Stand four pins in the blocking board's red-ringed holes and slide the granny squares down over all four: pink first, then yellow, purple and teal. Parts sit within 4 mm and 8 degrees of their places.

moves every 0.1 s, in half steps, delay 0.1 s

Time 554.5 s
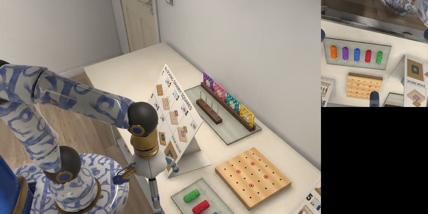C540 R479659355499600500484500599142t500418647i571541647m429541647e402575370

hold
R500494500
R500480500e500482500
R500464500e500464500
R500456500e500456500
R500456500e500458500
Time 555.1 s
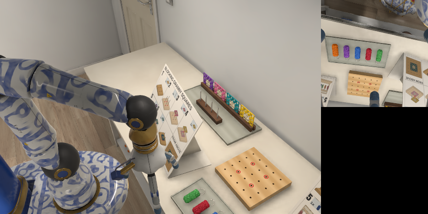C540 R479654355499600500483500599142t500418647i571541647m429541647e402571370

R500464500e502458501
R500480500e502472501
hold
hold
hold
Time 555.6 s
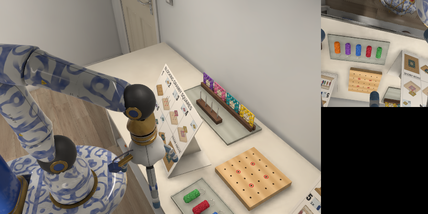C540 R479647355499600500484500599142t500418647i571541647m429541647e402562370

hold
hold
B501504504
B504514513
B508526525
B511538536
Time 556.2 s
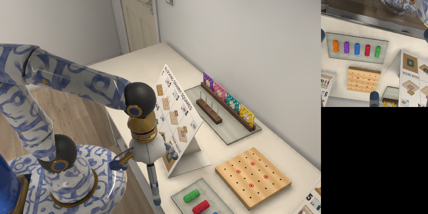C540 R479647358500600500482500598142t500418647i571541647m429541647e402563373

B513547544
B514552550
B514554552
B514552550
B513547544
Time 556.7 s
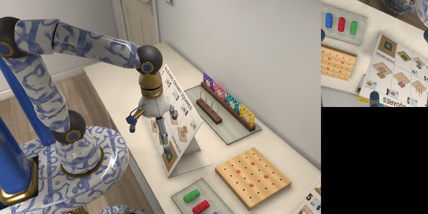C540 R483647395499600500467500595142t500418647i571541647m429541647e404563401

B510538536
B507527525
B504514513
hold
hold
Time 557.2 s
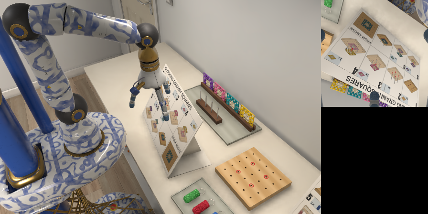C540 R480647429500600499455500589142t500418647i571541647m429541647e403563420

hold
hold
hold
R503498500501506501500t500501500i499500500m501500500
R507496505501512501500t500507500i494497500m506497500
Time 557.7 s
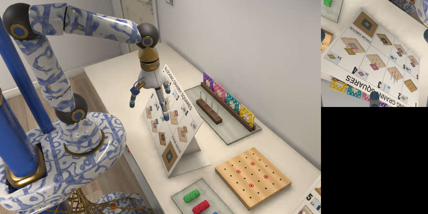C540 R481647428499600500455500589142t500418647i571541647m429541647e403563420

R514492509503522503500t500512500i490494500m510494500
R519488512507534505500t500511500i491494500m509494500
R526486517508546506500t500509499i491495499m509495499
R531484520509556508500t500506500i491495500m509495500
R534482520509560508500t500505500i490495500m510495500
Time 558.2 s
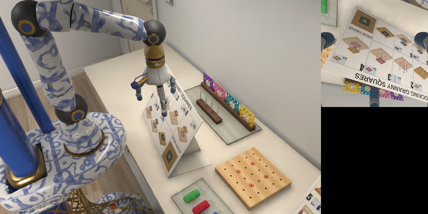C540 R485644431496600504480495598120t500432647i559534647m441534647e408562424

R534480520511562509500t500505500i490494500m510494500
R536480522511564509500t500507500i490494500m510494500
R536482522511562509500t500508500i490494500m510494500
R536484522509562510500t500508500i490494500m510494500
R534488523509562513500t500508500i490494500m510494500
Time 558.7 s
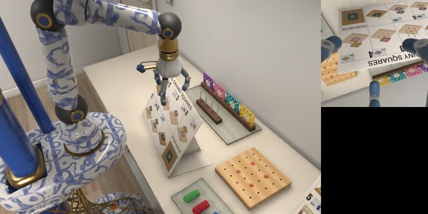C540 R494639437494598516539487591090t500442647i544525647m456525647e418563431

R536492522509560516500t500508500i490494500m510494500
R536494522508560517500t500508500i489494500m511494500
R537498523507560520500t500511500i489494500m511494500
R537500523509560522500t500512500i489494500m511494500
R537502523509560522500t500512500i495497500m505497500
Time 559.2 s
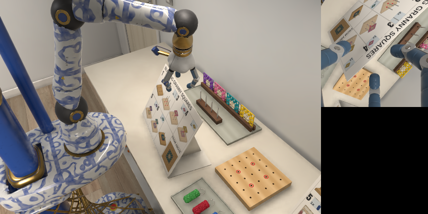C540 R504637444491596527584493553057t500456647i528516647m472516647e430566438

R534502523509560522500t500512500i496497500m504497500
R534500523507560523500t500512500
R537502523507558523500t500505498i490494496m510494496e538520522
R537506523507558523500t500502500i499500500m501500500
R537510523506558524500t500503499i497499499m503499499
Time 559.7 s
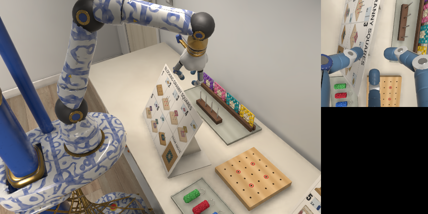C540 R514637451489591539599512499031t500474646i520511646m480511646e442571444

R537516523506558527500t500511497i491495496m509495496
R537524523507556532500t500502501i503501501m497501501
R538530525507554534500i505503502
R540534523507554534500t500496502
R538538525505552536500m497502501
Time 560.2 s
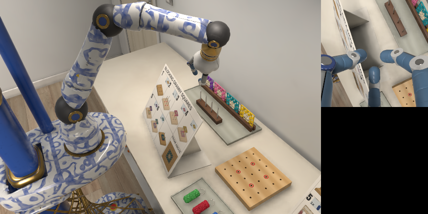C540 R524642458487586549578539451026t500478646i518510646m482510646e454579448

R538538525505552536500
R538538525505554536500
R537538523505554533500e536538511
R537544523505550533500
R535550525505546533500
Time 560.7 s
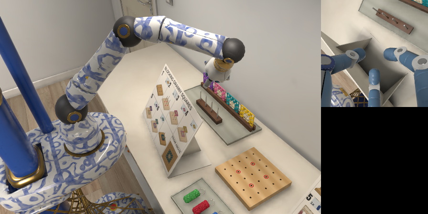C540 R535652465486579559528561426031t500476647i520512647m479512647e466590450

R534560523505540530500
R534568520503534527500
R533576522503530524500
R531580520503528521500
R527578519502524520500
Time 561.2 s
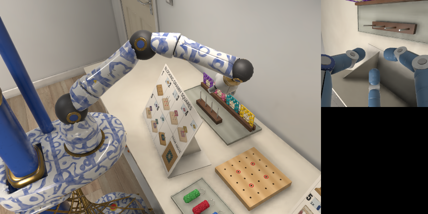C540 R544669472487574566482564425031t500476647i520512647m479512647e476603451

R522574515502518517500
R516570509501514510500e521546503
R510562505501510504500e515538505
R504548504e511528503
R501536501500502500500
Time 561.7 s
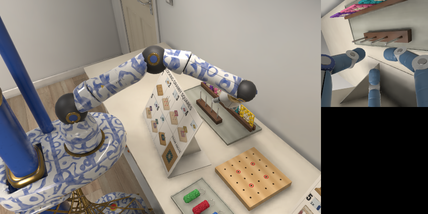C540 R550687475487571569463561430031t500476647i520512647m479512647e483617450

R500524500
R499514499
R500506500
hold
hold
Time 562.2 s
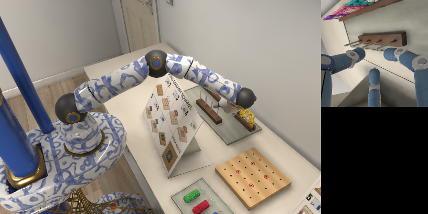C540 R550695476488571570462561431031t500476647i520512647m479512647e484620450

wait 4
R499498501
hold
hold
hold
Rt500508500i493496500
hold
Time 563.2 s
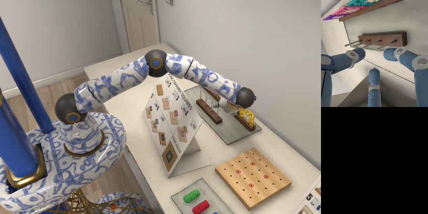C540 R550695476488571570462561431031t500476647i520512647m479512647e484620451

hold
hold
Rt500501500
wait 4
R497512508
R495524521500498500500
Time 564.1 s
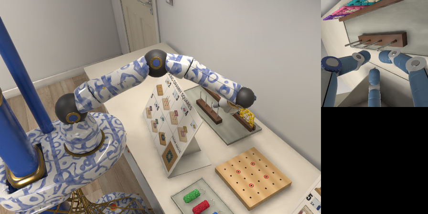C540 R550695476488571570462561431021t500484647i514508647m479512647e484620451

R493532531
R491538532500498500500
R492538524501498499500
R495534515
R498526507
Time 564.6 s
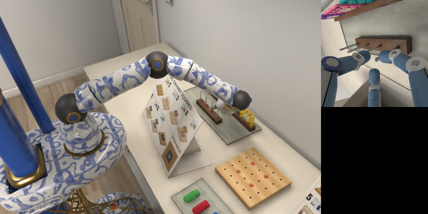C540 R548704483487570570463562431021t500485647i514508647m479512647e485624454

R500516503
hold
R499502499
hold
hold
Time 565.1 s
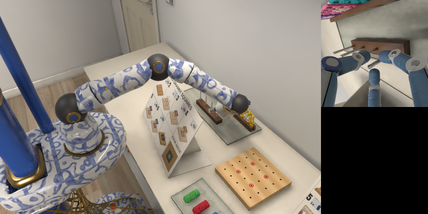C540 R548708484487570570463562431021t500485647i514508647m479512647e485626454

Rt500503500i498498500m503499500
hold
Rt500503500i497498500m503498500
Rt500503500i497499500m503498500
Rt500504500i497499500m503498500
Rt500504500i497499500m504498499
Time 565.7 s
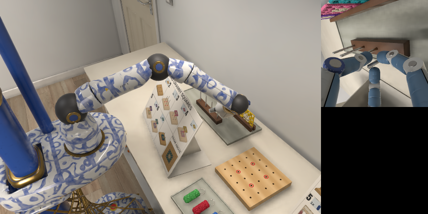C540 R548708484487570570463562431013t500488647i511506647m483510647e485626454

Ri497498500m504498499
Rm504498499
Rm504498499
Rm504497499
Ri498499499m504497499
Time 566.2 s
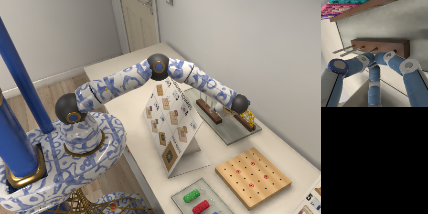C540 R548708484487570570463562431005t500492647i508504647m488508646e485626454

Ri497499498m504497498
Rt500501499i496499498
R500494500t500502498i496499498
R500488500i495499498
R500480500
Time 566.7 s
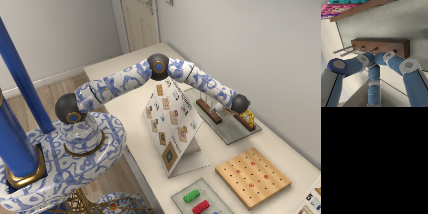C540 R548708484487570570463562431004t500491647i508504647m489506646e485626454

R500470500
R502458496500502500500e491476505
R504452486499506501500e490472504
R512452460499516501500
R521460430496528501500
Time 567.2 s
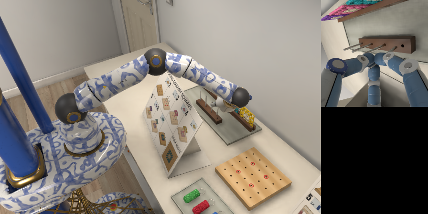C540 R548700483488570570462562431003t500492646i507504646m488506646e483620455

R529472407496540501500
R533484393494546503500
R536492384494550503500e499482472
R537496386494550503500e500490476
R536500387493550501500
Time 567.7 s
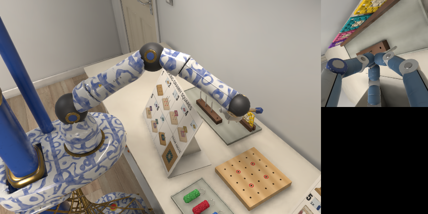C540 R556692460510573567440559445003t500492646i507504646m488506646e482612447

R538500386493550501500
R538500386493552501500
R536504390493550501500e505504479
R529512407493542501500e508512485
R525518429496532501500e508516488
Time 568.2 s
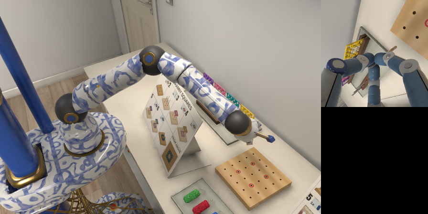C540 R568692426540577549419555480003t500492646i507504646m488506646e483611439

R515518457497520500500
R505518482499510499500
R502510496
hold
hold
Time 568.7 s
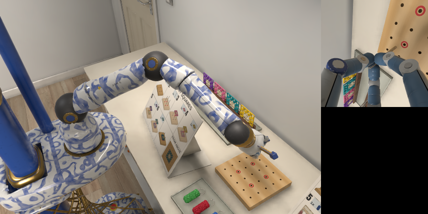C540 R572696415547578541417555492003t500492646i507504646m488506646e485614436

hold
R499504501497500500500
R497510500496500501500
R494516500496500501500
R493518498496500501500
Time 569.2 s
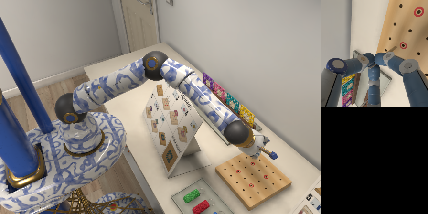C540 R571697415547579539417554492003t500492646i507504646m488506646e485614437

R493516498496500501500
R494514500
hold
hold
hold
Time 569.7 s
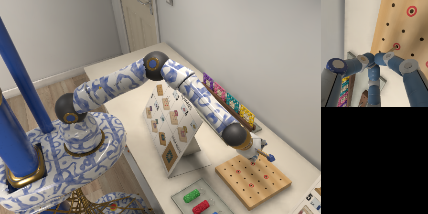C540 R570701414547580537416554490003t500492646i507504646m488506646e485615438

R500502500
R497506500
R497510500
R500510500
R500514500
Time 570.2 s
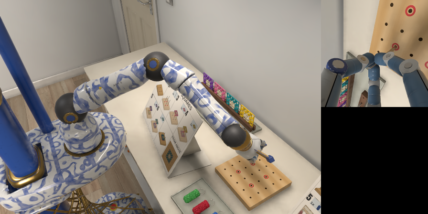C540 R570702414547580537416554490003t500492646i507504646m488506646e485616438

R500518500
R500518500
R500516500
R500510500
hold
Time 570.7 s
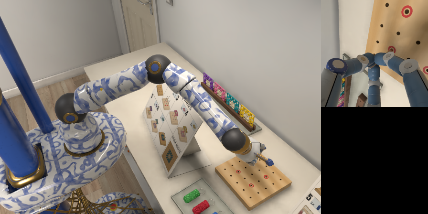C540 R570707414547580537416554490003t500492646i507504646m488506646e486618437

hold
Rt500497500i503501500m498502500
hold
Rt500497500i502502500m498502500
Rt500496500i502502500m497501500
Rt500496500i502502500m497501500
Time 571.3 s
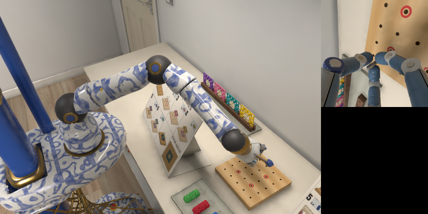C540 R570708414547580537416554490009t500488646i509505646m486507646e486618437

Ri503502500m497502500
Ri503502500m497503500
Rm497503501
Rm496503501
Rm496502501
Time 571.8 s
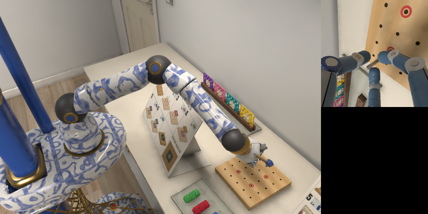C540 R570708414547580537416554490018t500485646i512507646m482511646e486618437

hold
Ri501500500
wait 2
R500494500
R500484500
R499468499e492486509
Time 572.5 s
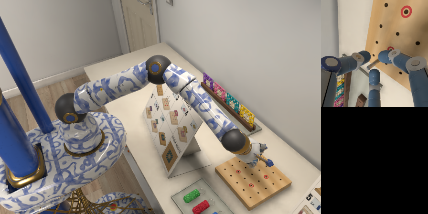C540 R570708414547580537416554490021t500485646i513508646m479512647e486618437

R496454501500498500500
R489446515500492500500
R481446530503484500500
R474458564504472499500
R468474596506462500500e486478529
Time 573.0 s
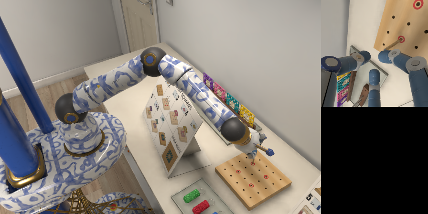C540 R567695417545580540417554486021t500485646i513507646m479512647e483611440

R464488613506454500500e488488532
R462494620507450499500e491496529
R461496621508450500500e494500529
R462498623508450500500e497506530
R463500624508450500500e498512531
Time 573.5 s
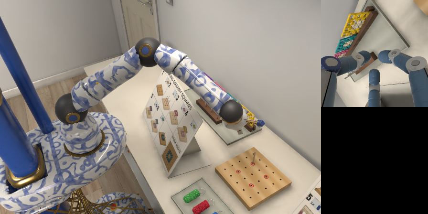C540 R557691448525577559430556456021t500485646i513508646m479512647e479607448

R464500621508450500500e498516531
R464502618508452500500e501520531
R467508610507456499500e504526529
R474522588507464499500e509534522
R480534561506476500500
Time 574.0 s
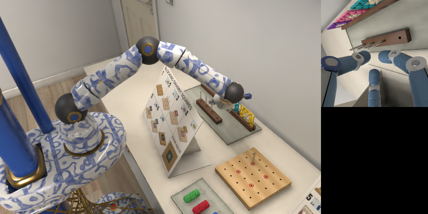C540 R547692477498573568452559435021t500485646i513508646m479512647e479611457

R490534533503486500500
R496526514
R500514503
R500504500501500499500
hold
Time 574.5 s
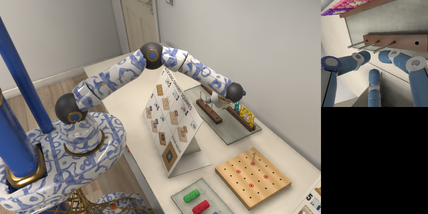C540 R543699489487571569464561430021t500485646i513508646m479512647e481618459

hold
R496510514
R496522528
R497530530
R497534521
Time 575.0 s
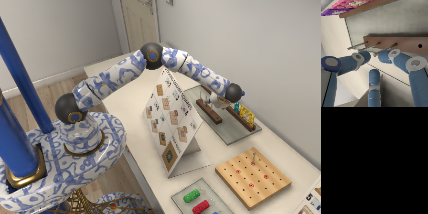C540 R543702492487571569464562430021t500485646i513508646m479512647e481619461

R497528511
R498518504
R500508500
hold
R500500500
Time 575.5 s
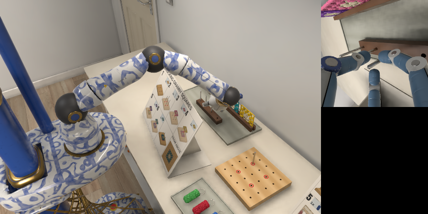C540 R542708495487571569464562430021t500485646i513508646m479512647e481622462

hold
Rt500503500i497499500m503499500
hold
Rt500503500
Rt500503500i497498500m503498500
Rt500503500m503498500
Rt500503500i498498500m503498500
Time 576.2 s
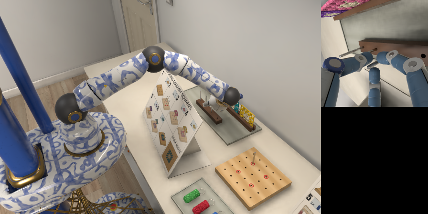C540 R543708495487571569464562430013t500489646i510506646m482510647e481622462

Rt500503500i497498500m504498499
Rm504498499
Rm504498499
Rm504498499
Rm504497499
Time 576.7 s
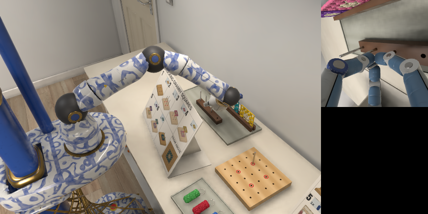C540 R543708495487571569464562430005t500492646i508504647m487508646e481622462

hold
Rm504497498
Rt500501500i498500499
R500494500i497500499
R500488500t500502500i496500499
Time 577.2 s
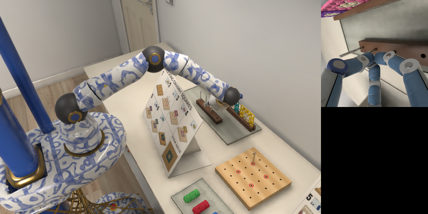C540 R543708495487571569464562430004t500491647i508504647m489507646e481622462

R500478500i495500498
R499470499t500503499
R502456493500502500500e491476502
R505444485500504500500e489470499
R513438461499512501500t500499500i500499500
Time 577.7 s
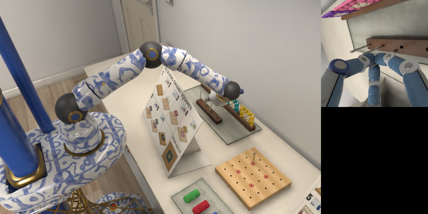C540 R543701495488571569464562430003t500493647i507505647m488506646e480618462

R524436433499520501500
R532438413496526501500t500500499i500498499
R534444403496530501500t500501498i499498499
R537454394496534501500t500502498i498499499e498476464
R539468390496534501500t500503498i497500499e503488465
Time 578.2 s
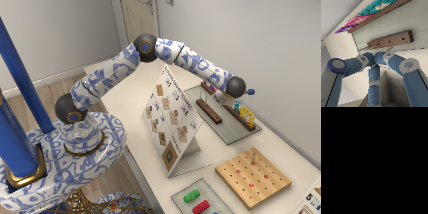C540 R550685476501573569450560438004t500491647i508503647m489506645e477607454

R540484389496534501500e508496461
R540496386496536501500e511502458
R540500383494538500500e514506458
R540500383494538500500e514510458
R540500383493536501500e514514455
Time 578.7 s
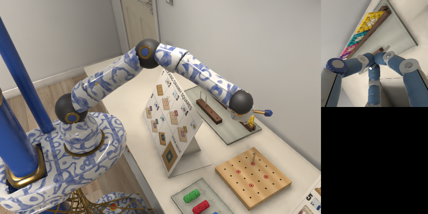C540 R561680445523575562431557456003t500492646i508504647m489506645e480606443

R540500386496536501500e514518455
R540502389496536501500e514522455
R539510393494536500500e512524457
R533528408494532500500e513532461
R528546424496526498500e515540468
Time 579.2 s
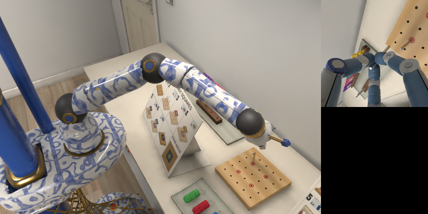C540 R573681413540579547419554479003t500492646i508504647m489506645e484612430

R522558443496518498500
R515562460499514499500
R508548479499508499500
R503528492499504499500
R501512499
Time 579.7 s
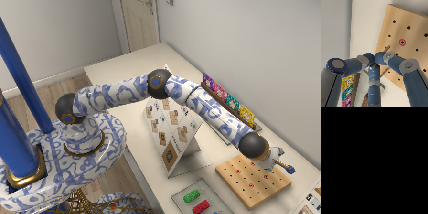C540 R578696399547580538416554491003t500492646i508504647m489506645e487622423

hold
hold
hold
R500500500496500504500
R501504501490500509500
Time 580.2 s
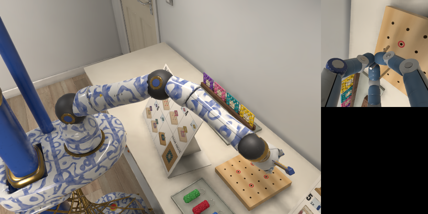C540 R578697399547580538416554491003t500492646i508504647m489506645e488623423

R501508504485500513500
R501508504482500513500
R501508501482502513500
R501510501485502513500
R501512501490500509500
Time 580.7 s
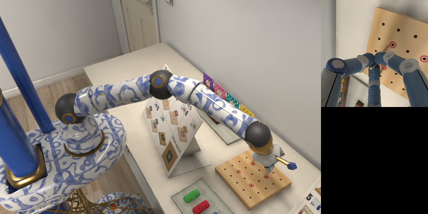C540 R579699399537589525410542485003t500492646i508504647m489506645e489626427

R501510501
hold
hold
R499500501
hold
hold
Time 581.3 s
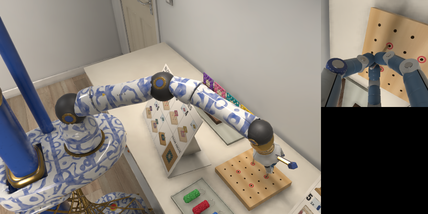C540 R579701399535591522409539483003t500492646i508504647m489506645e489628427

R500498500499500501500
R500500500498500504500
R500500500497500505500
hold
R499500501499500501500
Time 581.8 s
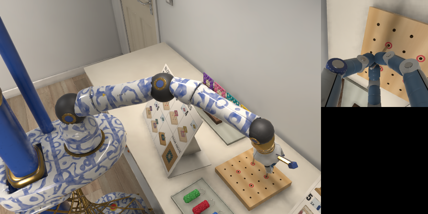C540 R579701399533592521408536483003t500492646i508504647m489506645e489629427

hold
hold
hold
R499500499
R500502497
R500506497
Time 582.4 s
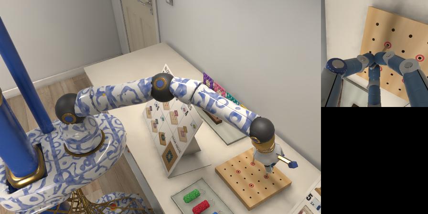C540 R578702399532593520408536482003t500492646i508504647m489506645e489629427

R499510499
R499514501
R499518501
R500518500
R500516500
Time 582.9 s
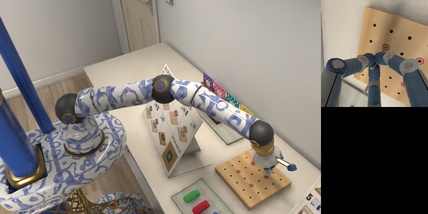C540 R578705399532593520408536482003t500492646i508504647m489506645e490631427

R500510500
hold
hold
hold
Rt500497500i503501500m497501500
hold
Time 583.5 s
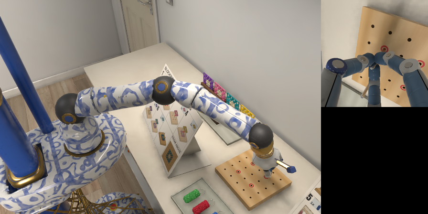C540 R578707399532593520408536482003t500492646i508504647m489506645e490632427

Rt500497500i503502500m498502500
Rt500496500i502502500m498502500
Rt500496501i502502500m498502500
Ri503502500m497502500
Rm496502501
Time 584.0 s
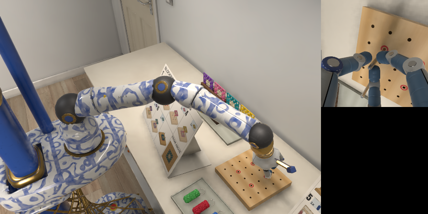C540 R578707399532593520408536482012t500486646i511506647m486508645e490632427

Rm496502501
Rm496503501
Rm496503501
hold
hold
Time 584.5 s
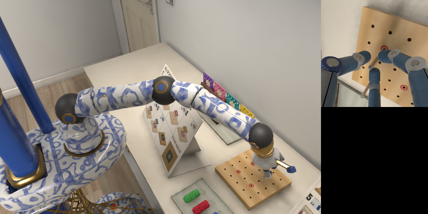C540 R578707399532593520408536482019t500485647i514507647m481511646e490632427

R500492500m499500500
R500484500
R499468499
R497452500
R489444515503494500500e493470517
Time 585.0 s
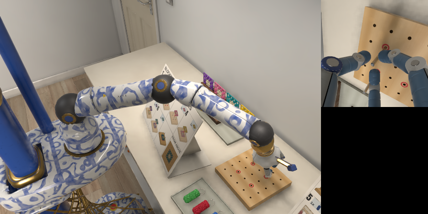C540 R578703399532593520408536482020t500485647i514507647m479512647e490630427

R481442536504488499500
R471458566507480499500
R462476596511472501500
R457488614513466499500
R454492619514464498500e479462554
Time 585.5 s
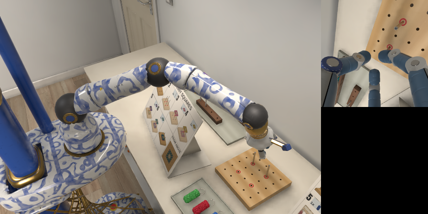C540 R573692409531591528411538474020t500485647i514507647m479512647e486618437

R454496622516462499500e480474550
R455500624516462499500e481478544
R455502621514462498500e481482541
R455500621514464498500e482484537
R454500622516464499500e484490536
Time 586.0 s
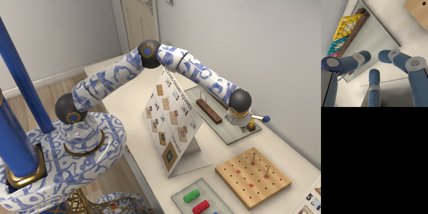C540 R559690446518585550427546449020t500485647i514507647m479512647e480609450

R455500621516462499500e485496535
R455502621516462499500e488500532
R457502619514464498500e488502532
R460508611514468498500e491508529
R465516599513472499500e497518527
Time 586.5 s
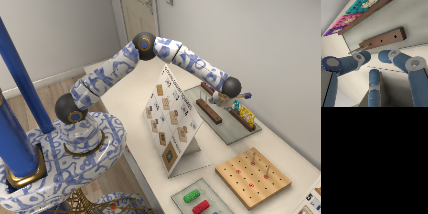C540 R546690479500577564448555434020t500485647i514507647m479512647e476608460

R472528576510476499500
R478536560509482498500
R485532537507488499500
R490522522
R495510510501498499500
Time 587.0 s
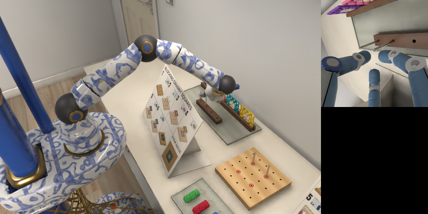C540 R539697499488571569462561430020t500485647i514507647m479512647e476614466

hold
hold
hold
R500506508
R498514518
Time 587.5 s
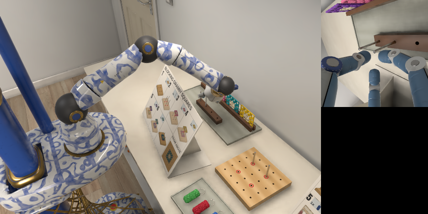C540 R538699501487571569464562430020t500485647i514507647m479512647e476614466

R497522527
R497526527
R498528518
R497524508
R499518501
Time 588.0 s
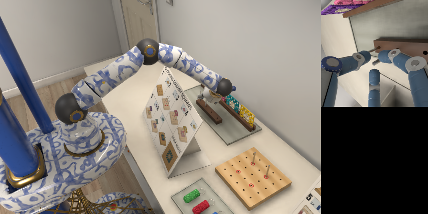C540 R537705506487571569464562430020t500485647i514507647m479512647e477618468

R500512500
hold
hold
hold
R500500500501500501500t500503500i497499500m503499500
hold
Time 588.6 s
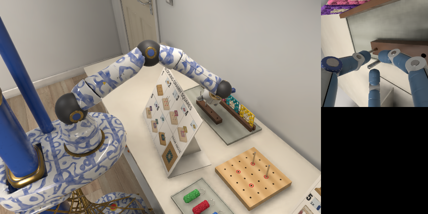C540 R537708507487571569464562430020t500485647i514507647m479512647e477620468

R501500499500500500500t500503500
Rt500503500i497499500m503498500
Rt500504500i497499500
Ri497498500m503498500
Ri497498500m503498500
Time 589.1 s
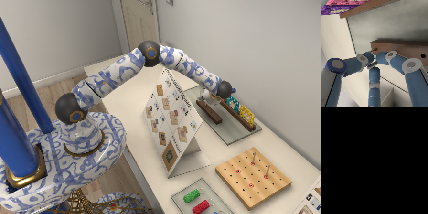C540 R537708506487571570464562430010t500491647i509506647m483510647e477620468

Rm504498499
Rm504497499
Rm504497499
Rm504497499
Rm504497498
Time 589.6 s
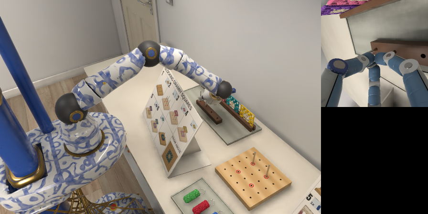C540 R537708506487571570464562430005t500491647i508504647m488507646e477620468

R500498500i499499499m504498498
R500494500t500502499i498499498m504498498
R500488500
R499478499t500503498i497500498e494490505
R500468497
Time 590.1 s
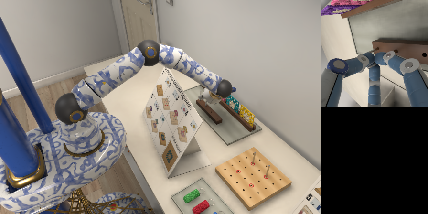C540 R537706506487570570464562430004t500492647i508504646m489507646e477619468

R500454494500502500500i496500499
R504442483499504501500
R505434458497512503500
R509430433494520503500
R512428411493526501500e477442477
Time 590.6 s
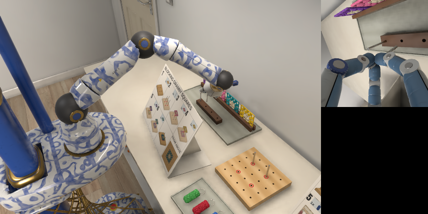C540 R538694502490571569460561432003t500492646i507505646m489507646e474610467

R514432399493530501500e477448475
R516446392491532502500e482456471
R516462386490532504500e489466470
R518480382490534504500e496476471
R517494378490536504500e502486472
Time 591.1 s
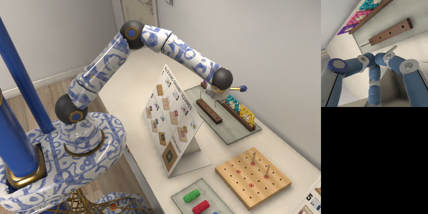C540 R543677471510577564439555443003t500492646i507505647m489507646e468596459

R518498376490536501500e504492472
R518500376490536501500
R518500379490538504500
R518502379489538502500
R516516389490534501500e517514477
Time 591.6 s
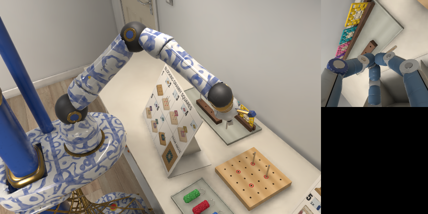C540 R549677437529582550421549464003t500492646i507505647m489507646e470594451

R514530402491530502500e524524479
R513546416493526501500e527530479
R511558426493524501500
R508562437494520500500
R507556448494516500500
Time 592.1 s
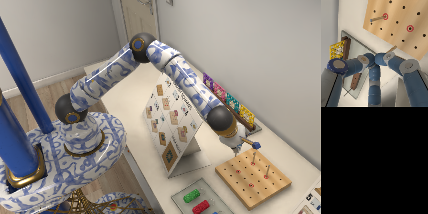C540 R553688412538585535413546482003t500492646i507505647m489507646e476601444

R505542469
R502524487497504500500
R500510494
hold
R499500501
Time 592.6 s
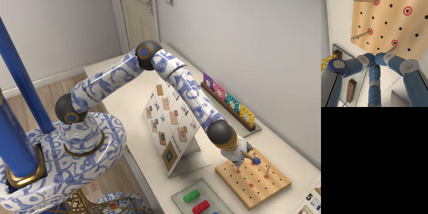C540 R554696405540586531412546486003t500492646i507505647m489507646e480606440

hold
hold
R500504500503502497500
R501510501504502496500
R503516500509500495500
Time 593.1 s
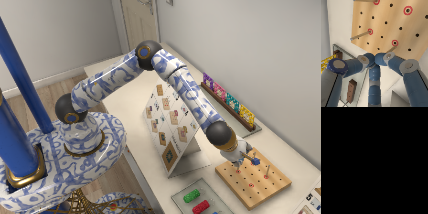C540 R554697406541586531413547487003t500492646i507505647m489507646e480606440

R501518499510500493500
R500516500507500493500
R499512501504498496500
R500506500503500497500
hold
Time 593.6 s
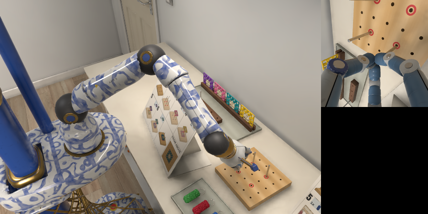C540 R554701406545581537415552490003t500492646i507505647m489507646e482608437

R500500500
hold
hold
R499502501
R499504501
R500506500
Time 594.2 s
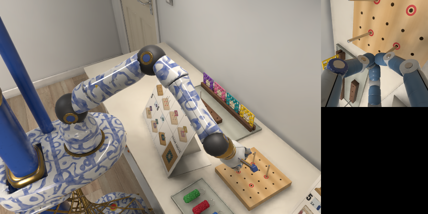C540 R554702406546581537415552491003t500492646i507505647m489507646e482608436

R500510500
R500514500e507514502
R500516500
R500518500
R500518500
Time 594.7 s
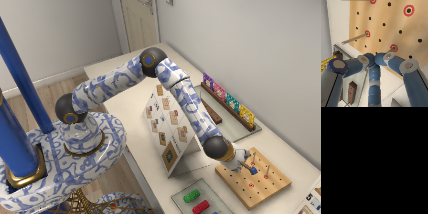C540 R554705406546581538415552491003t500492646i507505647m489507646e483611436

R500510500
hold
hold
Rt500497500i503501500m497501500
hold
Rt500497500i502502500m498502500
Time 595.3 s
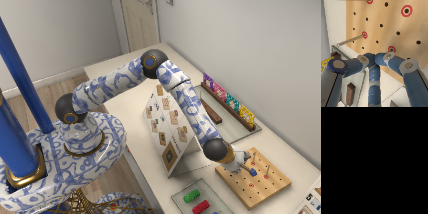C540 R554707406546581538415552491005t500491646i507505646m488507646e484612436

Rt500497500i502502500m498502500
Rt500496501i503501500m498502500
Ri503501500m497501500
Rt500498500i503501500m496502500
Rm496502501
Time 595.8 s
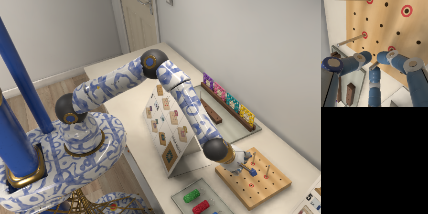C540 R554707406546581537415552491014t500486647i511507646m485509646e484612436

Rt500499500m496502501
Rm496502501
hold
hold
R500494500
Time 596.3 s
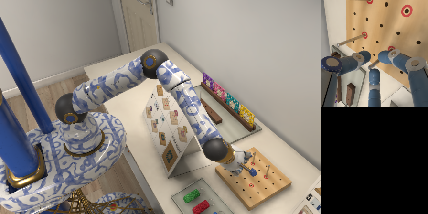C540 R554707406546581537415552491020t500485647i513508646m479512647e484612436

R500484500
R499468499
R496450498
R493428498e481462509
R493410501501498501500e474456510
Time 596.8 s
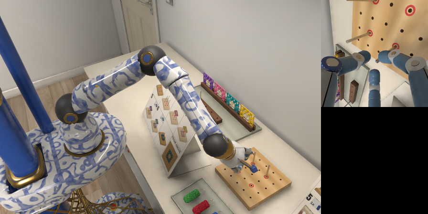C540 R554702406546581537415552491021t500485647i513508646m478513647e481608437

R494398508501494501500e468450510
R493396522500492500500e464450514
R490420552501484499500e466458522
R487452584504476499500
R484478605506470500500
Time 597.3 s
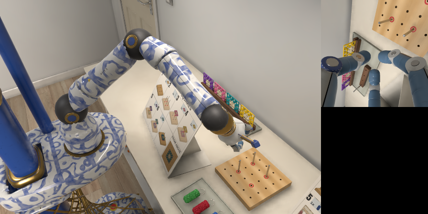C540 R551675412543580541416553486021t500485647i513507646m478513647e473595441

R479494621506464500500
R479500626507462499500e484492536
R479500626507462499500e487498539
R479500626507464499500e487500536
R479500626507464499500e487500533
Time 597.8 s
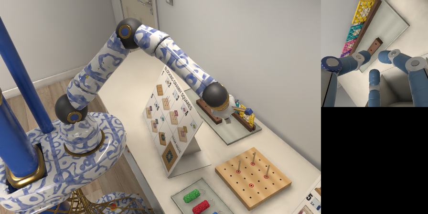C540 R546673441530578555424555465021t500485647i513507646m478513647e467591451

R477498625506464497500e491504532
R479500623504464499500e494508535
R479502623506464500500e498514534
R481504619507466499500e501520531
R483516601507470499500e507526529
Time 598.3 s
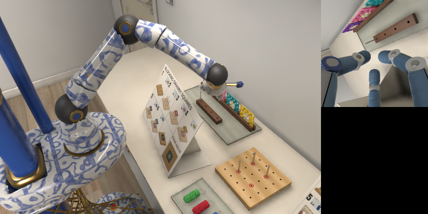C540 R539673479508575566442557442021t500485647i513507646m478513647e464592460

R485532583504476499500
R489546563504482499500
R492556548504488499500
R493560541503490500500
R493560541501488499500
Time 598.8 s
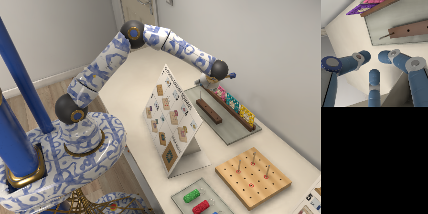C540 R535683501494572569456560433021t500485647i513507646m478512647e467600467

R493560541501488499500
R492556536503490500500
R494540527501494499500
R496524517501496499500
R498512510
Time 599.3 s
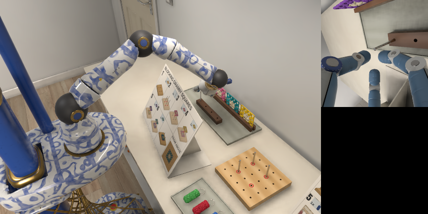C540 R533698511487571569463561430021t500485647i513507646m478512647e472611471

Re498508507
hold
hold
R498508513
R496522525
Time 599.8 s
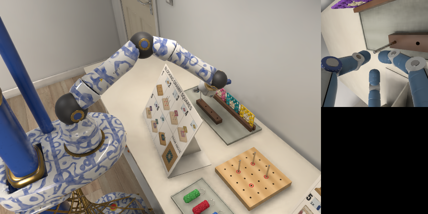C540 R533699512486571570464562430021t500485647i513507646m478512647e472613472

R496530528
R496534522
R498528513
R498518504
R500508500500500497500
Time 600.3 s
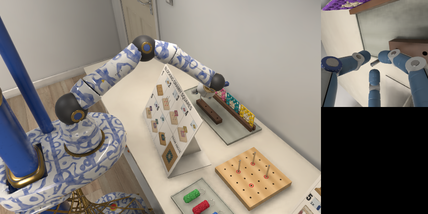C540 R532707518486571569464562430021t500485647i513507646m478512647e473618474

hold
hold
Rt500503500i497499500m503499500
hold
Rt500503500i497498500m503498500
Rt500503500i498498500m503498500
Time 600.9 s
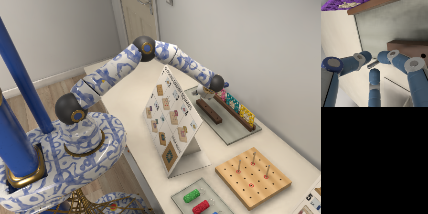C540 R532708518487571570464562430017t500487647i511507646m480512647e473618474

Rt500504500i498498500m503498500
Ri497498500m503498500
Rm504498499
Rt500501500m504497499
Rm504497499
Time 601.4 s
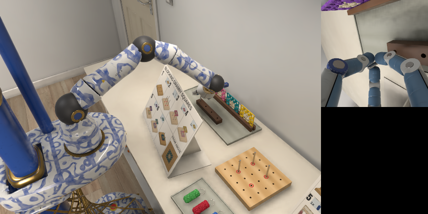C540 R532708518487571570464562430008t500491647i508504647m485509647e473618474

Rm504498499
Rm504498499
Rm505497498
Rt500501499i498500500
R500494500t500502498i497500499
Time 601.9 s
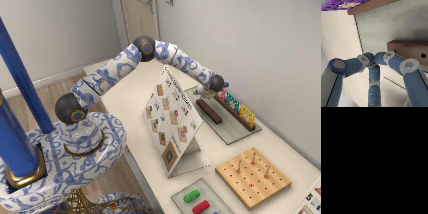C540 R532708518487571570464562430005t500491647i508504647m488507646e473618474

R500488500t500503498i496500499
R500478500i495500498
R499468499t500504499
R500456494t500504500
R504444483500504500500
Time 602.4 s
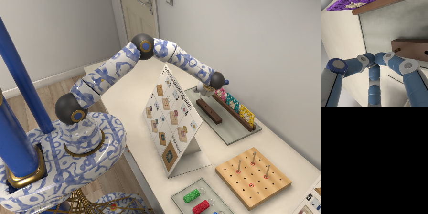C540 R532704518487571570464562430004t500492646i507504647m489506646e472615474

R509438459499510501500e484458488
R515434433497516503500e485454481
R520436412497520503500e486450469
R523442396496522501500e491454463
R525454389496524501500e492462461
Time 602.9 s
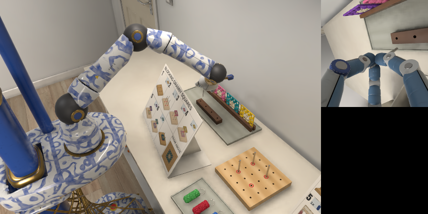C540 R535687504495572570456561434003t500493647i507505647m489507646e468603469

R525468387496528501500e499472460
R526484382496528501500e506482462
R527494380496528501500e512492462
R528498378496528501500e515498460
R528500378496528501500e518502460
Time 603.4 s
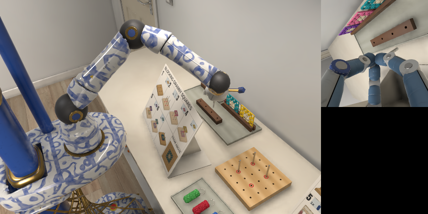C540 R543679472512574566440558446003t500493647i507505647m489507646e468596458

R528500378496530501500e518504460
R527500380496530501500e518506460
R527500380496528501500
R527500380496528501500
R528500378494530500500
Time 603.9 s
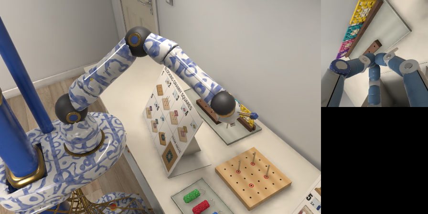C540 R551679439528576558426556462003t500493647i507505647m489507646e474598446

R527500380494530500500e519520456
R526502382496530501500e521526457
R526508388496528501500
R522528402494524500500
R517548420496520498500
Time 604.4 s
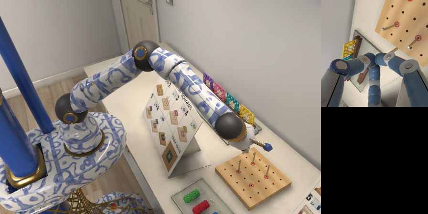C540 R559680406541579545418554481003t500493647i507505647m489507646e480604432

R515560441497516500500
R511562458497512500500
R506546476499508499500
R500526492e507518499
R499512499
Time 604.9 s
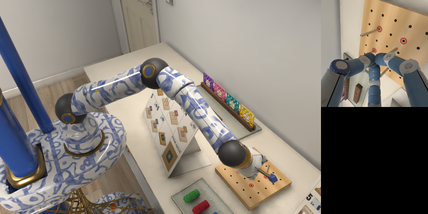C540 R562694391546580538416553491003t500493647i507505647m489507646e484613424

hold
hold
hold
R500506500499500499500
R500512500497500497500
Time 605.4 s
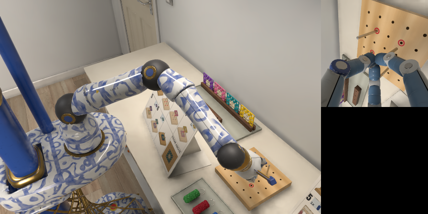C540 R562696390547580538416554491003t500493647i507505647m489507646e485614424

R500516500497500497500
R500518500499500496500
R500518500499500496500
R499514501497500497500
R499508501
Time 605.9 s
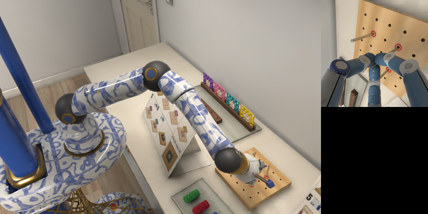C540 R563700390549579536418556490003t500493647i507505647m489507646e485616424

hold
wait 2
R500500500
R501502499
R501506499
R500508500
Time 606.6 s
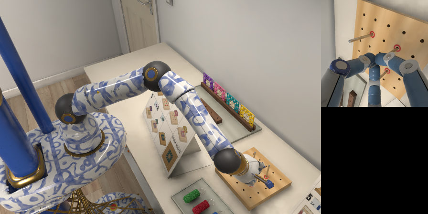C540 R562701390550579536418556490003t500493647i507505647m489507646e485616425

R500514500
R500518500
R500518500
R500516500
R500510500
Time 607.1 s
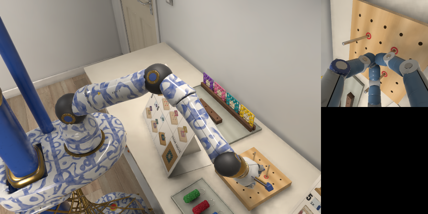C540 R563706390550579536418556489003t500493647i507505647m488507646e486618424

hold
hold
Rt500497500i503501500m497501500
hold
Rt500497500i503502500m497502500
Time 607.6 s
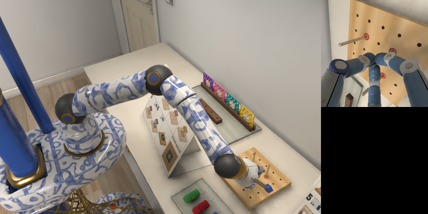C540 R563707390550579536418556490006t500492647i508505647m487507646e486619424

Rt500497500m498502500
Rt500497500i503501500m498502500
Rt500497500i503501500m497501500
Rt500497499i503501500m497502500
Rt500497499m497502500
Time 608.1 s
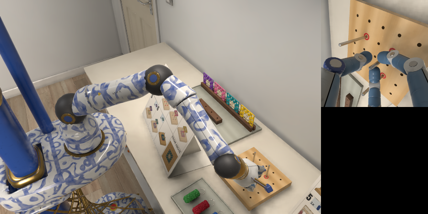C540 R563707390550579536418556490015t500487647i512507647m484509646e486619424

Rm496502501
Rt500499500m496502501
hold
hold
R500494500t500492500i507504500m501499500
R500484500i508504500m501500500
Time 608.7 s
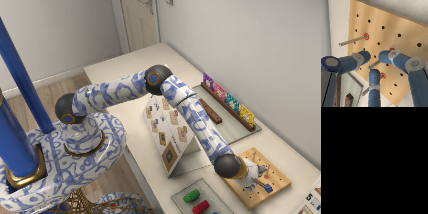C540 R563707390550579536418556490021t500484646i513508647m479512647e486619424

R499466499
R496450501499498499500e492474509
R492444512493490495500t500499500e489466521
R490448528486478494500e484462533
R490462555474462489500e485464549
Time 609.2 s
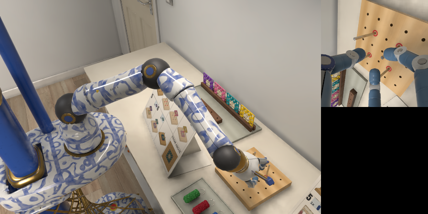C540 R562697391550579535420558486031t500477646i521512647m480512647e484613426

R493480579464448484500e482468564
R495490593460440482500e479472572
R493492597457436482500e476474572
R492494599457436482500e472476571
R492494599460436482500e471480569
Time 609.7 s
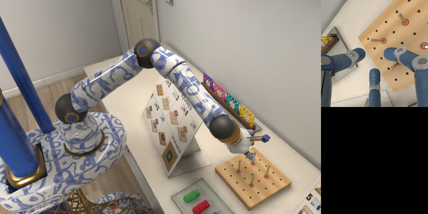C540 R559691412546583532448554434032t500476646i521512647m480512647e479604443

R492496599461434484500
R493498600461434484500
R494500602463432485500
R493500603464432487500e470498556
R492498602464432487500e468500558
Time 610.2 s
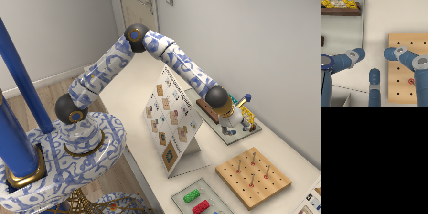C540 R557691439541587528509526404032t500476646i521512647m480512647e470599460

R492498602463432485500e466500555
R493498603464432487500e469504549
R494500604465432488500e472508547
R493500606468430488500e475510544
R491498607469430490500e477514540
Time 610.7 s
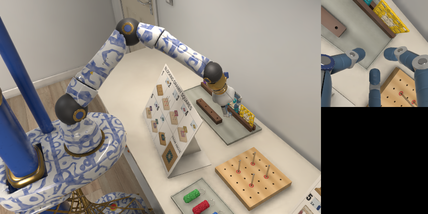C540 R555690464537590522563493423032t500476646i521512647m480512647e461600475

R491498607471430491500e480520537
R491498610471430491500
R491500610471430491500
R490502611472432493500
R485506612475436493500
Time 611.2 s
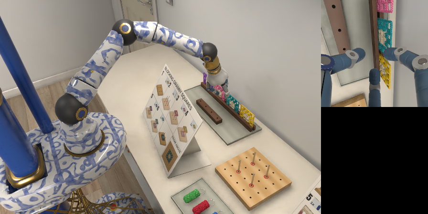C540 R552690497531593517595470492032t500476646i521512647m480512647e456606485

R484510611479442495500
R489518590485456498500
R498528561490472498500e509548519
R504526531e508534512
R505518512
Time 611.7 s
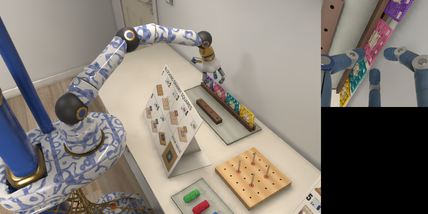C540 R549694521527595513587470539032t500476646i521512647m480512647e456617492

R506508500501500499500
hold
hold
hold
R508506500t500497500i502501500m497501500
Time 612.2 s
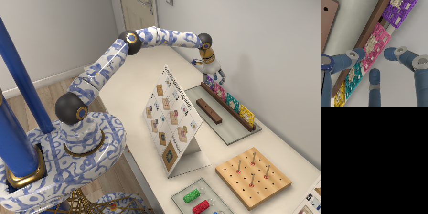C540 R550697524527595513585470542032t500476646i521512647m480512647e457620492

R517512501
R523518501i502501500
R524520500501498499500
R514524501
R504524499
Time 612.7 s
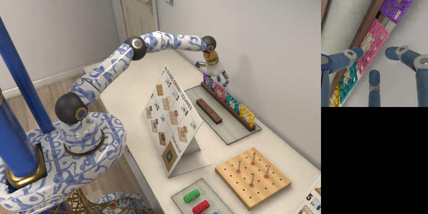C540 R555701524527595513585469543037t500473647i523513647m477513647e462625490

R497518500
R495512497
R496506498
hold
hold
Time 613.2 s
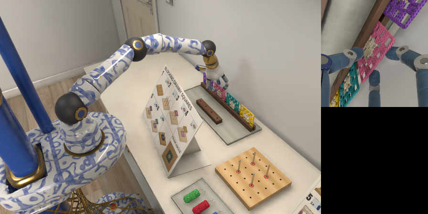C540 R555705524528595514585469543037t500473647i523513647m477513647e462626491

Rt500508501i494496500m506496500
Rt500511499
Rt500515496i493496500m507496500
Rt500516494
Rt500515494
Rt500513494i498499499
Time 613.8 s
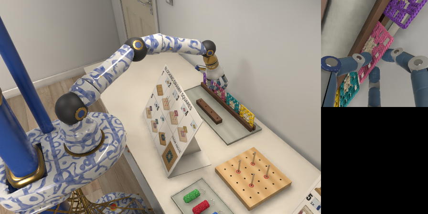C540 R555705524528595514585469543019t500487644i517510647m483509647e462626491

Rt500512495i497497499m502498499
Rt500512494i496495497m503496498
Rt500512494i495491496m503493497
Rt500513493i495488495m504489496
Ri494486495m504487495
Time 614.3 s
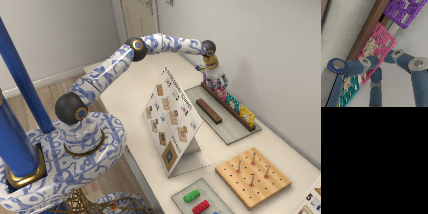C540 R555705524528595514585469543012t500497642i516512647m484512647e462626491

Rm506486495
R500498500
R500492500
R500482500
R499464499
R497448497
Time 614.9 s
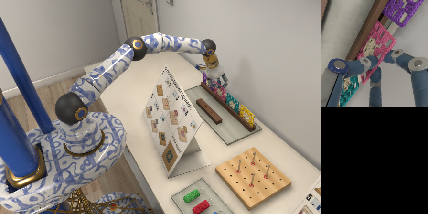C540 R555704524528595514585469543012t500497643i516511647m485511647e462625490

R492432494
R486420491
R484420479504508504500e482452492
R488432460511520512500e491458484
R495456429520536522500
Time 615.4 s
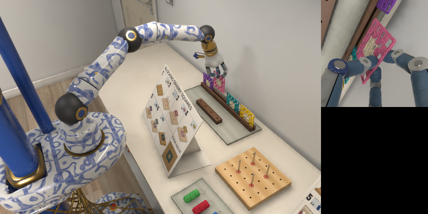C540 R552687522528595514585469542012t500497643i516511647m485511647e458614489

R504478402531552531500
R506492387538562536500
R508498380539566538500
R508498380539568538500
R508498380539568538500e541490429
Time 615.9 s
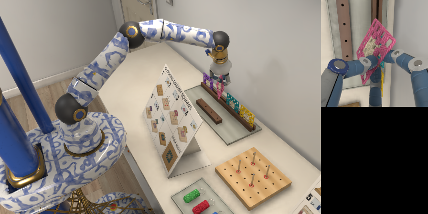C540 R552679499514594530599487494012t500497643i516511647m485511647e464604475

R505500380539566538500e541498429
R505500380539566538500e537500424
R505506380541568533500e531500424
R505514380539570529500e525500426
R504522381538570528500e522502432
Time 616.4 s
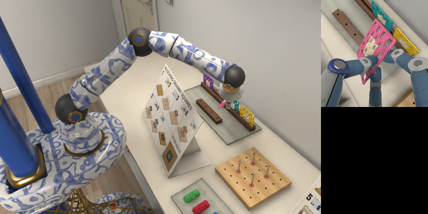C540 R554678467511582557572532439012t500497643i516511647m485511647e474602455

R502528380537572526500e518504436
R501530381535574525500e515506438
R502528383534574523500e512508441
R502528385536574522500e510508442
R501530387537572520500e509510447
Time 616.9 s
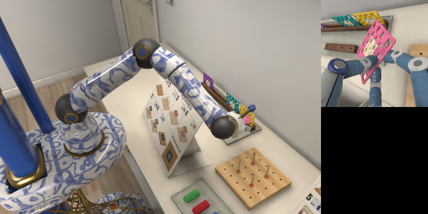C540 R555685435537564567510569428012t500497643i516511647m485511647e479603437

R500532392535570515500
R503532404532566506500
R500532422530554492500
R495534440528540483500
R494526463519524483500
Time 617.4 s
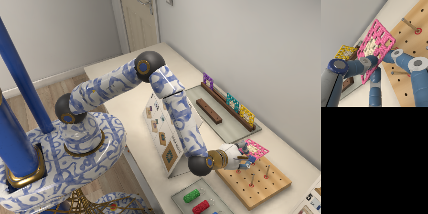C540 R557693404573547550464588470012t500496643i516511647m485511647e481607422

R494516481511512485500
R496508493
hold
hold
hold
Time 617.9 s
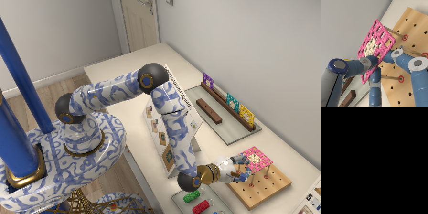C540 R556697398583534545471594483012t500496643i516511647m485511647e483612416

R501506501500502500500
R503512500499504499500
R504516502499504499500e508514509
R503520503
R501522501499502501500
R500520500
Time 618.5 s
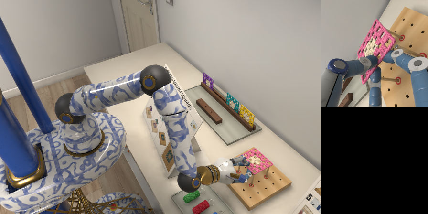C540 R557701399584534543471594483012t500496643i516511647m485511647e484615417

R500522500
R501526499497500503500
R501532499495500507500
R501536501494500511500
R501536501494502514500
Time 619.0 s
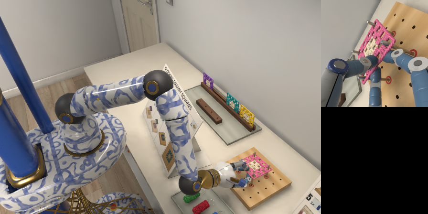C540 R557708398583537542468593481012t500496643i516511647m485511647e486619416

R503532500494502514500
R501522501494500511500
R500512500495500507500
R500506500
R500502500499500501500
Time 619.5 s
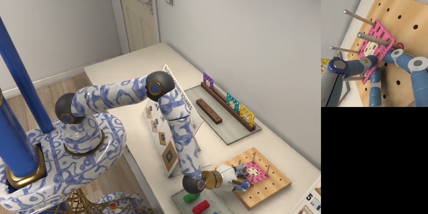C540 R558716398579547539459588476012t500496643i516511647m485511647e487621419

hold
hold
R499500501
R498500504
hold
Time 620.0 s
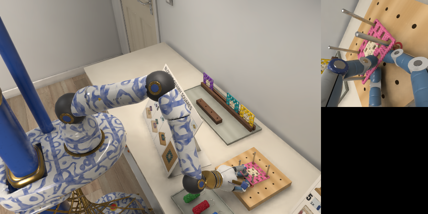C540 R558716399579548539458588476012t500496643i516511647m485511647e487621419

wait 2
Rt500507496i500499500m500499500
Rt500499500i499500500m501500500
Ri501500500m499500500
Rt500498500i502499499m498499499
Rt500498500m497500500
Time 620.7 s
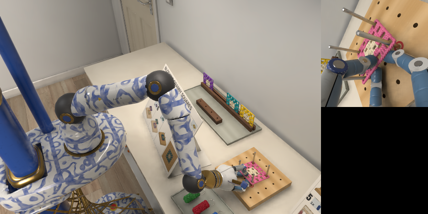C540 R558716399579548539458588476015t500495643i516513648m484513648e487621419

Rt500497500i503500500m497501500
Rt500497500i504501500m496501500
Rt500497500m498501500
Rt500495501i501500500m500499500
R499498499t500492502i499498500m502497500
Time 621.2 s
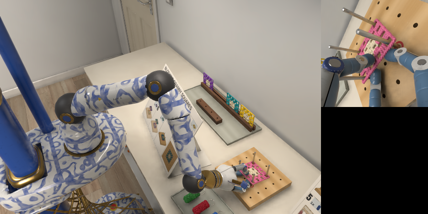C540 R558716399579548539458588476021t500491643i519513647m481513647e487621419

Rt500493502i497497499m503497499
Rt500495502i497497500
R497500500t500497502i498498500m501498500
R496500498t500498501
R490500495m500499500e500500503
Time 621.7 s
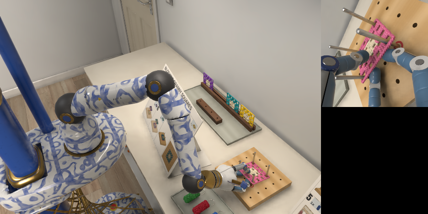C540 R557716399579548539458588476023t500482646i518511647m483511647e487621419

R485498492t500499500e500502500
R479492489
R474482486
R472462487499496499500
R475440496494490500500
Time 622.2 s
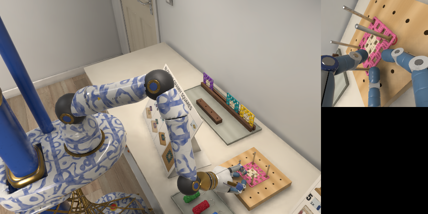C540 R553714396579548539458588476023t500481647i517510647m483510647e486619418

R486424518485474498500e482448522
R502420547472452493500e484454536
R517428573462436488500e488466546
R528440591454428482500
R533452600449424476500
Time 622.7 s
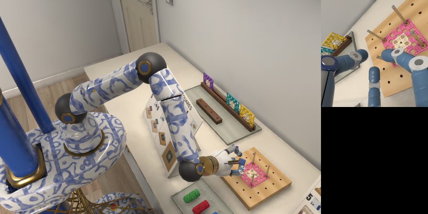C540 R550696405567553552476582448023t500481647i517510647m483510647e481607425

R535458605448424472500
R537462607446424470500e492494566
R536462610448424469500e492500569
R535466608449424470500e491504565
R533472602446424470500e490506560
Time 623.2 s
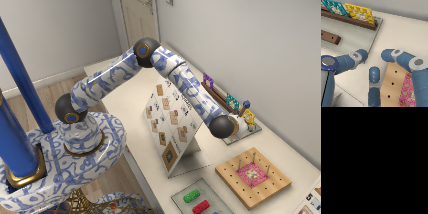C540 R558686431542567561537548421023t500480647i517510647m483510647e479604443

R530484594445424469500e491514559
R527498584445424469500e494522556
R523510576445424469500e493526558
R520514573444424467500e491526562
R521522572444424470500
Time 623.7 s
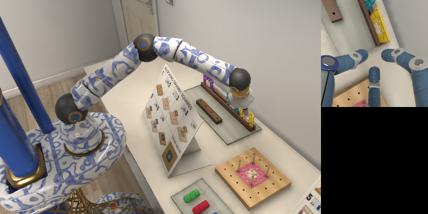C540 R566682458524588542594490467023t500480647i517510647m483510647e477609459

R523532571445426471500
R525544564455436476500
R521550548468454485500
R517546531482474492500
R512532513493490495500
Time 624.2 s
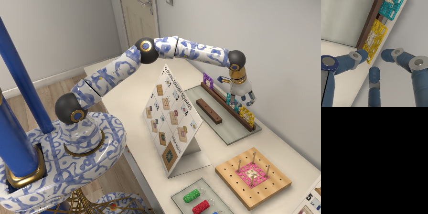C540 R572692475526595515588470538023t500480647i517510647m483510647e476620471

R505516503
hold
hold
R500500500
hold
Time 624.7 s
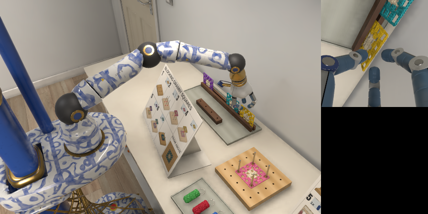C540 R574697476528595514585469543023t500480647i517510647m483510647e477623472

R503504500t500495500i504502500m496503500
R510510499t500493500i506503500m494504500
R517516498t500494500
R520522498
R514524498
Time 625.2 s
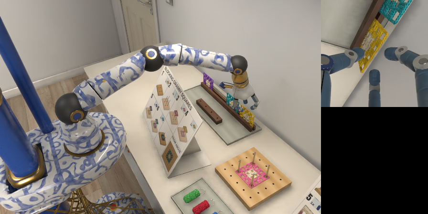C540 R577700476527595513585469542036t500474647i522513647m478513647e479626470

R504526499
R499522499501502499500
R496516498
R496508498500500500500
hold
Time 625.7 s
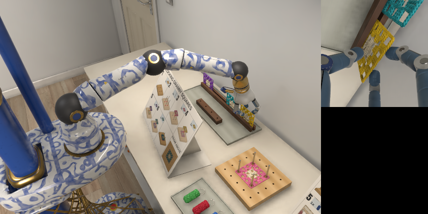C540 R577705476528595514585469542037t500473647i523513647m477513647e480630469

hold
hold
Rt500507502i494496500m506496500
Rt500514496
Rt500516495i493496500m506496500
Rt500516493m504498499
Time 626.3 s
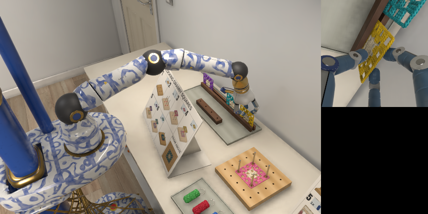C540 R577706476528595514585469542023t500484645i518510647m482510647e480630469

Rt500513495m503499500
Rt500512495m502499500
Rt500511496i498497498m503497499
Rt500511497i497495498m504494499
Rt500511496i496492496m505491498
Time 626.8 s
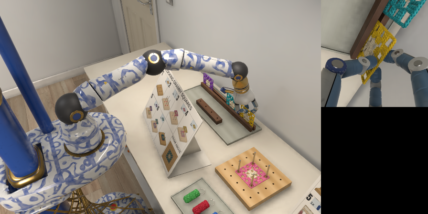C540 R577706476528595514585469542013t500496642i516512648m484512647e480630469

Rt500512494i496489496m506488497
Ri495486495m506486494
Ri494486494m505486495
hold
R500492500e498502504
R500484500
R499468499
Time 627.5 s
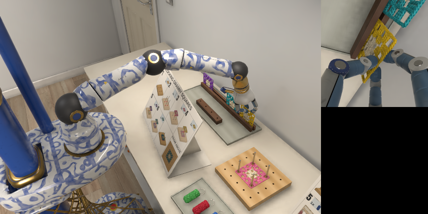C540 R577705476528595514585469542012t500497644i516511647m484511648e480630469

R497450500
R492434497
R488424492
R484422488504506502500
R481428482511516503500e483456499
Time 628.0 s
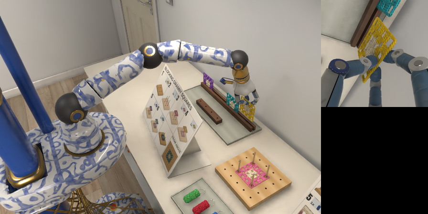C540 R576691475528595514585469542012t500497644i516511647m484511648e477622470

R480446472524532508500
R484468464535548512500
R485482457542560514500
R483488454547564514500
R483490454549566515500
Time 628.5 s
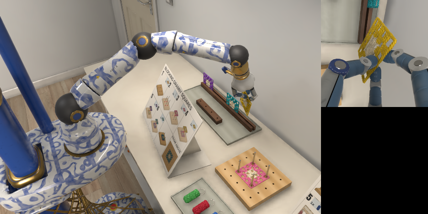C540 R571678468528593525595469508012t500497644i516511647m484511648e474610466

R483490454549566515500e493468477
R483492454549566515500e490470480
R481494452549564515500e490470474
R482502441550562517500e498476464
R484512431551560521500e508486458
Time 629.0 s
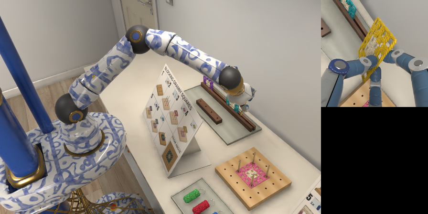C540 R566675455541578547577499436012t500497644i516511647m484511648e471600459

R485522420554556524500e519500446
R484532413557554524500e525510435
R484534407557554524500e527516431
R483534406557554524500e525520429
R482536408558554523500e524524428
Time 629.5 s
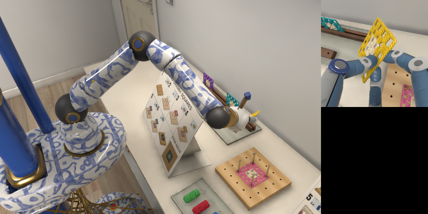C540 R562681433554561557528551419012t500496644i516511647m484511648e476600443

R484536410558552523500e521526428
R482536411557552519500e517526432
R480538418554550516500e513528437
R481538428548546511500
R486538440538540506500
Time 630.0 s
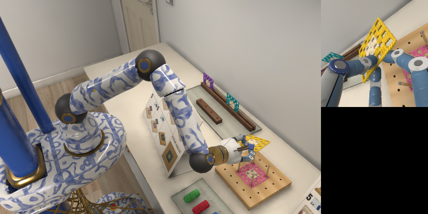C540 R558691409573543554481588456012t500496644i515511647m484511648e482608425

R491528460525528501500
R494518478514516501500
hold
R499502499
R500500500500500500500
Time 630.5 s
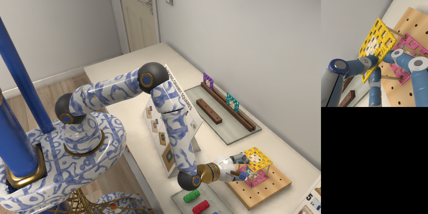C540 R556697399583534545471594482012t500496644i515511647m484511648e483612417

hold
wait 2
R500506500501500499500
R501514499503498497500
R501520499503498497500
R500524500503500497500
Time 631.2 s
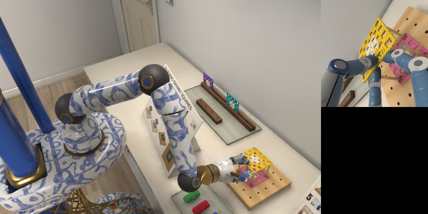C540 R556698399583533545472594483012t500496644i515511647m484511648e483614415

R500524500
R500524500500500500500
R500528500497500505500
R501534501495500510500e508516512
R503536503494500514500e509516519
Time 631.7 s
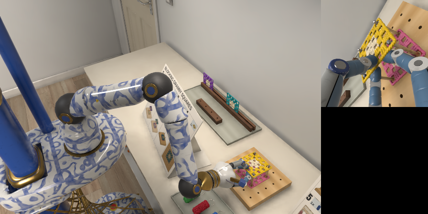C540 R557705399583532546473595484012t500496644i515511647m484511648e485619414

R503536503492500515500
R501528501492502512500
R500516500492502509500
R501506501497500505500
R501502501
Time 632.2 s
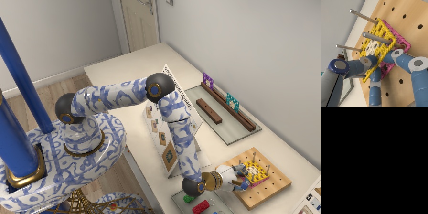C540 R557714399578545543461589477012t500496644i515511647m484511648e487622418

hold
hold
Rt500509495i495490496m501498499
Rt500503499i499497499m500499500
Rt500499500i501500500m500499500
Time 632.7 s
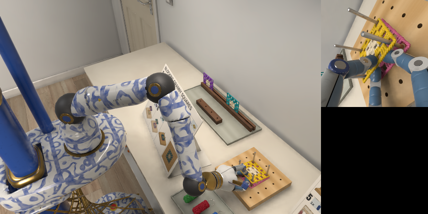C540 R557715399578546543461589477012t500496644i515511647m484512648e487622418

R499500499t500498500i501501500m499499500
Rt500498500i502500500m498499500
Rt500498500i502500500m497500500
Rt500493500i505501499m495501499
Rt500487501m497500498
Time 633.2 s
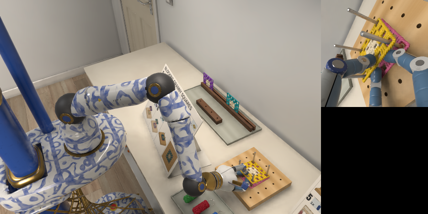C540 R557715399578546543461589477017t500493644i517513647m483513649e487622417

Rt500489502i503500500m500498499
Rt500494502i500498500m502497499
Ri498497500m503497500
Ri496497500
hold
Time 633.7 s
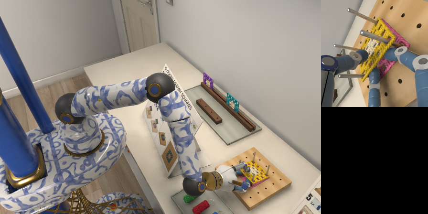C540 R557715399578546543461589477026t500481646i520512646m482511647e487622417

hold
hold
R497498500
R493498498
R489500494
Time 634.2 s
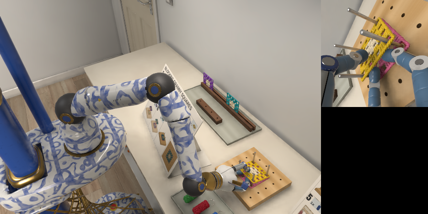C540 R557715399578546543461589477023t500481646i517510647m483510647e487622417

R484500491
R477490489
R472478487
R475458490500496503500
R483440496498488504500
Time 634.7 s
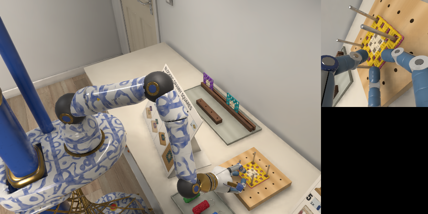C540 R553713397578545543461589477023t500481646i517510647m483510647e486619416

R500430518494470508500e488462516
R517430546491454511500e493474528
R524444575480442507500
R523456595469436495500
R516466611461434481500
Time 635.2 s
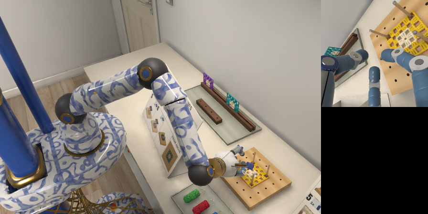C540 R552696406558555560465583457023t500481646i517510647m483510647e483610422

R510476620456434472500
R506480621455434471500e485480586
R506480621456434469500e481482590
R506480624456434469500e474482585
R506480624455434468500e468482585
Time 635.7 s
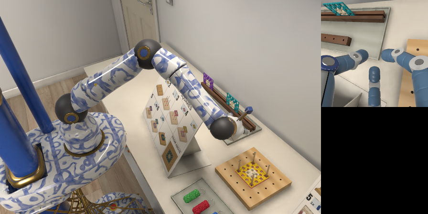C540 R554690434535569564516563424023t500481646i517510647m483510647e479604443

R503482623456436469500e464486583
R500482623459438469500e462488580
R490486621465446473500e458490576
R482492621470454476500e454492571
R473498620476458479500e453494564
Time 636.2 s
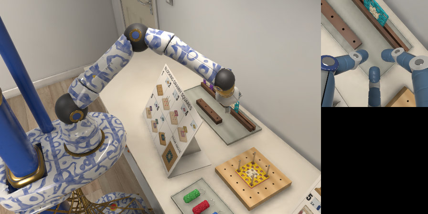C540 R554685471522585548577515438023t500481646i517510647m483510647e469600465

R469498619478462482500e453496561
R468500617480464483500e453500558
R467502619481464482500e453506555
R466500619481464482500e454512554
R467500619480464483500
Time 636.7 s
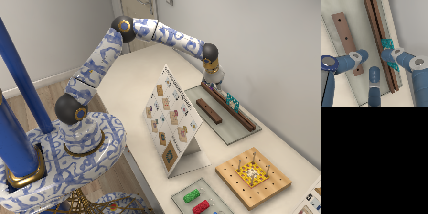C540 R547685500522590538594491467023t500481646i517510647m483510647e456600481

R469506619477462483500
R474512618473456481500
R478522614467450481500
R486532604464446481500e497580545
R497538581471456486500
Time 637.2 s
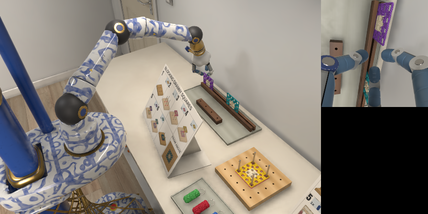C540 R538687532525593526596472510023t500481646i517510647m483510647e447610495

R504540553481472490500
R509530525490486495500
R507520507
hold
R501502499
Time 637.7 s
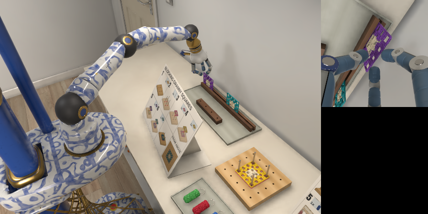C540 R538697548528595513585469543023t500481646i517510647m483510647e451626499

hold
hold
R510504502t500497500i502501500m498501500
R521510503t500492500i506504500m493504500
R528518502
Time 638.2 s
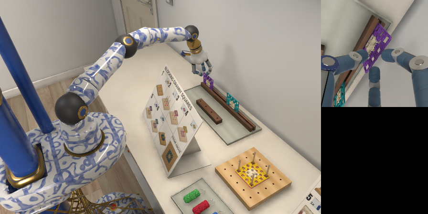C540 R539698548528595514585469543024t500480646i518510647m483510647e452627498

R528520502
R517524501i502501500
R504526499
R497520497
R496514498
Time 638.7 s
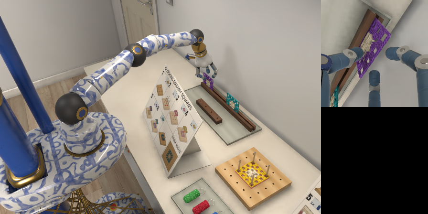C540 R544703548528595513585469543038t500473646i523514647m477514647e460635495

hold
R499502499
hold
hold
Rt500508501i494497501m506496500
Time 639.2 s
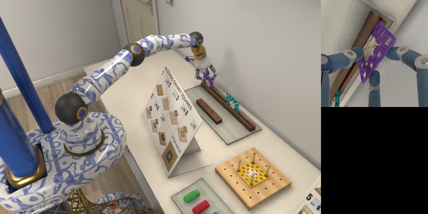C540 R544706548528595514585469543038t500473646i523514647m476514647e458635496

Rt500511499
Rt500514496i494496500m507496500
Rt500516494i495497499m505497499
Rt500514494
Rt500513495
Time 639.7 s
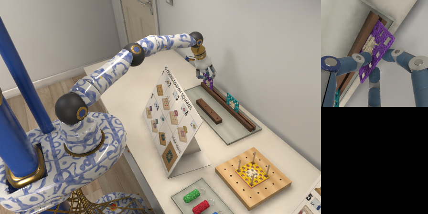C540 R544706548528595514585469543020t500486644i518510647m483510647e458635496

Rt500512495i498497499m502498499
Rt500511496i497495498m503496499
Rt500511496i496492498m504493499
Rt500512494i496488497m504490498
Ri495486496m505487497
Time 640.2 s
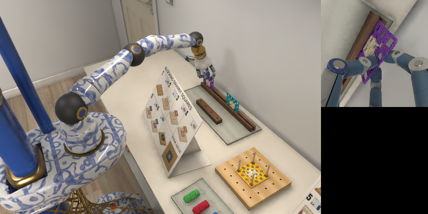C540 R544706548528595514585469543013t500497643i516512647m484512648e458635496

Ri493485494m506486494
R500498500
R500492500
R500482500i499497499m500497499
R499466499i499496498m501495498
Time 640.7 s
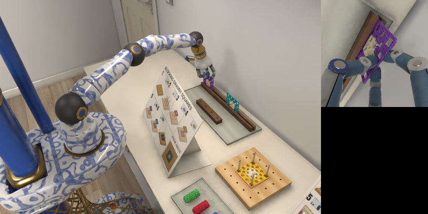C540 R544705548528595514585469543012t500496644i516511648m485511648e458635496

R497448500i499495498m501493497
R492432497t500510494i498492497m501489497
R488424492i498493498m502488496
R486422478504506502500m505487495e471442504
R492428461507514502500
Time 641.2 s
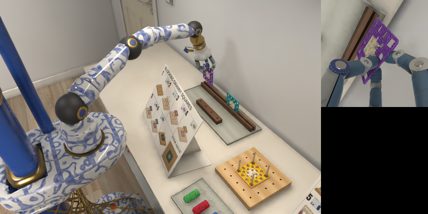C540 R543692547528595514585469543013t500498643i516513647m484512647e456625496

R505450434514528506500
R516472407521542508500
R525486389525550510500
R525490384528554510500e500448467
R526492382529556512500e508458466
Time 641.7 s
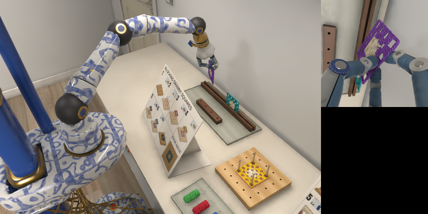C540 R545678527528594522595469510013t500498643i516514647m484511647e450607491

R528492381528556513500e516466461
R529492383526554511500e521470457
R529492383528554510500e521472454
R526492382528554510500e525476453
R526494382529554512500e527482452
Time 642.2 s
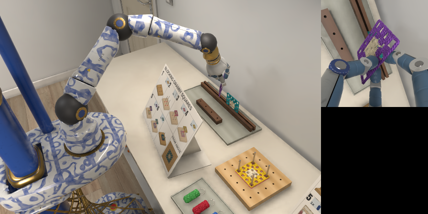C540 R552676495533589532587484454013t500498643i516514647m484511647e454597480

R524498382532556512500e530486449
R521504382536556513500e534492445
R515512382542556516500e539496438
R511520380547556517500e543502432
R508524380550558517500e545508427
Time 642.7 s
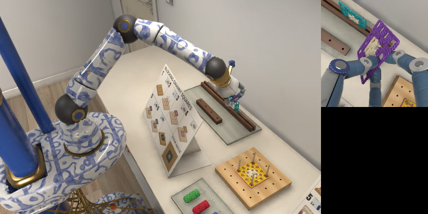C540 R558677463541582541551517416013t500498643i515514647m484511647e463594465

R507526381550558517500e544514426
R504526381550556517500e541520423
R504526381552556516500e538524420
R504526384552558516500e536528420
R501528387553556514500e530528422
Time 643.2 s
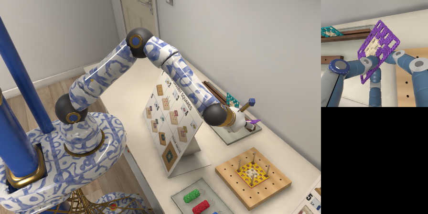C540 R561683431554567551497562422013t500498643i515514647m484511647e475599445

R492536398552552507500e524530425
R482542408548550500500e520532429
R477544424541542492500
R476542441535532488500
R482532462523520487500
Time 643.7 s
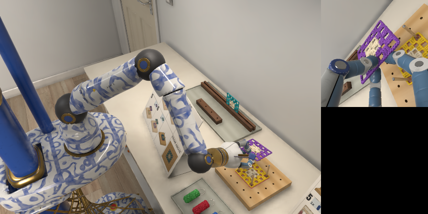C540 R559693404575545547467589468013t500497643i515514647m484511647e481607425

R490520480513510491500
R496510493506504495500
hold
hold
hold
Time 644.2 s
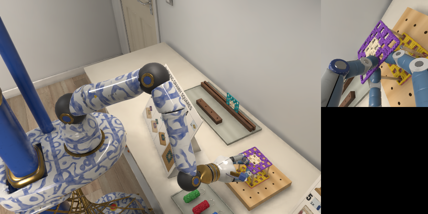C540 R556698399583534544471594483012t500497643i515514647m484511647e483613417

hold
hold
R501500501
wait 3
R501502501497500497500
R500504503495500494500
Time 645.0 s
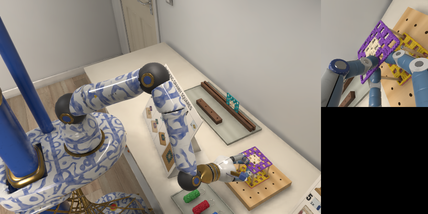C540 R557698399583534544471594482012t500497643i515514647m484511647e483613417

R500508503493502493500
R500510503492502491500
R501514504493502493500
R501518501496500496500
R500520500
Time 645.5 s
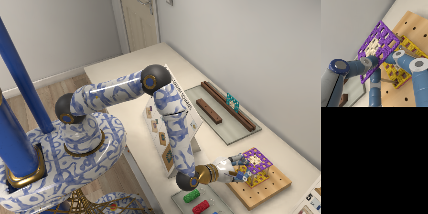C540 R557701400586531541477595477012t500497643i515514647m484511647e484615418

R500522500
R501526501498500504500
R501530501494502508500e506514513
R501534501491502514500e507512520
R501534501491500516500
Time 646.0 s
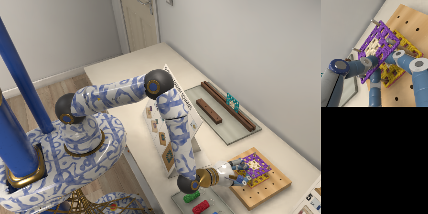C540 R557707400585534541475593474012t500497643i515514647m484511647e486620418

R503526503494500514500
R501516501495500510500
R500506500497500505500
hold
hold
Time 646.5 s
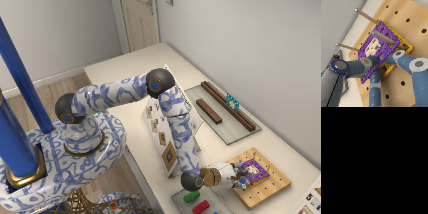C540 R558713400581545538465589469012t500497643i515514647m484511647e487621421

R501500499
hold
R501500499
hold
hold
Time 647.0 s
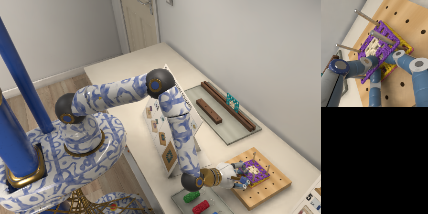C540 R558713400581545538465589469012t500497643i515514647m484511647e487621421

hold
hold
Rt500505497i499496499m501499500
Rt500501500i499500500m501500500
Rt500499500i501500500m499500500
Rt500498500i502500500m498499499
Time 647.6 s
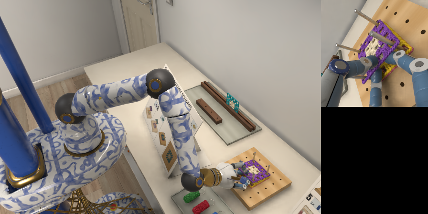C540 R558713400581545538465589469014t500497644i515516648m484513647e487621421

Rt500498500i503500500m497500500
Rt500497500i504501500m497500500
Rt500496500i504502500m496501500
Rt500497500i503501500m498501500
Rt500493501i501498499m500500499
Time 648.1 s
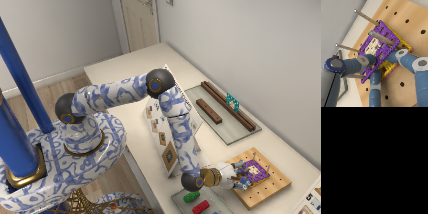C540 R558713400581545538465589469022t500492643i519517647m480513647e487621421

Rt500491502i499495499m502498499
R499500499t500492503i497495500m503497500
Rt500495502i497496500
R497498500i498497500m502498500
R496498498
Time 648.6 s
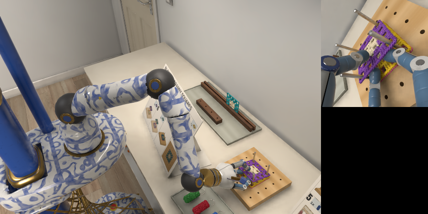C540 R558713400581545538465589469024t500482646i518512647m482511647e487621421

R490500495t500499500
R485500492t500499500
R479492489
R474480486
R472462487497496500500
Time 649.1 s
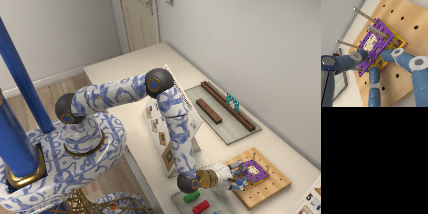C540 R554712398581545538465589469023t500481647i517510647m483510646e486620420

R476444494496490498500e486460505
R489432515489472497500e486462515
R503432543478452496500
R516442572465436491500
R523454598455426486500
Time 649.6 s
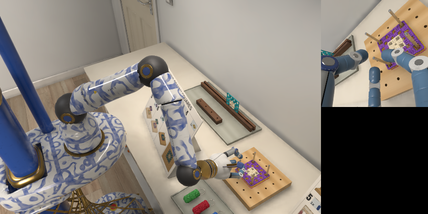C540 R550698401573548549475585455023t500481647i517510647m483510646e483610423

R526462613449424482500e493488570
R526466619446424479500e491490580
R526468622446424479500e487490584
R526470622446424479500e483494583
R523474624445426477500e480498582
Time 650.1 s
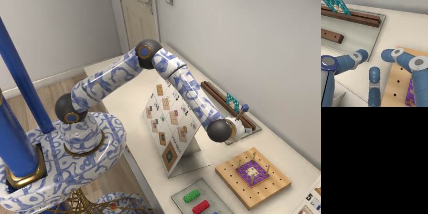C540 R556688434538569562540548422023t500481647i517510647m483510646e480606442

R519478626446426476500e476502584
R513488625448424472500e474506582
R506500626448422469500e468510585
R500506629449422467500e464514586
R497510629451422466500e460518584
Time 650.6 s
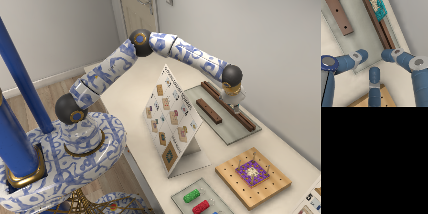C540 R559685468520589541592496462023t500481647i517510647m483510646e473607465

R499516625452422468500e460526579
R504524615454426469500e466538570
R509532594460438474500
R513540563471456483500
R514538533484476491500
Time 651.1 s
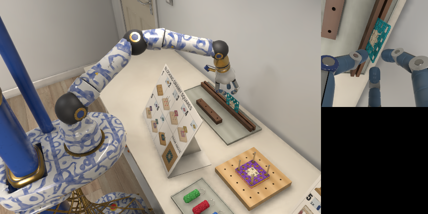C540 R560692497526595516589470534023t500481647i517510647m483510646e464616484

R511528515495490494500
R507516505500498497500
R501506499
hold
hold
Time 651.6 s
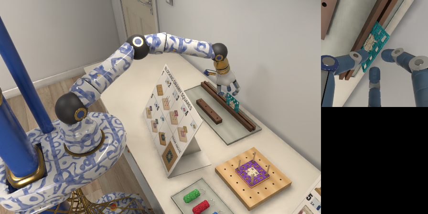C540 R562697500528595514585469542023t500481647i517510647m483510646e465622486

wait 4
R500500497
hold
hold
hold
R508504500t500494500i505502500m495503500
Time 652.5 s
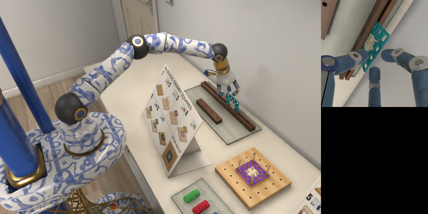C540 R562697500528595514585469542023t500481647i517510647m483510646e465621486

R516512499t500492500i506503500m494503500
R521520500
R521522500i503502500
R513526499
R503524500
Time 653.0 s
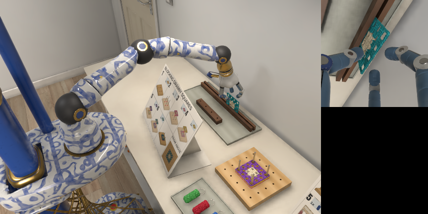C540 R566701500528595513585469542037t500473647i523513647m478513646e469626483

R496518498
R495512497
hold
hold
R500500500
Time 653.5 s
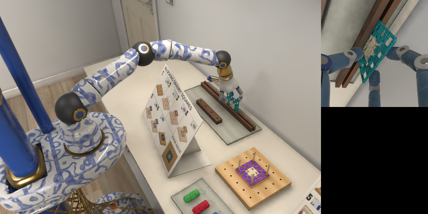C540 R566706500528595514585469542037t500473647i523514647m477513646e470628483

hold
Rt500508501i494496501m506497501
Rt500511499i494496500
Rt500515496i493496500m506496500
Rt500516494m504497499
Rt500515494
Rt500513494
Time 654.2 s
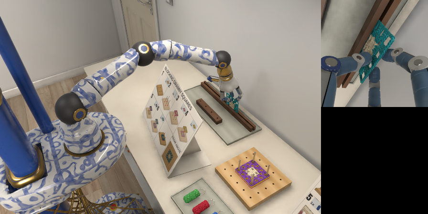C540 R566706500528595514585469542019t500487644i517510647m483510647e470628483

Rt500512495i498498499m502498500
Rt500512495i497495497m503496499
Rt500512495i496492496m504493498
Rt500513493i496489496m505489496
Ri495486495m505486495
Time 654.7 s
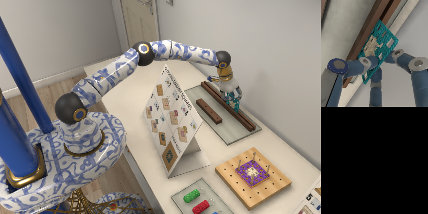C540 R566706500528595514585469542013t500497642i516512647m484512648e470628483

Ri494486495m506485495
hold
R500498500
R500492500
R500482500
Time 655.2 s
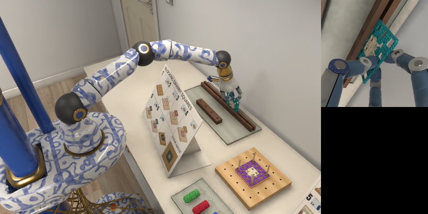C540 R566705500528595514585469542012t500497643i516512647m484511648e470628483

R499466499
R497452497e493480501
R493436495e486470502
R486424494e482456500
R484420482504506502500e482450495
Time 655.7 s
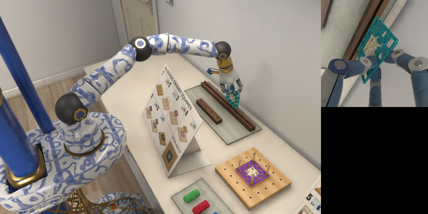C540 R565693499528595514585469542012t500497643i516512647m484511648e468623484

R485426465511516503500e487448488
R492446437524532508500e494448473
R498464411536548513500e508454458
R500476392543560515500
R501480387546564515500
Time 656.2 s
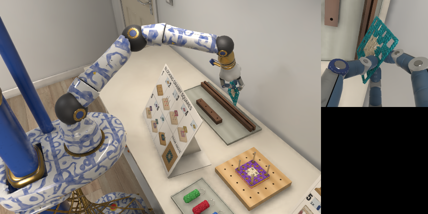C540 R563678483528592526595469508012t500497643i516512647m484511648e465608478

R501482387549564515500
R502482385549566515500e518472436
R501484387549566515500e518480439
R498490389549564515500e519484437
R496502396551562518500e521490436
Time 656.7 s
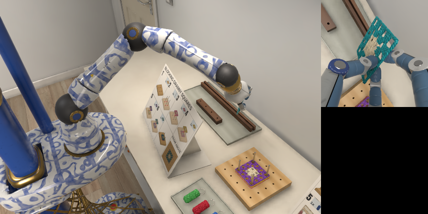C540 R563673456537581545584491447012t500497643i515512647m484511648e469599461

R492514408554558521500e523500436
R490526417556556520500e525508438
R489532424557556522500e523514439
R487534426560554522500e523518439
R487536426558554520500
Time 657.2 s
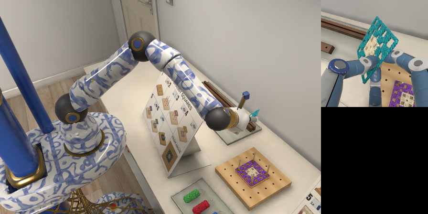C540 R561678429554561558535546419012t500497643i515512647m484511648e476599444

R486536427558554520500
R486538427557554522500
R486540427556552520500
R485544430556550517500e513530448
R487548437549544515500
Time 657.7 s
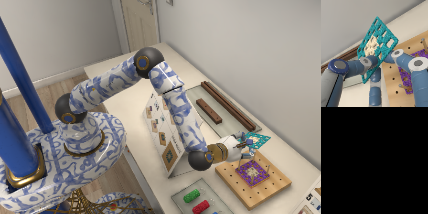C540 R558688409574541553487586451012t500497643i515512647m484511648e480605427

R489548448540536512500
R493534466525524507500
R495522483514512504500
R497510494505506503500
hold
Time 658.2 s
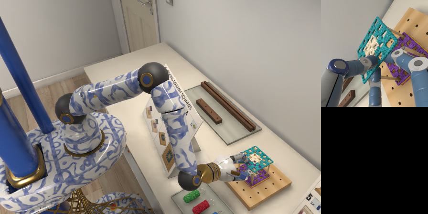C540 R556697399583534545471594482012t500497643i515512647m484511648e483612417

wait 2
R500500500
hold
R501506501497500500500
R501512501496498501500
R501518504497498503500
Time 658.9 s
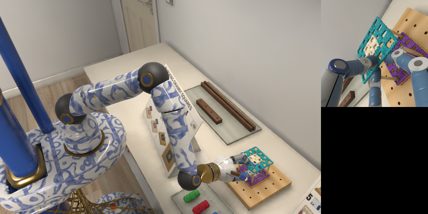C540 R557698399583535544470594481012t500497643i515512647m484511648e483613417

R500520503
R501520501499500501500
R500522500
R500524500498500504500
R501526501497500508500
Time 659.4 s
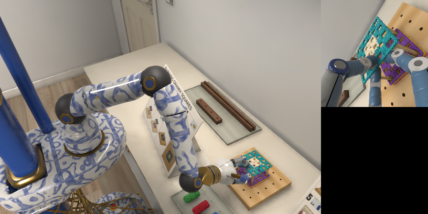C540 R557703399582537544469593479012t500497643i515512647m484511648e484616417

R501530501491502514500e507508520
R501530501489502518500e507506526
R503522503492500515500
R503514500495500510500
hold
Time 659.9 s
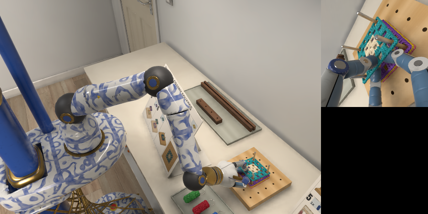C540 R557711400577549541459587474012t500497643i515512647m484511648e486618421

hold
hold
Rt500507496i500498499m500499499
Rt500501500i499500500m501500500
Rt500499500i501500500m499500500
Rt500498500i502499500m498499500
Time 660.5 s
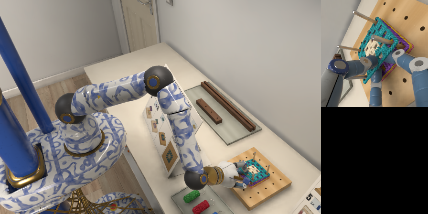C540 R557712399576551541457586473014t500497643i516514647m484513648e486618421

Rt500497500i502499500
Rt500497500i503500500m497500500
Rt500496500i504501500m496501500
hold
Rt500496501m499500500
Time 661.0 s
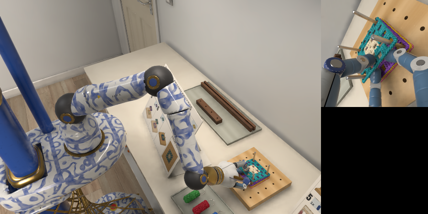C540 R557712399576551541457586473019t500493644i518514647m482513648e486618421

Rt500493502i499498499m502498499
Rt500492502i497497499m503497499
R497500500t500494502i496496500m503497499
Rt500496501i497497500
R496500498
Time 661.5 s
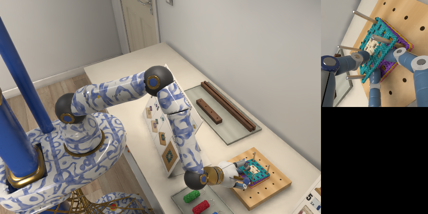C540 R557712399576551541457586473024t500484646i519512647m482512647e486618421

R493500495
R488498492
R479492489
R474484486
R471466483
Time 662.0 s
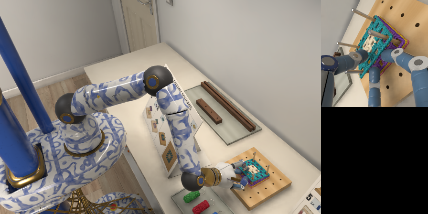C540 R554711398576551541457586473023t500481646i517510647m483510647e485617420

R468444483
R467424484e474444504
R468416483e468440510
R470412484500498500500e463438506
R470412484e459438505
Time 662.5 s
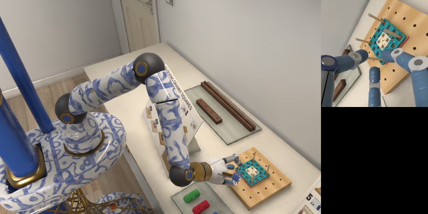C540 R546695393576551540457586473023t500481646i517510647m483510647e479604420

R475424487e466450504
R484448491
R492470494
hold
hold
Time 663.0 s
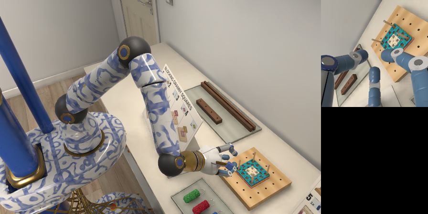C540 R540678390576551540457586473023t500481646i517510647m483510647e471592421

hold
hold
hold
hold
hold
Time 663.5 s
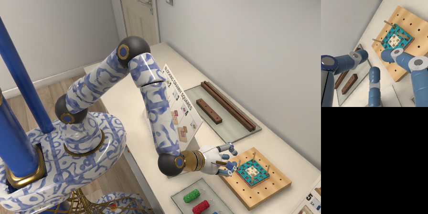C540 R540678390576551541457586473023t500481646i517510647m483510647e471592421

hold
hold
hold
hold
hold
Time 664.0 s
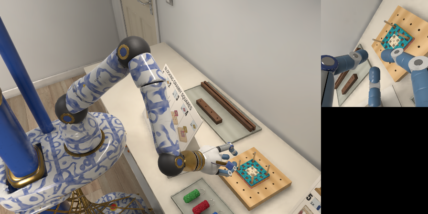C540 R540678390576551541457586473023t500481646i517510647m483510647e471592421

done
